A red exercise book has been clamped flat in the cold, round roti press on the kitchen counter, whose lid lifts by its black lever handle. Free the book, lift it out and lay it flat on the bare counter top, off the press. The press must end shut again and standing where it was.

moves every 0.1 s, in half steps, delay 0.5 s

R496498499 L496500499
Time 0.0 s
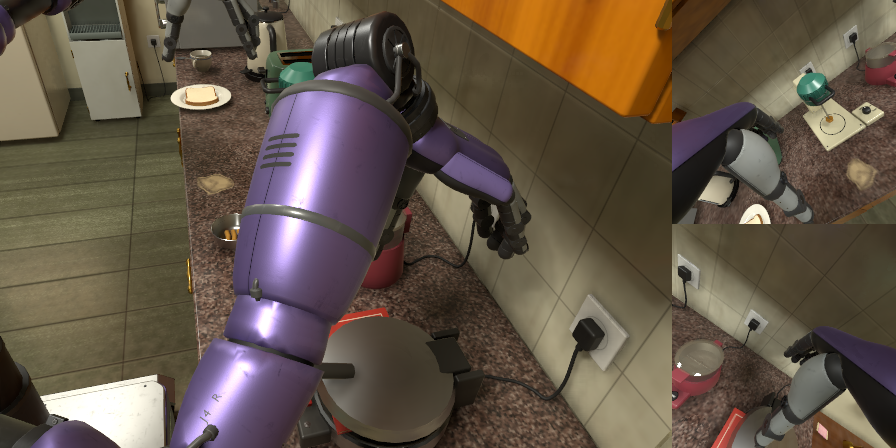C539 R545620394500600500596500527168t526482716i537682718m507683719r478684713l451681680e469604286 L430608551500600500404500473168t526519716i537317718m507317719r478316713l451319680e315588615

hold
R498498499i501500500m501500500r500482502l500496502
Ri503500500m502500500r501428488l503461511 L498496499
Ri504500500m503500500r503399448l510407492
Rm503500500r504418408l513397443
Rr504465428l508439421
Rr501494468l502486442
Rl500501479
Rr500500496l501500496
Rl501500497
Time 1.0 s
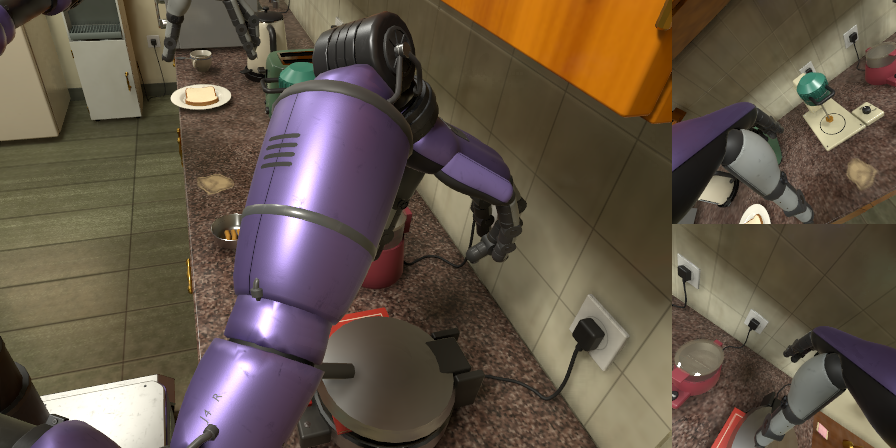C539 R546620394500600500596500527168t526481716i540682718m510683719r480587676l458602682e470604286 L430608551500600500404500473168t526519716i537317718m507317719r478316713l451319680e315588615

Rr500500496 Li502500500m501500500r500518502l500504502
Rr500500497 Li503500500m502500500r501572489l503539511
Rr500501497l500501498 Li504500500m503500500r503602448l510593492
Lm503500500r504582408l512603443
Rl500501499 Lr504535428l508561421
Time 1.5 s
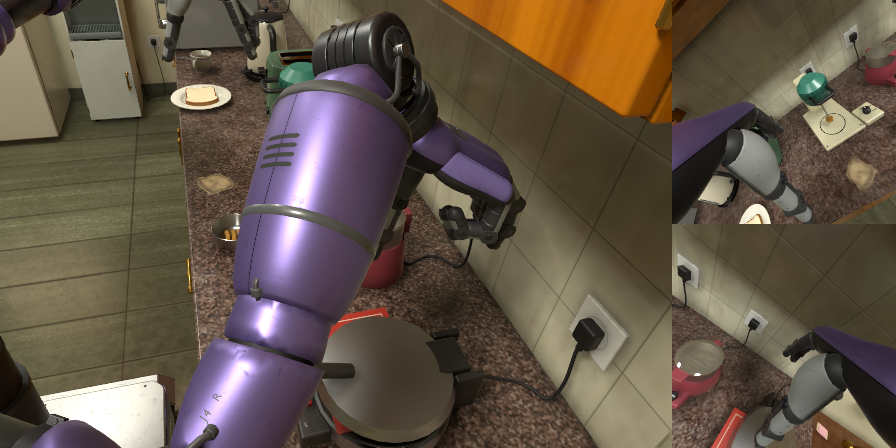C539 R546620394500600500596500527168t526481716i541682718m511683719r482569621l463566609e470604286 L430608551500600500404500473168t526519716i537317718m507317719r478316713l451319680e315588615

Ll502514442
Ll500499480
Rt500501500i500498501m500499500 Lr500500496l502501495
R491500494502496499500t500509502i500488501m500491500 L492492490l501500497
R481506487504492499500t500514502i500486501m500488500 L486480476r500500496
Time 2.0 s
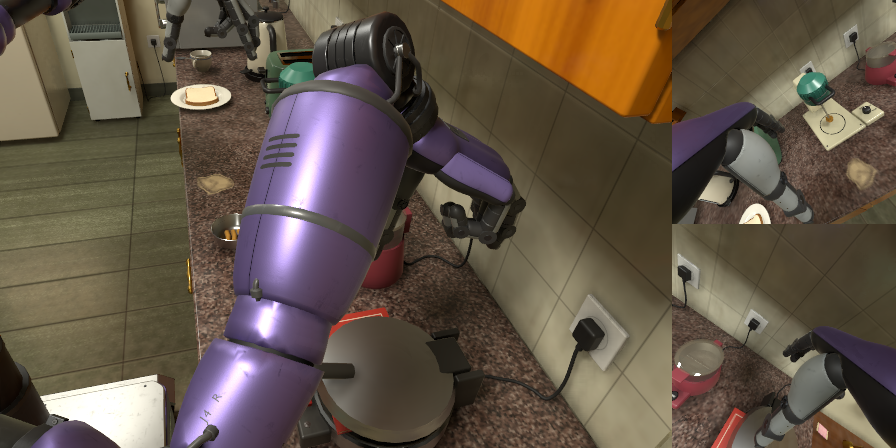C539 R546620394500600500596500527168t526481716i541682718m511683719r483570616l463568605e469604286 L430608551499600500404500473168t526519716i541318718m511317719r482430637l462431646e315588615

R471510478511484499500t500513501i501489500m500488500 L481466452r500500497l500499498
R462510472516474500500t500508500i501490500m500488500 L479454429r500499497l500499498
R461508465520472501500i500489500m500488500 L482454409
R463502466523472500500i500490500m500488500 L491458400502502501500r500499498l500499499
R467496469523470500500t500503498i500490500m500488500 L504470398e625468464
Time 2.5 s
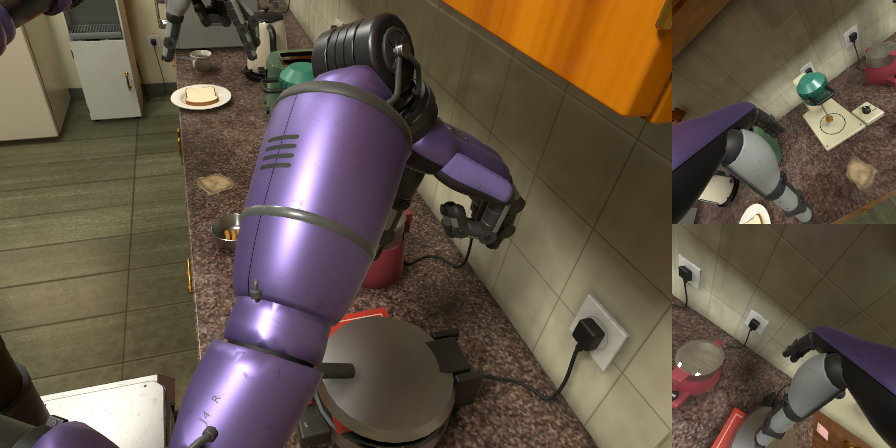C539 R545620394501600500596499529162t526486717i541673720m511677719r483570616l462568605e468606283 L429607550500600500404500473168t526519716i541318718m511317719r483431620l463434607e316588615

R471492470523472498500t500510500i500490500m500488500 L511480395e625466458
R476488467523472498500t500512500i500490500m500488500 L519488393e611454454
R477488461522474495500t500511500i500489500m500488500 L524492393e586434454
R478484457522474493500t500511500i500489500m500488500 L525496395e561418456
R475486454524474494500t500511500i500490500m500495500 L525500397e545412456
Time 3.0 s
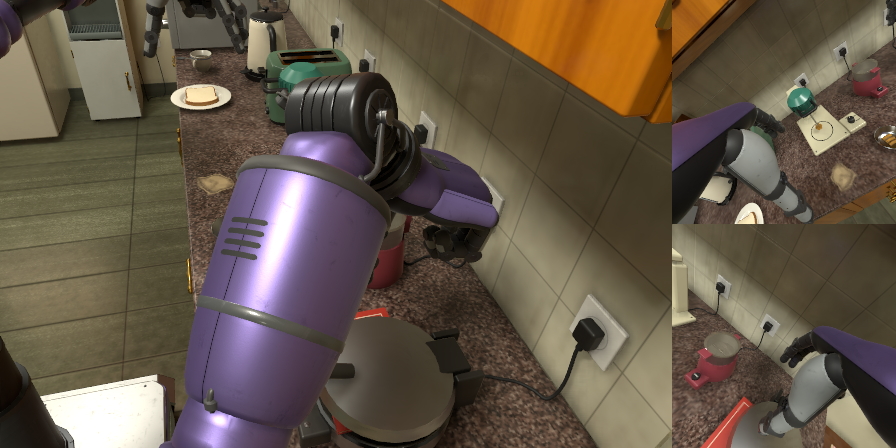C539 R535623387502599516586490551132t526498718i542655720m511657719r483570616l462568605e458617261 L426597528503600501404503472168t526519716i541318718m511317719r483430616l463432605e338580610

R476488450525474492500t500511500m500495500 L528504398e552432451
R475492446523476491500t500511500 L530508398495502495500e566460445
R474496442521476491500t500499500m500499500 L530514398e562462444
R470498441519476490500t500507499i500495499m500495499r500501497l501501498 L531516403e563468440
R465502437519476490500t500504500i500499500m500499500r500500499l501500500e458526472 L531516405e570486437
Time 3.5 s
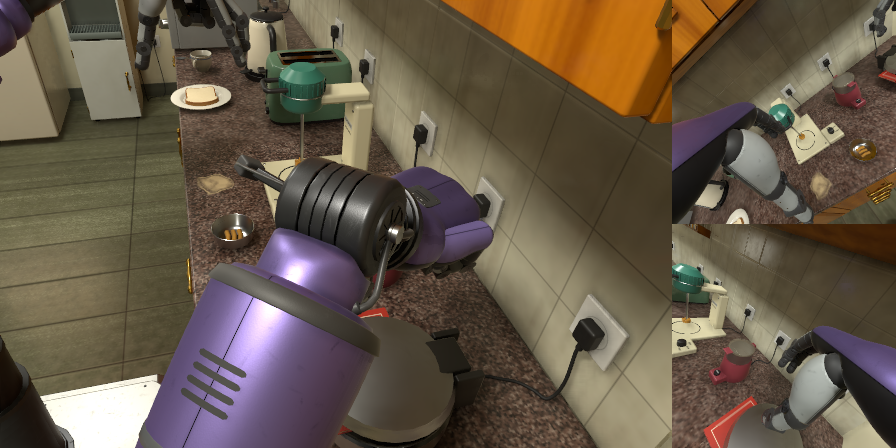C539 R529619379503594535567472569095t527516718i542637720m511637719r483570616l462568605e443625243 L432595501499600502404500472168t526519716i541318718m511317719r483430616l463432604e359557596

R465510435517476490500t500505500i500501500e460526477 L530518407
R465514437515476489500t500502500r500500501e469536492 L529520412497502495500
R460518440513478491500 L529518419
R457520443510478492500 L528518425
R452528446506478491500 L527520426
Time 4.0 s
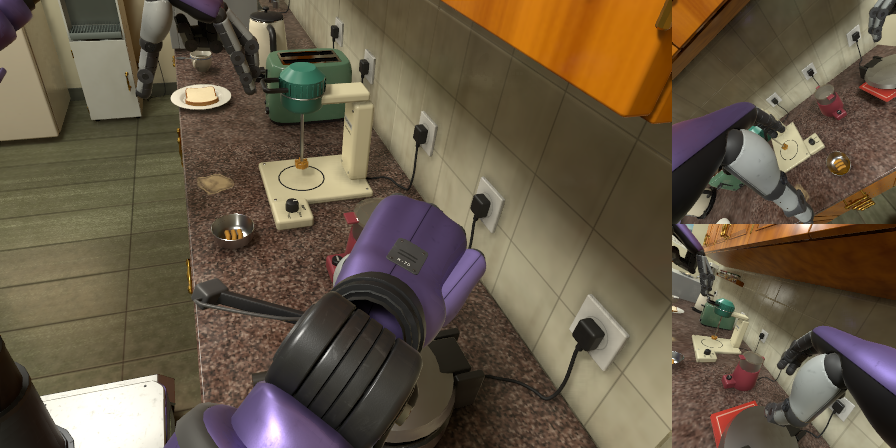C539 R521617366506584554545449574078t527527717i542631719m511632719r483571615l463569604e424632227 L440599474499600502404500473168t526519716i541318718m511317719r483430616l463432604e377542577

R449534448504476491500e495562528 L529522427497500495500
R443540448504474493500e497566534 L532522426
R434548450503472490500 L538526419
R430556457501472488500 L542530416e551522431
R432564474499470487500 L544532418e547526431
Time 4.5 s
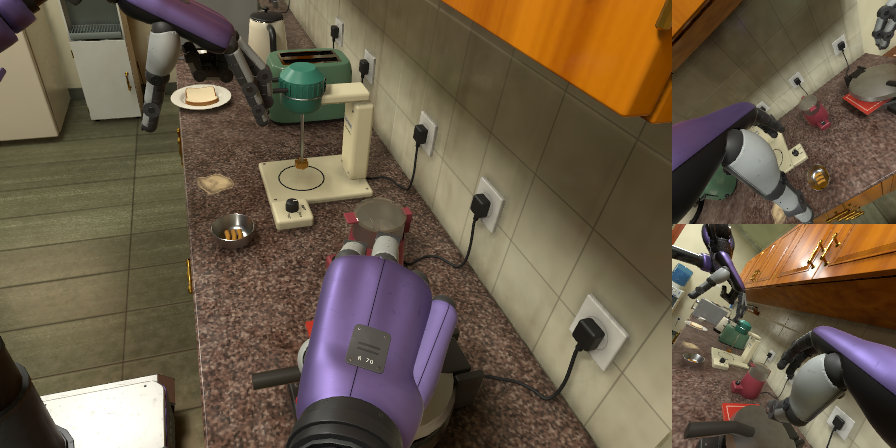C539 R510620351509573568521432571076t527531717i542633720m511633719r483570616l463568605e407642220 L449605452500600502404501473168t526519716i541318718m511317719r483430616l463432604e393540558

R442562491497472489500 L543528429e539528444
R465546507496476493500 L531522450
R482524514494482498500 L517510473
L505502489
hold
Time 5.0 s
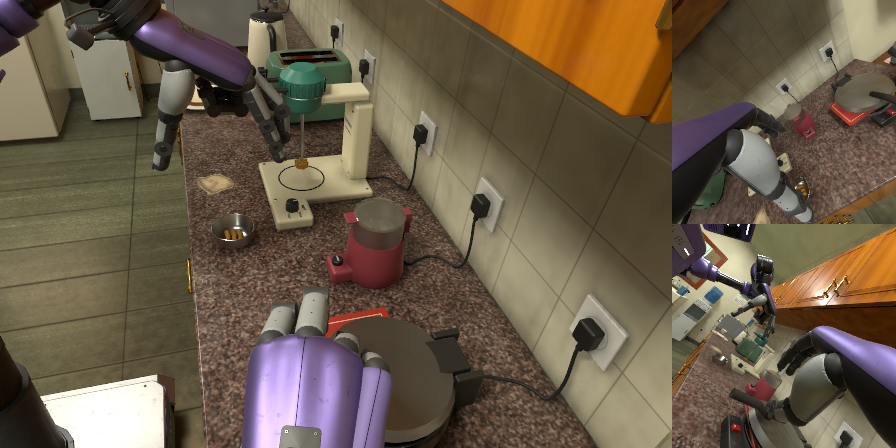C539 R494632338509567574497426567076t527531717i542633720m511633719r483570616l463568605e392662225 L459612431500600502404500473168t526519716i541318718m511317719r483430616l463432604e406541537

hold
hold
hold
R498500501501500498500
R496498499
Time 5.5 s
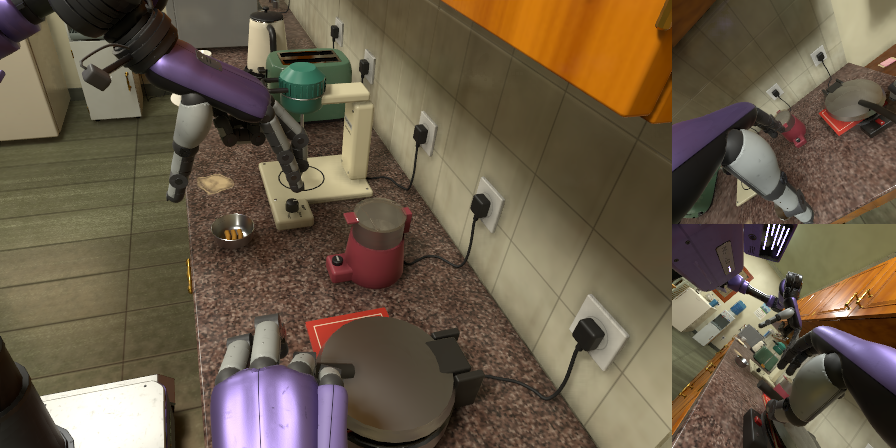C539 R488641339503568574484428567076t527531717i542633720m511633719r483570616l463568605e394664227 L466616421501600502404501473168t526519716i541318718m511317719r483430616l463432604e409542530

R494498498 L496498499
hold
hold
hold
R498508508t500505500i500494500m500494500 Lt500499500i500502501m500501500
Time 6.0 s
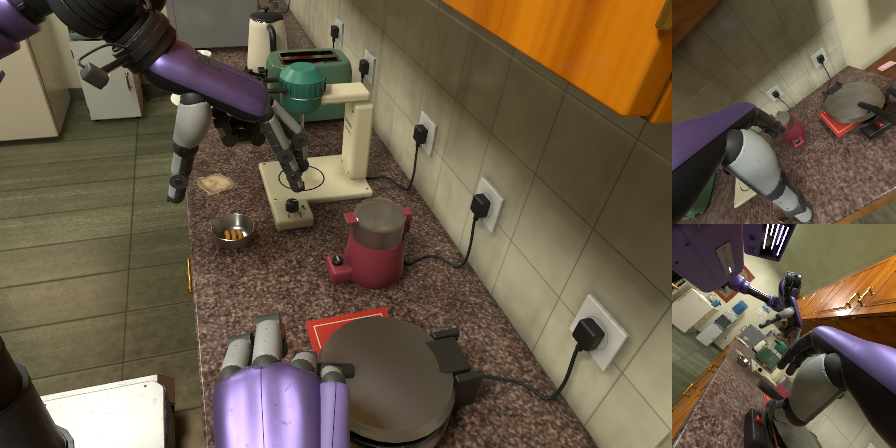C539 R488641339503568573483428568076t527531717i542633720m511633719r483570616l463568605e395664227 L466616421502600500404502473168t526519716i541318718m511317719r483430616l463432604e409543531

R497516520t500512500i500488500m500488500 Lt500496501i500504501m500502500r500500498l501500498
R495528534i500488500m500488500 Lt500498501i500501501r499500500l501500500
R497534543t500510500i500487500m500488500 Lr500500501
R497540545500502500500t500509500i500487500m500488500e516522527 Lr500500501l500500501
R497538543t499509500i500487500m500488500e514522526
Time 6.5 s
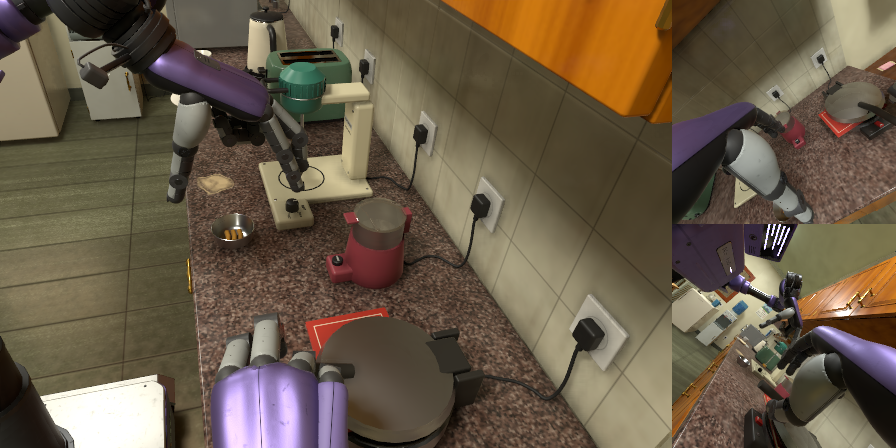C539 R487641339503568573483428568076t527531717i542633720m511633719r483570616l463568605e394664227 L466616421502600500404502473168t526519716i541318718m511317719r483430616l463432604e409543531

R498532539t499510500i500487500m500488500e514524526
R498526532t500510500i500489500m500488500e514522526
R498520522t500510500m500494500
R496512514502502499500t500511500m500495499
R497504505t500505498i499495498m500496498r500500498l500500498
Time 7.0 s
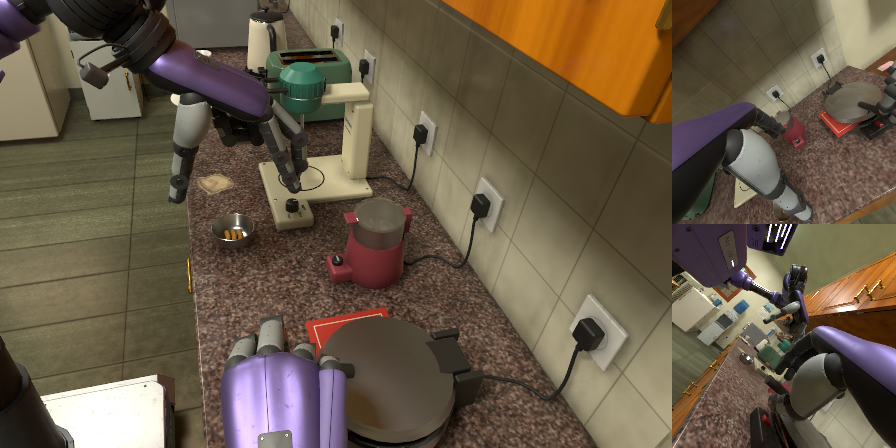C539 R487650349502569572484429568038t527547718i542611720m511612719r483570616l463568605e395669232 L466616421502600500404502473168t526517717i541323720m511319719r483430616l463432604e409543531

Rt500501500i500499500m500498500r499500500l500501500
Rt500504499i500498499m500499499r500500499l500500499
Rt501515496i499494498m500495498r500501496l501501497
Rt501500500i500501500m500500501r500500501l501500500
R498496499t501505498i499497499m500497499r500500499l501500499
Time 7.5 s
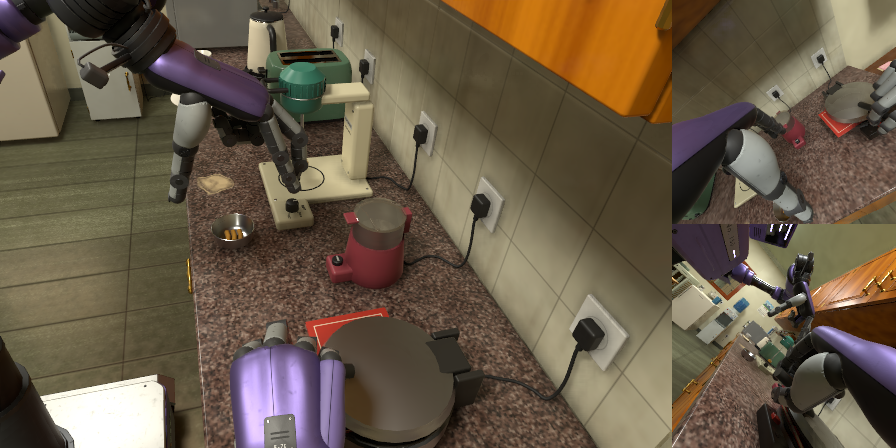C539 R487656357503568573484428568009t526563718i542598720m511599719r483570616l463568605e395672235 L466616421502600500404502473168t526517717i541323720m511319719r483430616l463432604e409543531

R500486500501500504500t501512496i499494498m499494497r500500495l500501496
R502474501501500511500r500500495l501501496
R508452502503500519500t501510497i499497499m500497499r500500495l501501496
R513434505503500528500t499493503i501508502m501508504r500500504l501498505
R519422507504500532500t499492503r500500504l501498505e567468513
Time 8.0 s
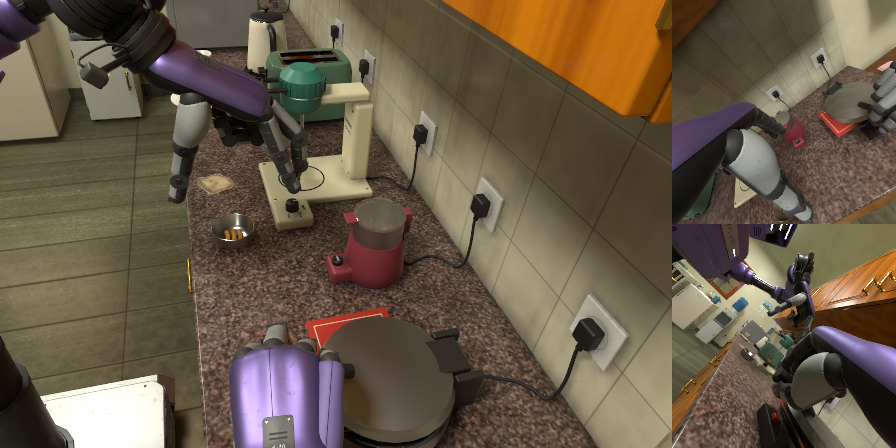C539 R488656357503568573484428567000t527569716i541594718m511595718r483570614l463569603e395672235 L466616421502600500404502473168t526517717i541323720m511319719r483430616l463432604e409543531

R525418508506502533500t498493503i501506502l500498504e564468515
R531420508506504533500r500500503l500500502
R535424509506506533500t499504500
R538426512506508533500t499507499
R540428512506510533500t499508498
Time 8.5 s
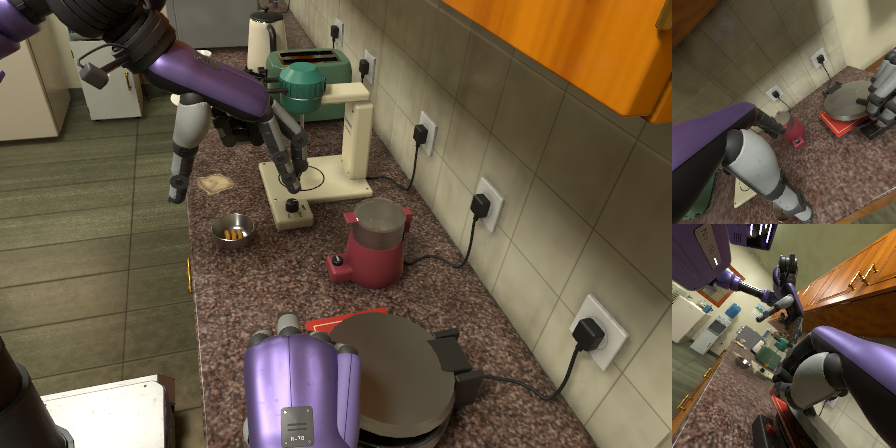C539 R489646358490565575497425566002t527566717i541595718m511594718r483570612l463568601e404667235 L466616421502600500404502473168t526517717i541323720m511319719r483430616l463432604e409543531

R544432513506512533500t500509497e546478522
R547434516507512531500t500509497e544478522 L496496499
R551438517507512531500t501508498
R555442518504514532500t501507498 L499500498
R559446519504516532500t501507498 L506506485
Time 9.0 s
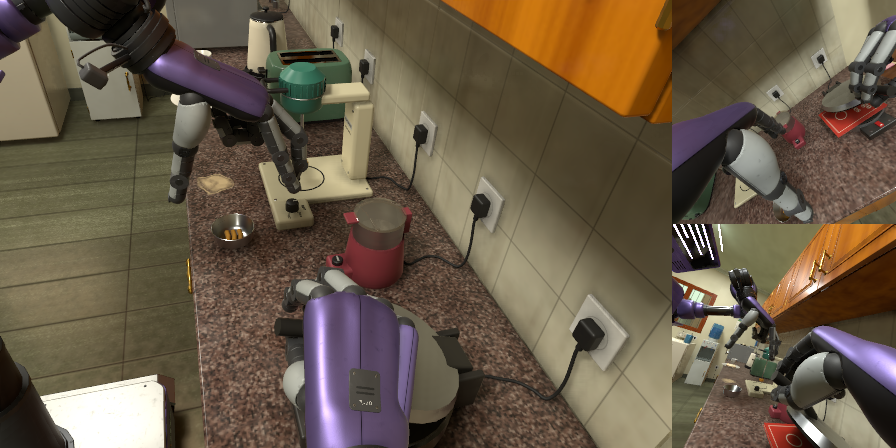C539 R498625360470555578523425562012t526559720i541598719m511598719r483570615l463568604e418659239 L466616421502600501404502473168t526517717i541323720m511319719r483430616l463432604e409543531

R561448518504516532500 L517514467
R563454518504518532500t501504499 L538528450502500501500
R569458520503518530500e535476524 L555540438502500499500
R571464520503518530500t502503500e537472524 L552548427501500496500
R571468522500520531500 L545550423
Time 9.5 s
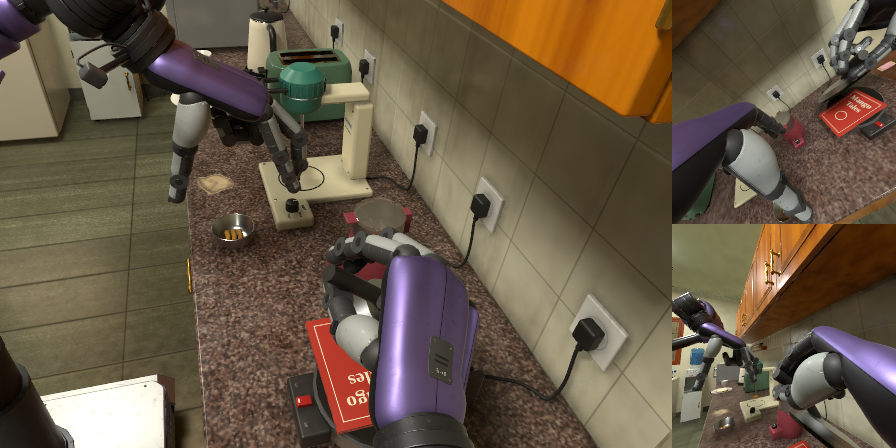C539 R512607365458541581550436558006t525566717i541598719m511598719r483570615l463568604e429651243 L466616421502600500404502473168t526517717i541323720m511319719r483430616l463432604e410543529

R573472523500520531500t501502500 L551550431e527542437
R575476523500522531500 L571548442
R578484524498522531500t501501500 L583546451
R578490524496522530500 L587546459
R578494524496522530500e536462528 L589542461494502492500e523576460
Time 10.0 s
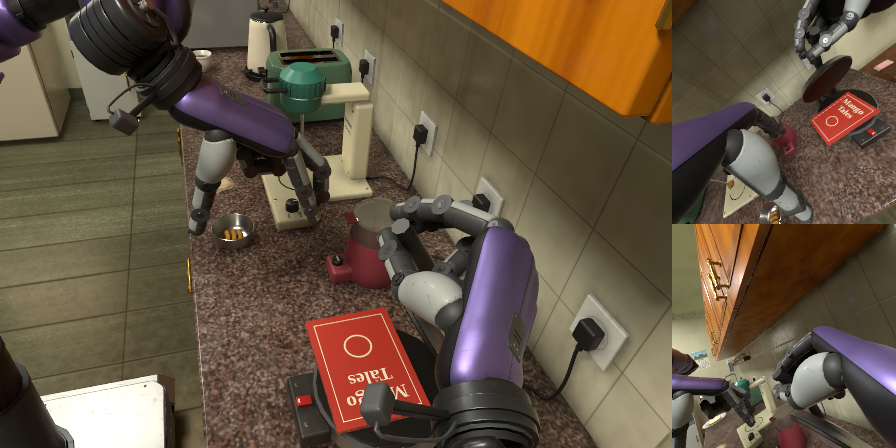C539 R531595371456525586573455551004t526568717i541598719m511598719r483570615l463568604e439643247 L478626405500600503404500473168t526517717i541324720m511319719r483430616l463432604e418550510

R576498524494522530500t500500499e536458528 L588544463494502492500e525590459
R575504523492522529500t499500499 L585546466494500492500
R569508522493522527500 L576546470
R550506515493518519500t499500500 L551534478494498490500
R529504509494514509500 L529522485
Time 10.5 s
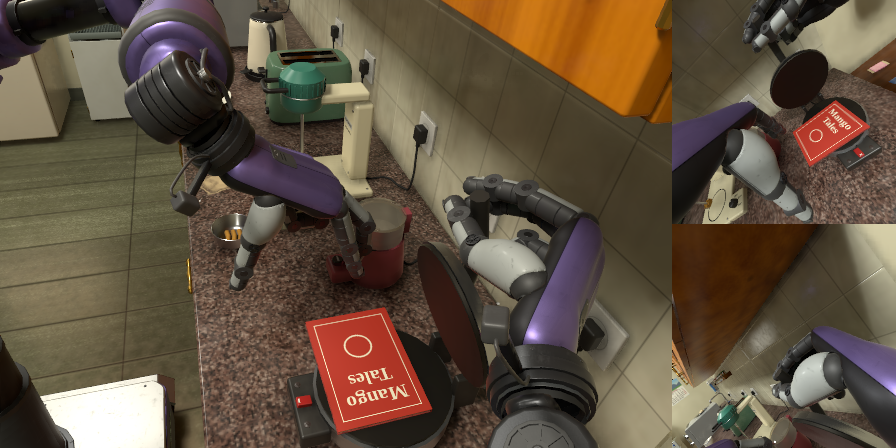C539 R553589377461512591589482541004t527568718i541598719m511598719r483570615l463568604e447633253 L499640390498600504404499473168t526517717i541324720m511319719r483430616l463432604e423561491

R509504504495510503500t500499501 L512508493497500489500
hold
hold
R496502501
hold
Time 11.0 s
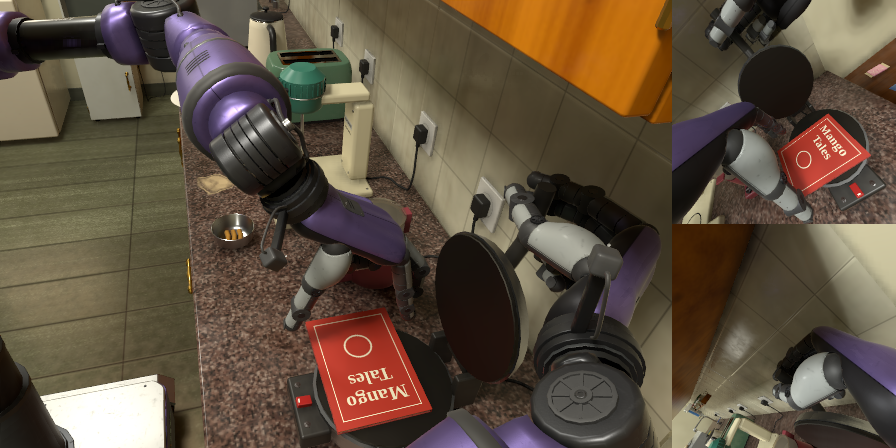C539 R572589382470507595595506530005t526567717i541598719m511598719r483570615l463568604e454625258 L518651382496600501404496473168t526517717i541324720m511319719r483430616l463432604e425574478

hold
hold
L494498498
hold
L496498499
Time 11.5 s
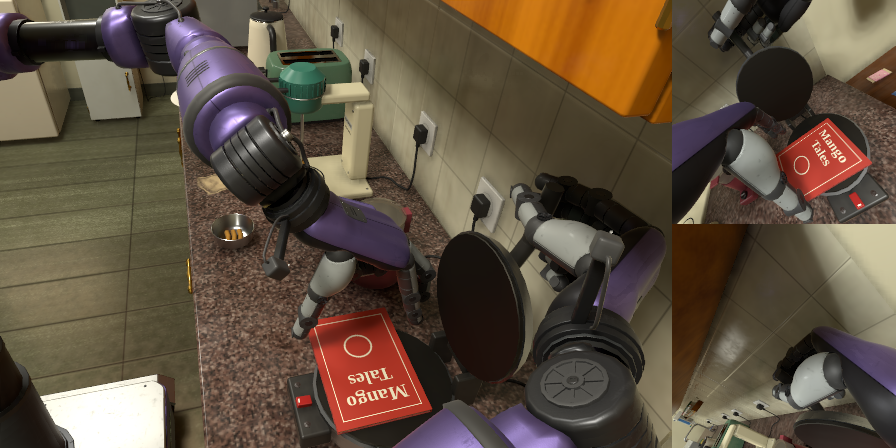C539 R573590383473509596596507526006t526566718i541598719m511598719r483570615l463568604e453625257 L519652382500600500404500473168t526517717i541324720m511319719r483430616l463432604e425574480

hold
hold
L498514499
L496530499
L496540499e504548499
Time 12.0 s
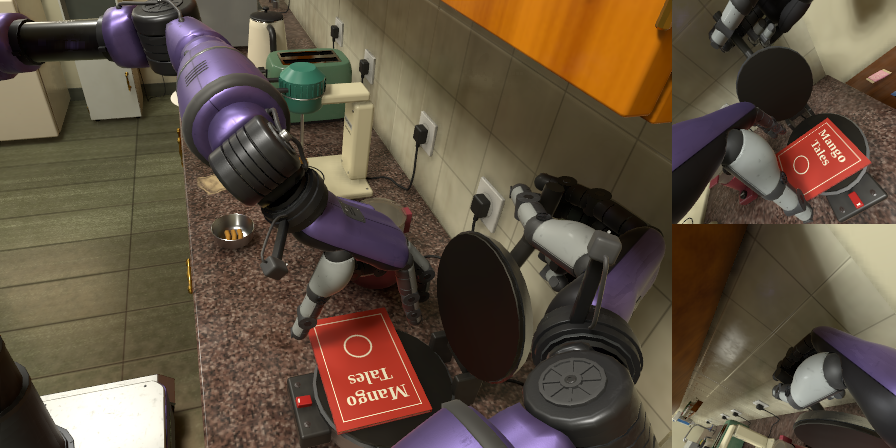C539 R573590383473509596596507526006t526566718i541598719m511598719r483570615l463568604e453625257 L519652381500600500404500473168t526517717i541324720m511319719r483430616l463432604e425574480

L498538499e504558499
L496530501e504554499
L496526501e503540495
L496522501e501528498
L500510500
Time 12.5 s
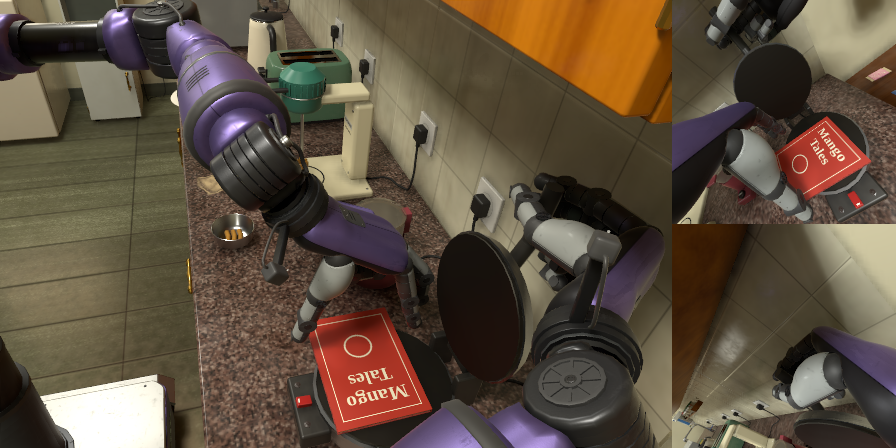C539 R573590383473509596596507526006t526566718i541598719m511598719r483570615l463568604e453625257 L519657381500600500404500473168t526517717i541324720m511319719r483430616l463432604e426578480

hold
Li501494498
hold
Li501494498
Lt500494501i500500499m500504500
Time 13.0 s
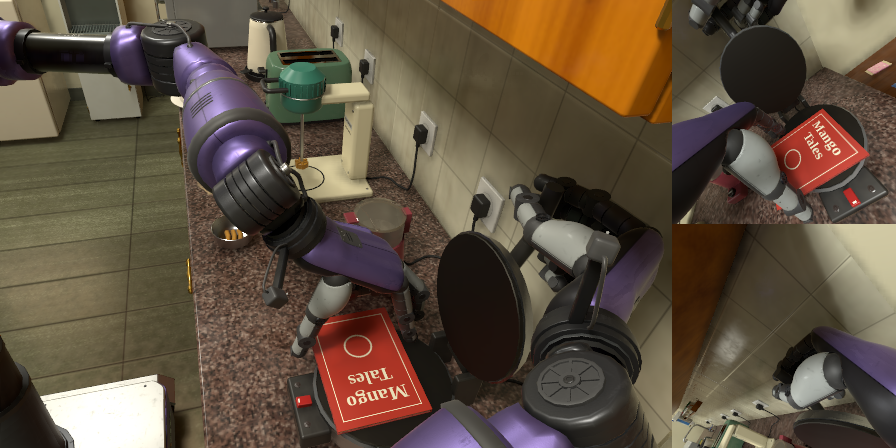C539 R573590383473509596596507526006t526566718i541598719m511598719r483570615l463568604e453624257 L519664382500600500404500473168t526517717i541324720m511319719r483430616l463432604e426584481

Lt500486501i500509500m500512500
Lm500512500
Lt500497500i500507499m500505500
Lt500504500m500504500
Li500505500m500501500
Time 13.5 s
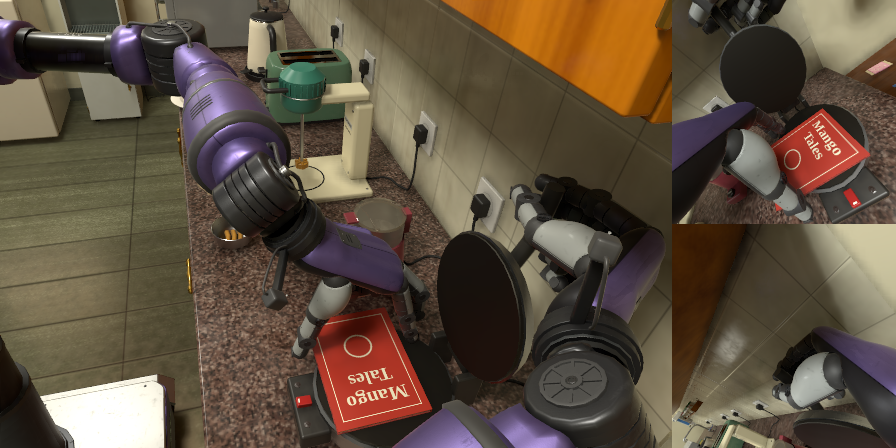C539 R573590383473509596596507526006t526566718i541598719m511598719r483570615l463568604e453624257 L519664382501600500404501473168t527515717i542322720m511320719r483430616l463432604e426585481

Lt500487501i500505501m500505500r500500497l501500498
Lt500472502i499511502m500510500r500500495l501499495
Lt501464501i499516503m500516500r500500495
Lt500469501m500517500r500500495l501499496
Lt500472501i499516502r500499495l501499496
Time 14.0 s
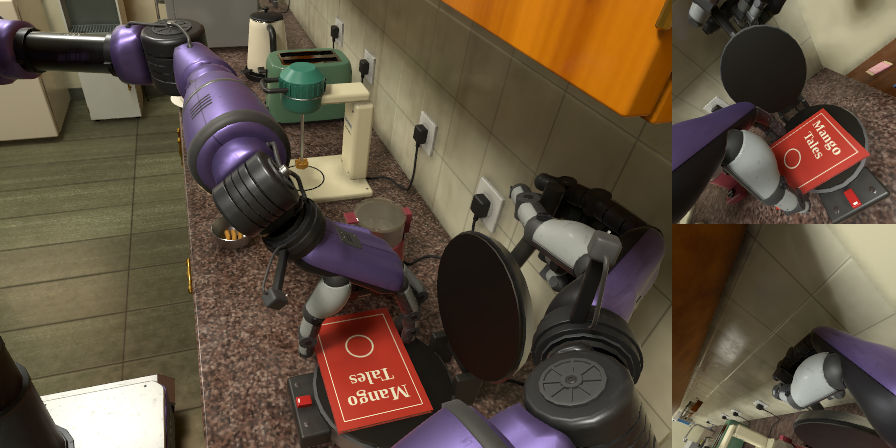C539 R573590383473509596596507526006t526566718i541598719m511598719r483570615l463568604e453624257 L519664382501600500404501473151t527507718i541329719m511331719r483430616l463432604e426585481

L493502511t500476501i499514501m500515500r500499495l501499496
L490502522r500499495l501499496
L488502538r499499495l500499496
L486502548i499512502m500513500r499499495l500499496
L487502542t500478502i500510502m500511500r499499496l500499496
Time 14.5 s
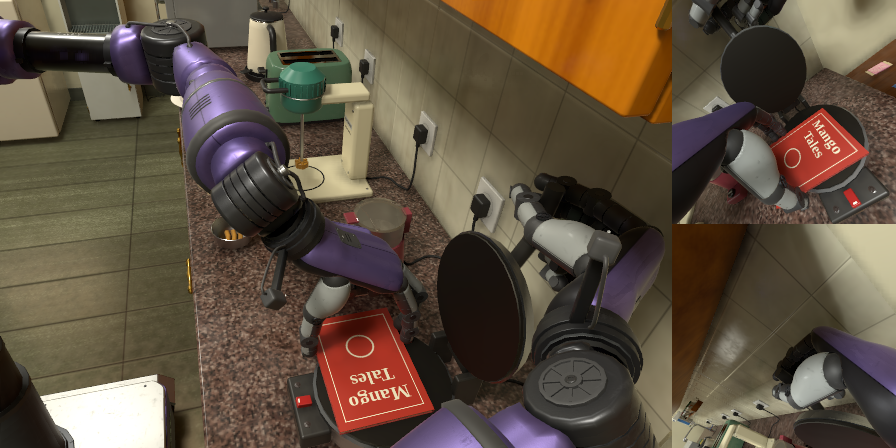C539 R573590383473509596596507526006t526566718i541598719m511598719r483570615l463568604e453624257 L519664381501600500404501473142t527500719i541331720m511332719r483430609l463431598e426584481

L490502532t500480501i500509501r500498497l500499497
L494502517t500481501m499510500r500498498l500499498
Li499509501r500497498l500499499
Lt502485501i499510501m500505500r499497499
Lt502491501i500507501m500502500r499498499
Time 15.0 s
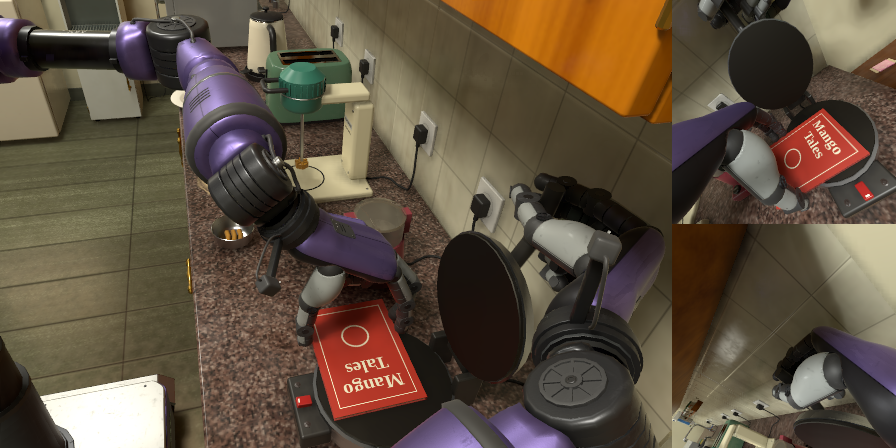C539 R573590383473509596596507526006t526566718i541598719m511598719r483570615l463568604e453624257 L517664389502600500404502474142t527501718i541333720m511333719r483429601l462428591e427585492

Lt501495500i500504500m500501500
Lt500498500i500502500r500501500
L498504501t499500500i500499500m500499500
L498504501t499501501i500498501m500498500
Lt500503501i500497501m500496500
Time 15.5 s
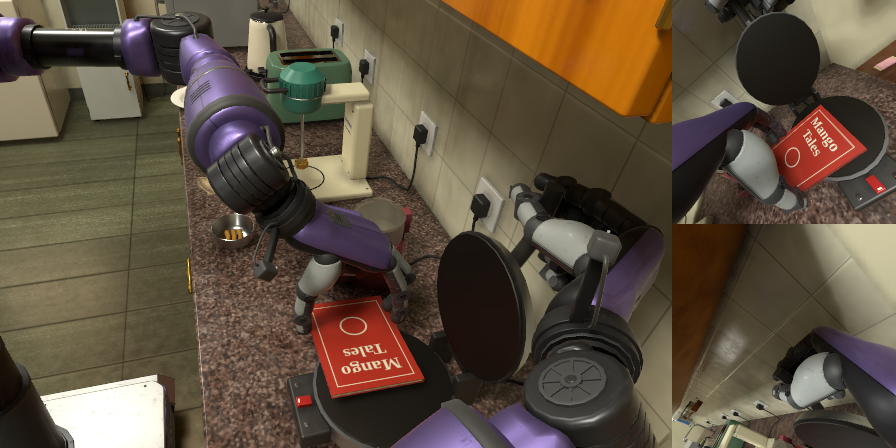C539 R573590383473509596596507526006t526566718i541598719m511598719r483570615l463568604e453624257 L516664392502600500404502474137t526498718i541332719m511338719r482425598l461427589e427585494

Lt500504500i500497500m500495500
Lt500505499i500497500m500491500r500501503l501503506
Lt500504499m500492500r500503511l501502505
Lt501503499i500501500m500494500r500501508l501503510
L496502499t501502500i500504500r500501504l500501506e502510494
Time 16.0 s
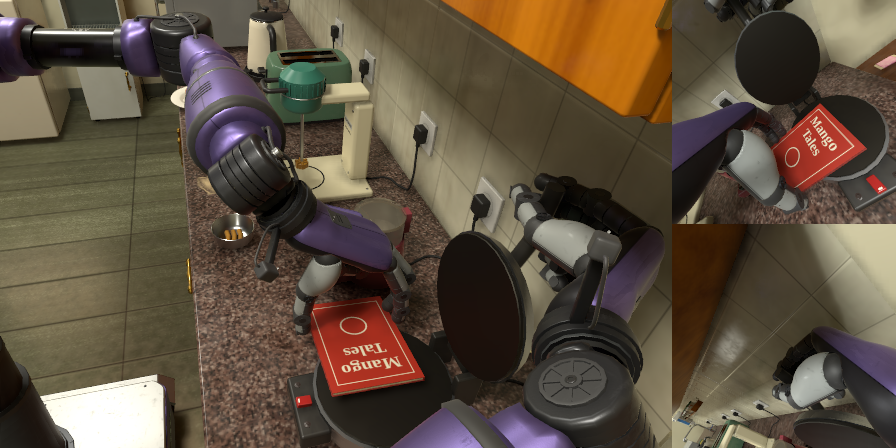C539 R573590383473509596596507526006t526566718i541598719m511598719r483570615l463568604e453624257 L516664392501600500404501474142t526501718i542328719m511337719r482426598l461427589e427585493

L498504499m500501500r500500504l500500505e502512494
Lm500503500l501500503e502514494
L498496499r500500504l501500503
Lr500500504
Ll501501502
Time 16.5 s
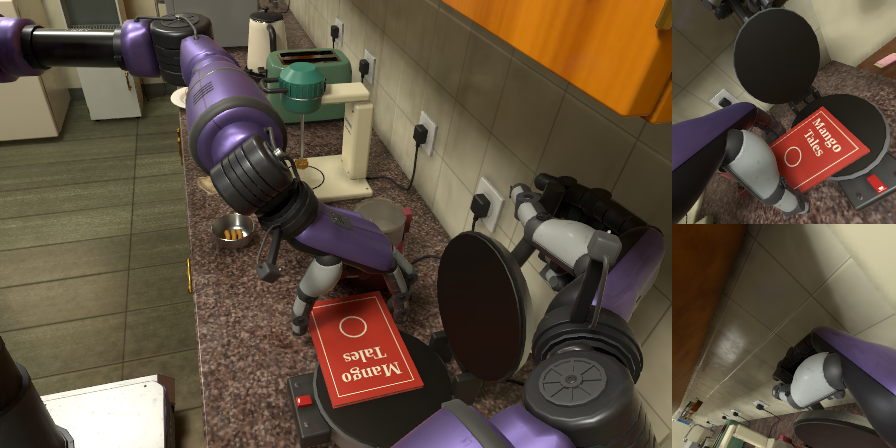C539 R573590383473509596596507526006t526566718i541598719m511598719r483570615l463568604e453625257 L516665392500600500404500473154t526507718i542327719m511326719r483428608l462431598e427585493

Lr500501503
Ll501501501
hold
L498498501
hold
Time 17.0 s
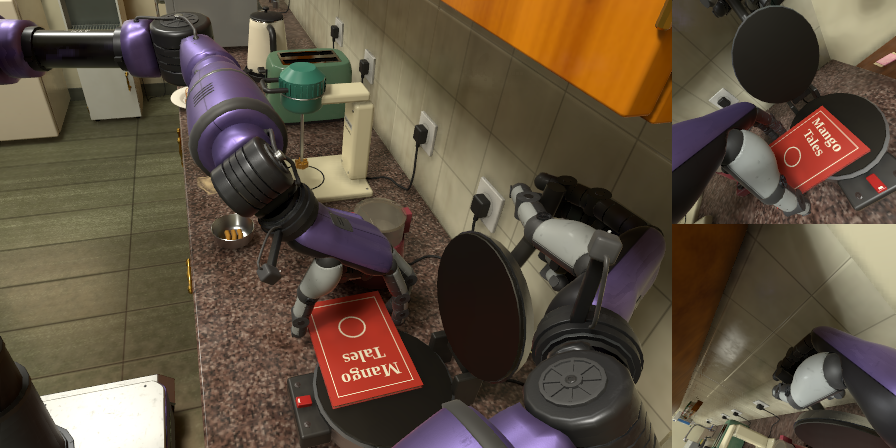C539 R573590383473509596596507526006t526566718i541598719m511598719r483570615l463568604e453625257 L516666392500600500404500473153t526508718i542329719m511328719r483429613l462430603e427585493

hold
hold
Lt500496500i500504500m500504500
Lt500489500i500511500m500512500
Lt500494501i499503501m500503500r500500499l500500499
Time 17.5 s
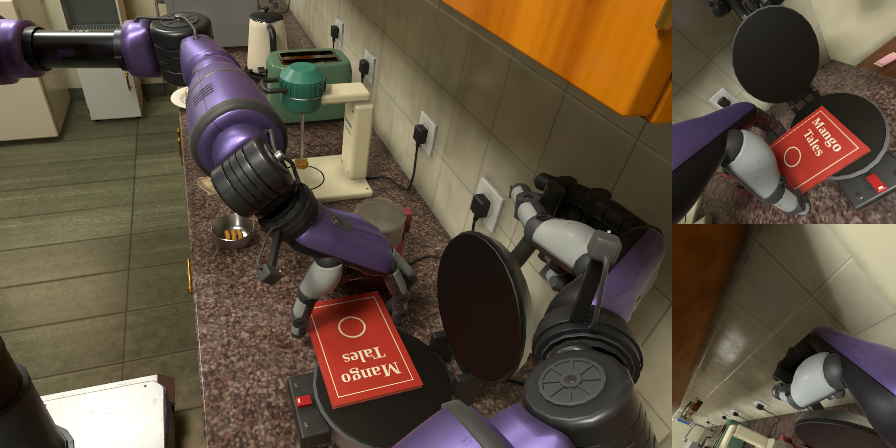C539 R573590383473509596596507526006t526566718i541598719m511598719r483570615l463568604e453625257 L516666393500600500404500473153t526508718i542329719m511328719r483430615l463432604e427585493

Lt500482503i499507502m500506501r500500495l501499496
Lt501468503i499512502m500511500l501499495
Lt501467503i499515502m500514500r500500495l501499496
L498498499t501468502i499517502m499516500r500499495l501499496
L498492499r500499495l501499496
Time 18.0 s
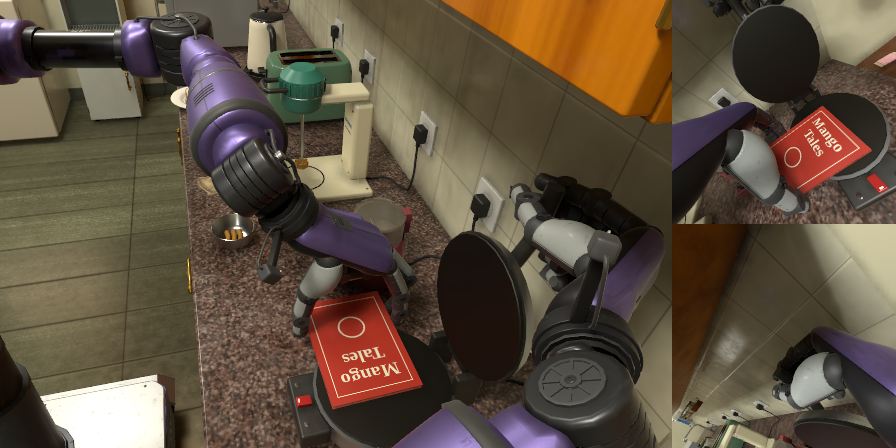C539 R573590383473509596596507526006t526566718i541598719m511598719r483570615l463568604e453625257 L516666393500600500404500473146t527506717i542333719m511334719r483430615l463432604e427585493

L496484499t501468501r500499495l501499496
L496474499r499499495l500499496
L496468499
L498470499r499499496l500499496
L498476499
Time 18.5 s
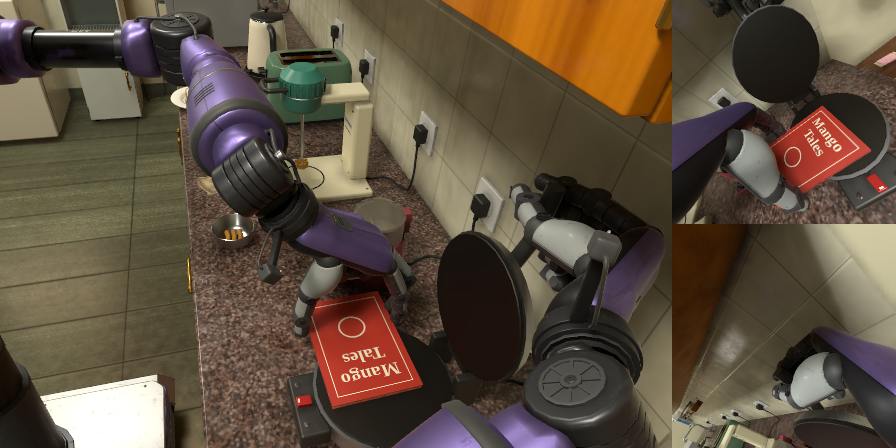C539 R573590383473509596596507526006t526566718i541598719m511598719r483570615l463568604e453625257 L516666393500600500404500473144t526502719i541332720m511332720r483429608l463430597e427585493

Lr500498497l500499497
L496494499
Lr500497498l500499499
hold
L496496501
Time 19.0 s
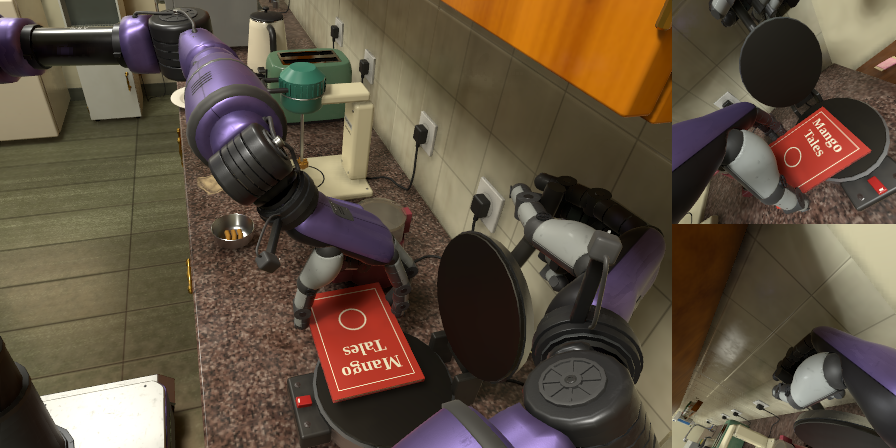C539 R573590383473509596596507526006t526566718i541598719m511598719r483570615l463568604e453625257 L516659393500600500404500473144t526502718i541332720m511332719r482428601l462428591e426582493

L486496507e499506510
L469496517e500506523
L446494532500500500500e499506545
Re514500526 L427496543e495506559
L420496547e494506563
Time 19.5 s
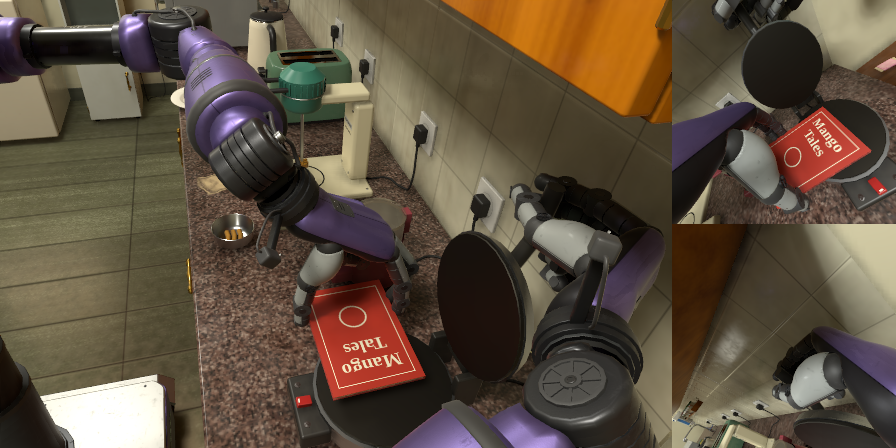C539 R573590383473509596596507526006t526566718i541598719m511598719r483570615l463568604e453625257 L516659393500600501404500473144t526502718i541332720m511332719r483425598l461427589e426582493

L415492548503500505500e491498558
L411500549506500510500
L417498549
L417502551
L420504547506500510500e489504541
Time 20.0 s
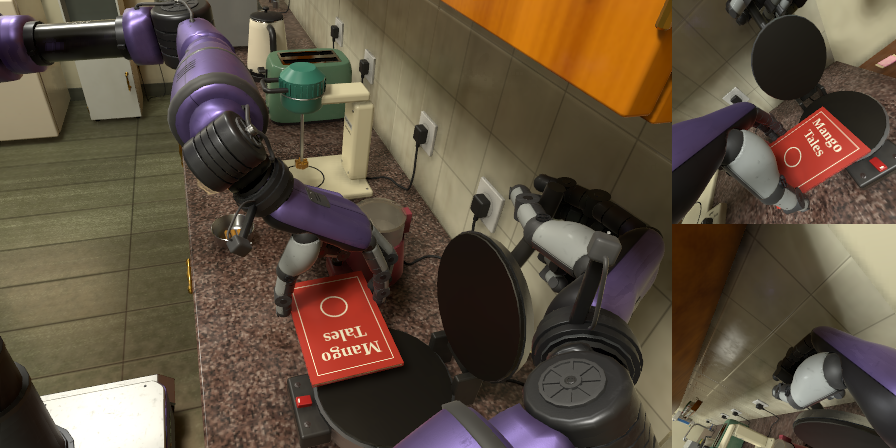C539 R573591383473509596596507526006t526566718i541598719m511598719r483570615l463568604e453625257 L504658400503600500404503473144t526502718i541332720m511332719r483425598l461427589e425579508

L435524537
L455548523
L476566512
L493566504e505544497
L496552499e504532493
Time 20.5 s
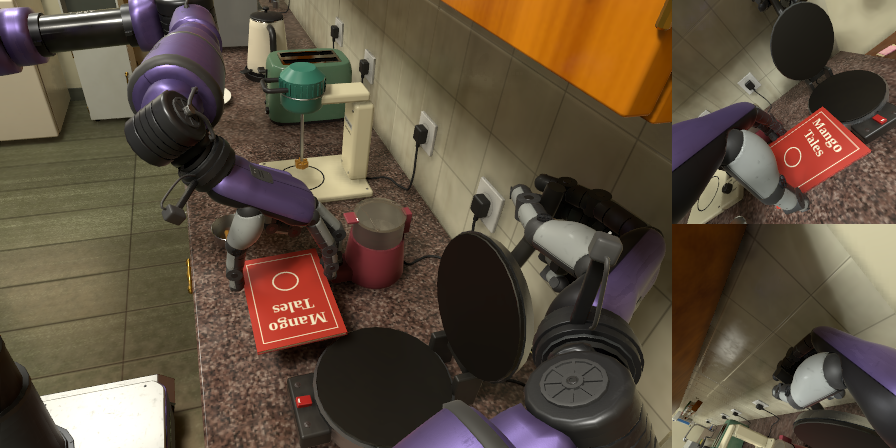C539 R573590383473509596596507527006t526566718i541598719m511598719r483570615l463568604e453624257 L479658416503600501404503473144t526502718i541332720m511332719r483425598l461427589e421578525

L496536499
L498518499
L494516500
L498506499
hold
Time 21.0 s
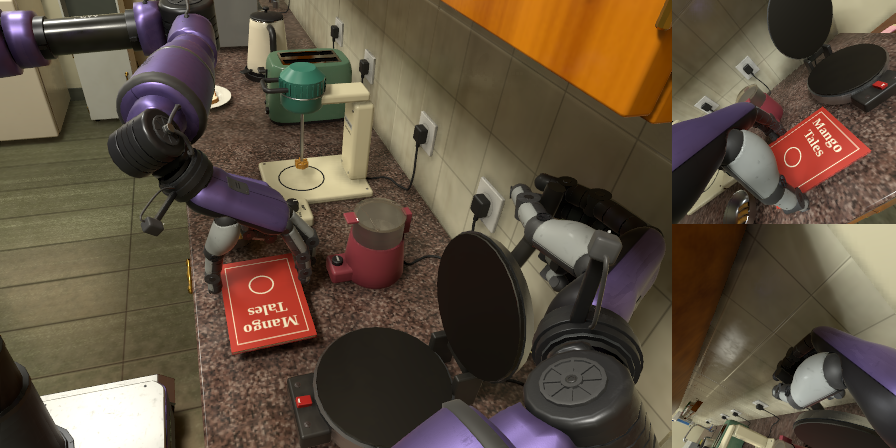C539 R573591383473509596596507526006t526566718i541598719m511598719r483570615l463568604e453625256 L473673419500600503404501473144t526502718i541332720m511332719r483425598l461427589e421586527

hold
hold
R485498496502498494500 L498502499t501476502i500512501m500512500
R470500490503496488500 Lt500492501i500504501m500504500
R449496483505492481500 Lt500501500i500499500m500499500
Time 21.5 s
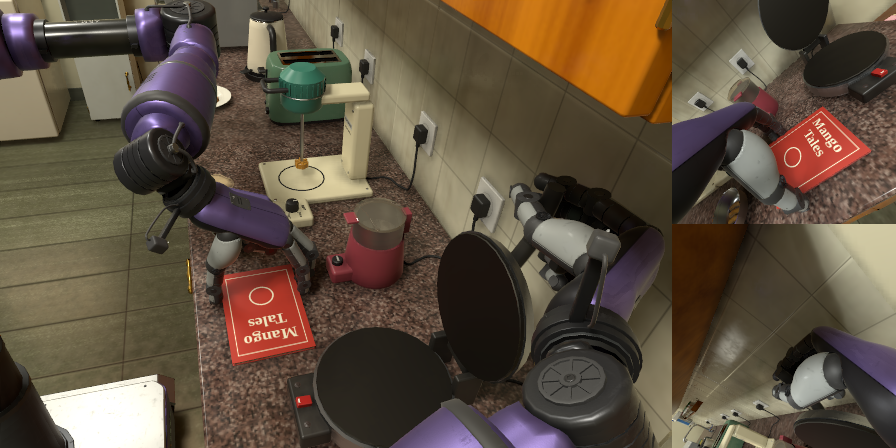C539 R573590383473509596596507526006t526566718i541598719m511598719r483570615l463568604e453624256 L473677419500600503404501473144t526502718i541332720m511333719r483425598l461427589e422588526

R429492478505486474500 Lt500501500i500497500m500497500
R418494475504484470500 Lt500502500i500496500m500496500
R416498474504482468500i500499500e488542507 Lt500503500i500496500m500495500
R416504474504480468500e491540512 Lt500509500i500492500m500486501r500500505l501503506
R418510475504478468500i500499500e493542519 L498498499t500509499m500485500r500502506l501502505
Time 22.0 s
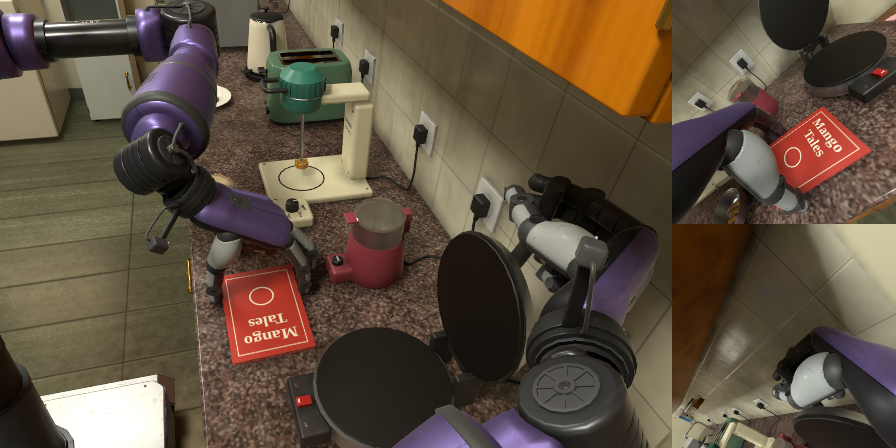C539 R567590381472510595596498529006t526566718i541599720m511598719r483570615l463568604e450629254 L473677419500600503404501473146t526505718i541332720m511333719r483425598l461427589e422588526

R418516473504478468500e494544521 L498488499i500496499m500487500r500504512l501503510
R420522473504478468500e494542521 L498470499m500496500r499501507l501501506
R422526476502480469500e496540524 L496444501i500497499m500503500r499499506l500500505
R424528476500480469500e498538524 L495426505502500501500m500505500r500500504l501500503
R424534476498480468500e498534522 L492418516r500500503l501500503
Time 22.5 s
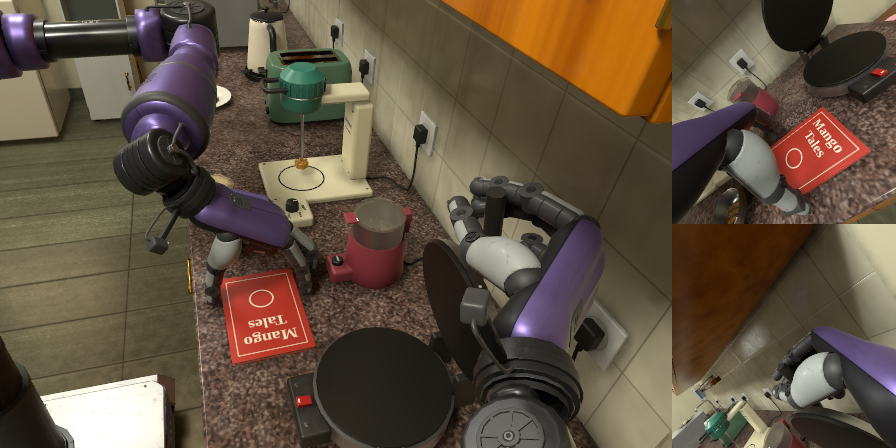C539 R546591376466518592588472538006t526566718i541598720m511598719r483570615l463568604e440638246 L473677419500600503404501473164t526512717i542322720m511323720r483426601l462429592e422588527

R427540477498480468500t500501499e498534522 L489416526r500501503
R431544478498482467500e496534522 L489418534r500501502l501501502
R433548479496482466500e497530520 L487426536
R437552480496482468500e497528518 L489444526r500501501
R439556480494484467500 L492464514
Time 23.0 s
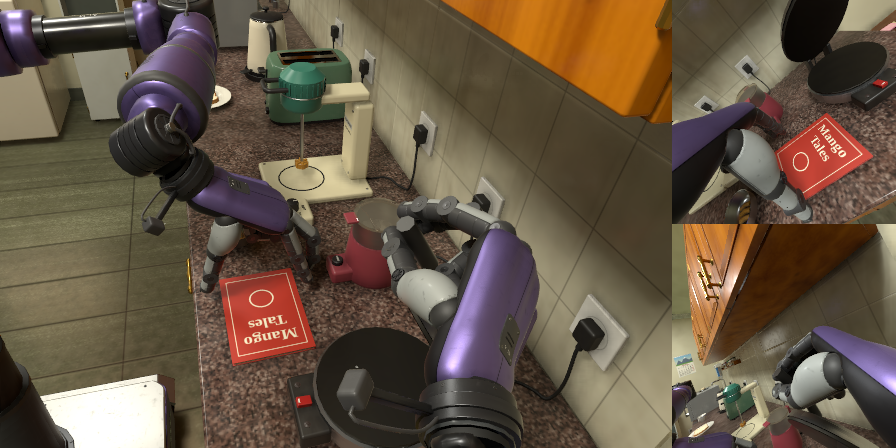C539 R525599369463531588570447548006t526565718i541598720m511598719r483570615l463568604e430648241 L472664420500600503404501473168t526516717i541323720m511319719r482428612l462430601e420579529

R443560481494484467500 L497486505
R447560482494486467500t500502500
R451564483494486467500 L498498499
R455568484492488467500t500503500e493522513
R458570487492490469500t500503499e491520510
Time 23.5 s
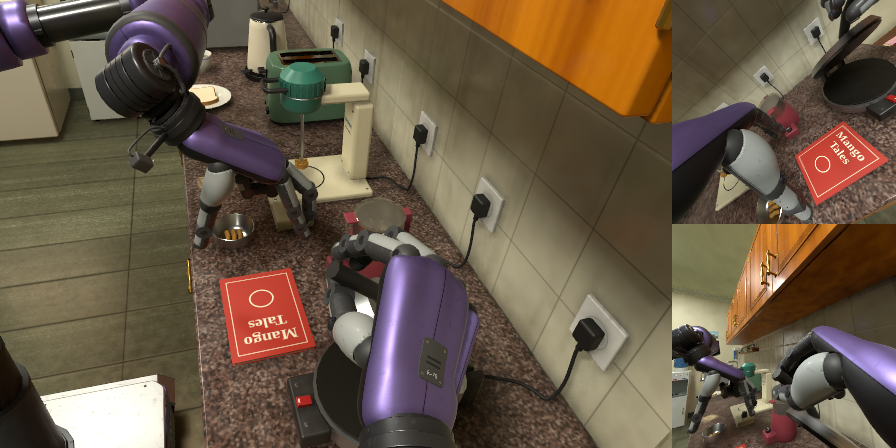C539 R507613364468545583544429556007t526565718i541598720m511598719r483570615l463568604e419656237 L470646428500600503404501474168t526516717i541323720m511320719r483429615l463431604e416571537

R460572488492490469500e489522512
R466574489492490467500t500503499e488526515
R471574491492492467500e488526515
R475570492491494471500t499503499e490524514
R481562495492494475500e494522515
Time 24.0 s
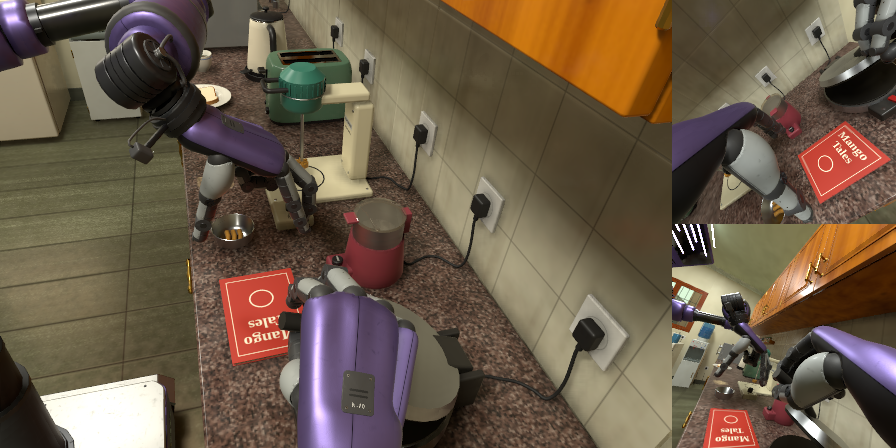C539 R495632360482559579516423562007t527565718i541598720m511598719r483570615l463568604e407664234 L470645429499600504404500473168t526516717i541323720m511320719r483429615l463431604e416570536

R486550496495496480500e502516517
R490538497496496484500
R492524498495496488500
R496512499495498495500t500503500
R496506499496498499500t500499501
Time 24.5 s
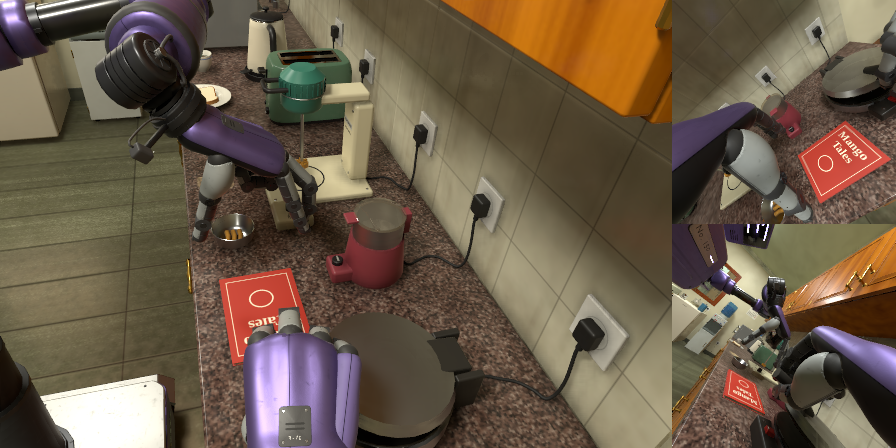C539 R488652357500567575490426566006t526565718i541598720m511598719r483570615l463568604e395671233 L470645429499600504404500473168t526516717i541323720m511320719r483429615l463431604e416570536

R496502499
hold
Rt501499500
Rt501496500i500503500m500503500
Rt500488500i500512500m500512500
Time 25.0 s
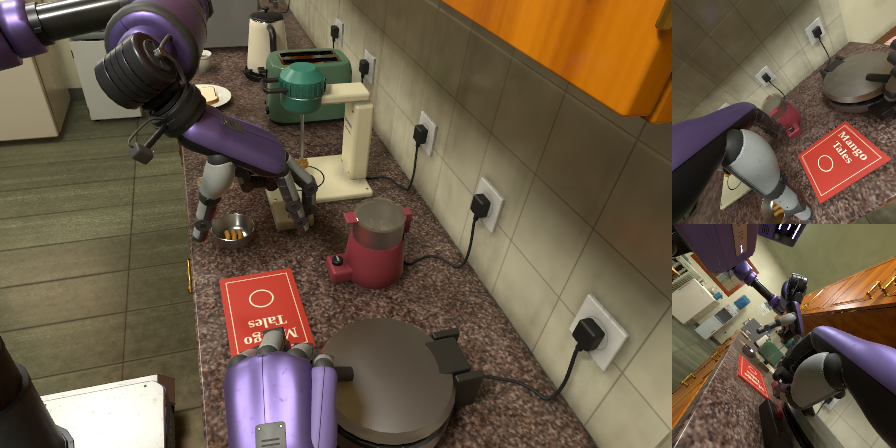C539 R488660357508568573481429568003t526568717i541598720m511598719r483570615l463568604e392673234 L470645429499600504404500473168t526516717i541323720m511320719r483429615l463431604e416570536

R497496497t500480500i500517500m500519500
Rt500482500i500518500m500518500
R497496495
R498494493
R498492491
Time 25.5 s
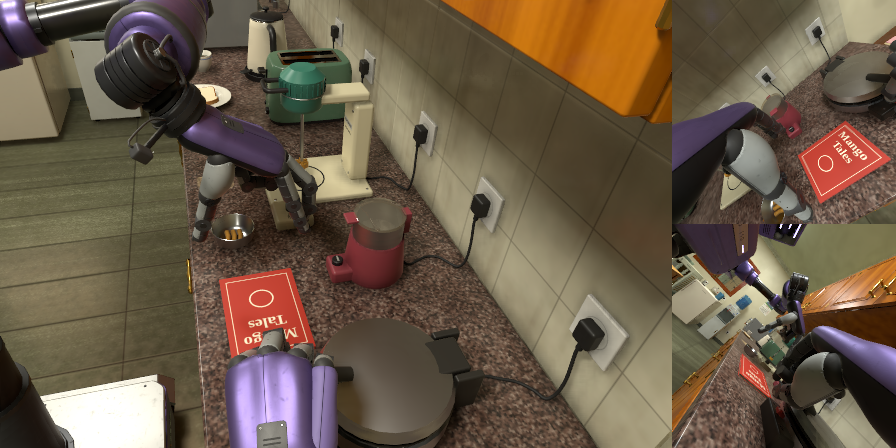C539 R487661356507569573481430568009t526564718i541600720m511600719r483570615l463568604e392673234 L470645429499600504404500473168t526516717i541323720m511320719r483429615l463431604e416570536

R497488489
R496484484
R494476476
R494466466
R493454457
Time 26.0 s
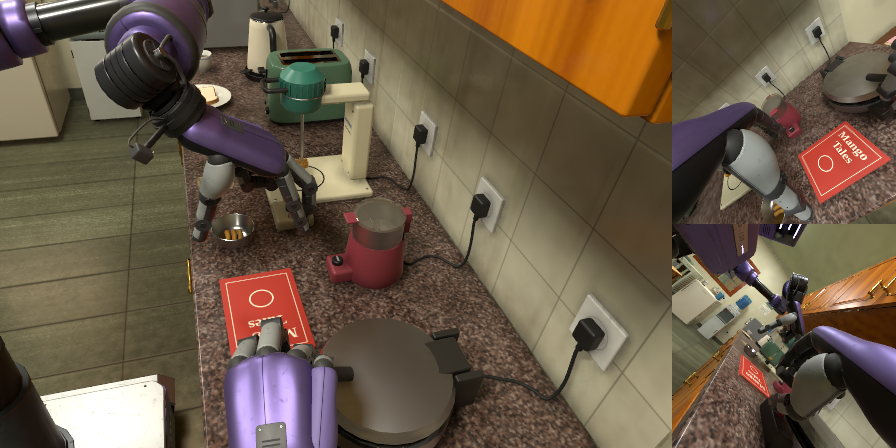C539 R487660355507568573481430568050t526544718i541620720m511620719r483570615l463568604e392673233 L470645429499600504404500473168t526516717i541323720m511320719r483429615l463431604e416570536

R492444450e520470485
R493436449e523464481
R494432451e529462483
R494438459e530466487
R494446467
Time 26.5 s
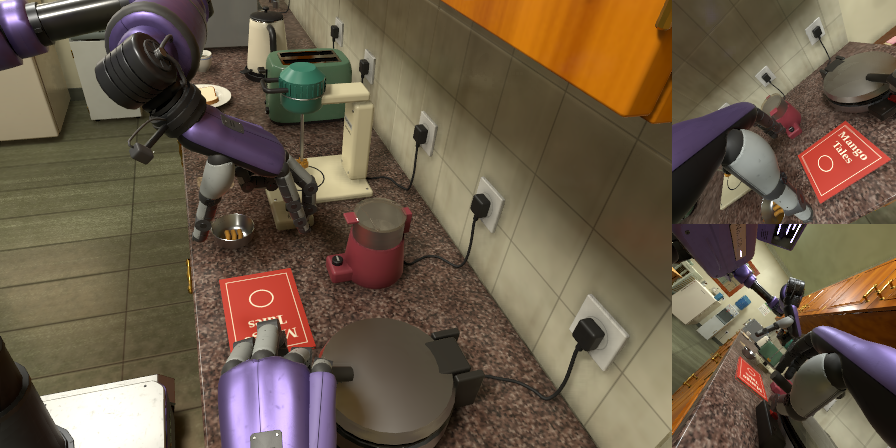C539 R487653349508568573481429568050t526544718i541620720m511620719r483570615l463568604e391669230 L470645429499600504404500473168t526516717i541323720m511320719r483429615l463431604e416570536

R495460478
R497476487
R497488495
hold
hold
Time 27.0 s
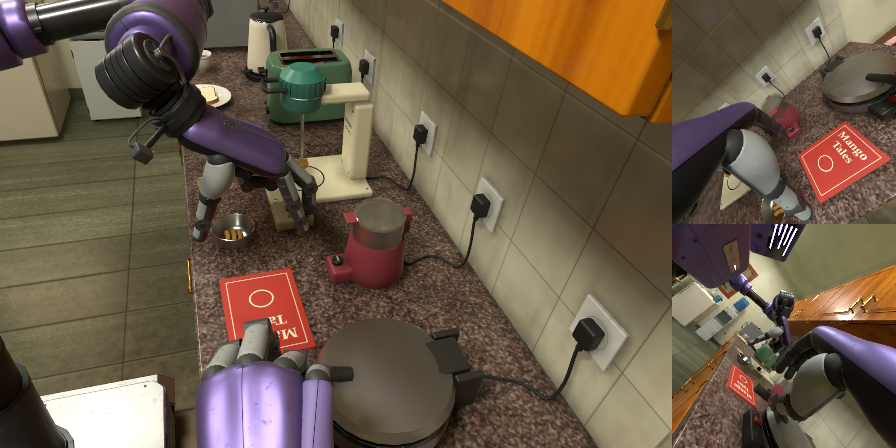C539 R485637336508568573481430568050t526544718i541620720m511620719r483570615l463568604e391661224 L470645429499600504404500473168t526516717i541323720m511320719r483429615l463431604e416570536

hold
hold
hold
hold
hold
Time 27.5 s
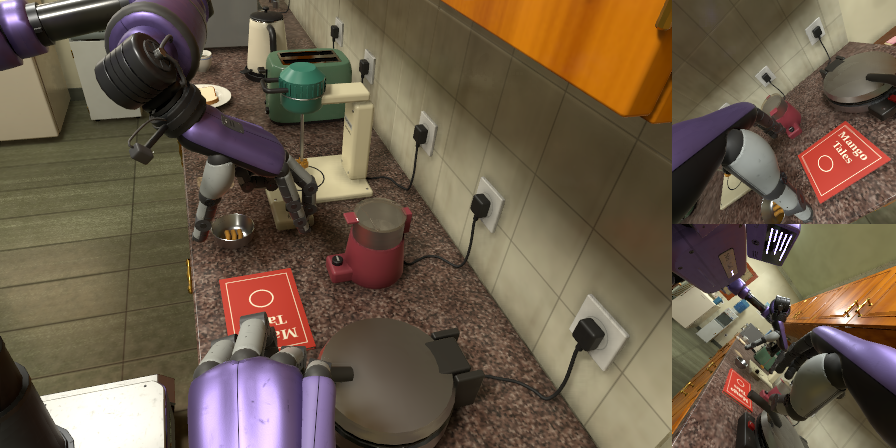C539 R485632334507569572481430568050t526544718i541620720m511620719r483570615l463568604e393659223 L470645429499600504404500473168t526516717i541323720m511320719r483429615l463431604e416570536

hold
hold
hold
hold
hold
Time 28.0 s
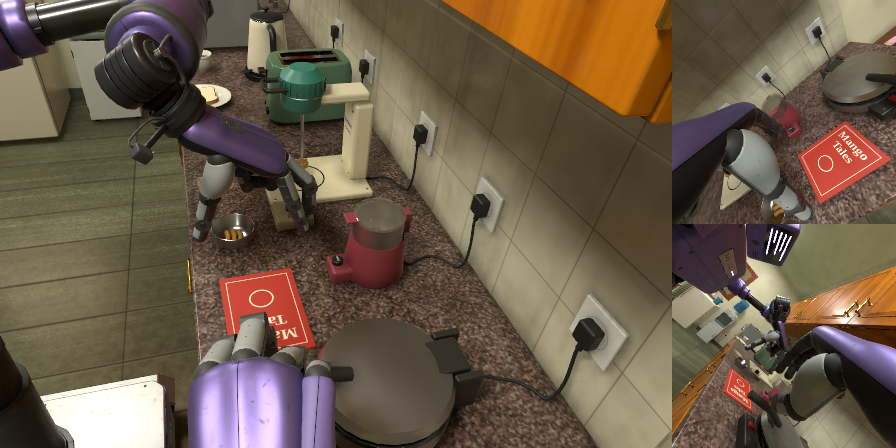C539 R485632334507569573481430568050t526544718i541620720m511620719r483570615l463568604e393659223 L470645429499600504404500473168t526516717i541323720m511320719r483429615l463431604e416570536

hold
hold
hold
hold
hold
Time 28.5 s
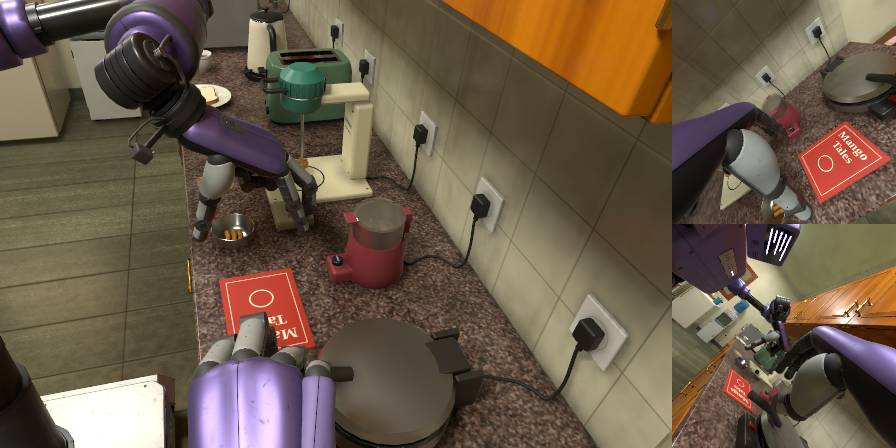C539 R485632334507569573481430568050t526544718i541620720m511620719r483570615l463568604e393659223 L470645429499600504404500473168t526516717i541323720m511320719r483429615l463431604e416570536

done
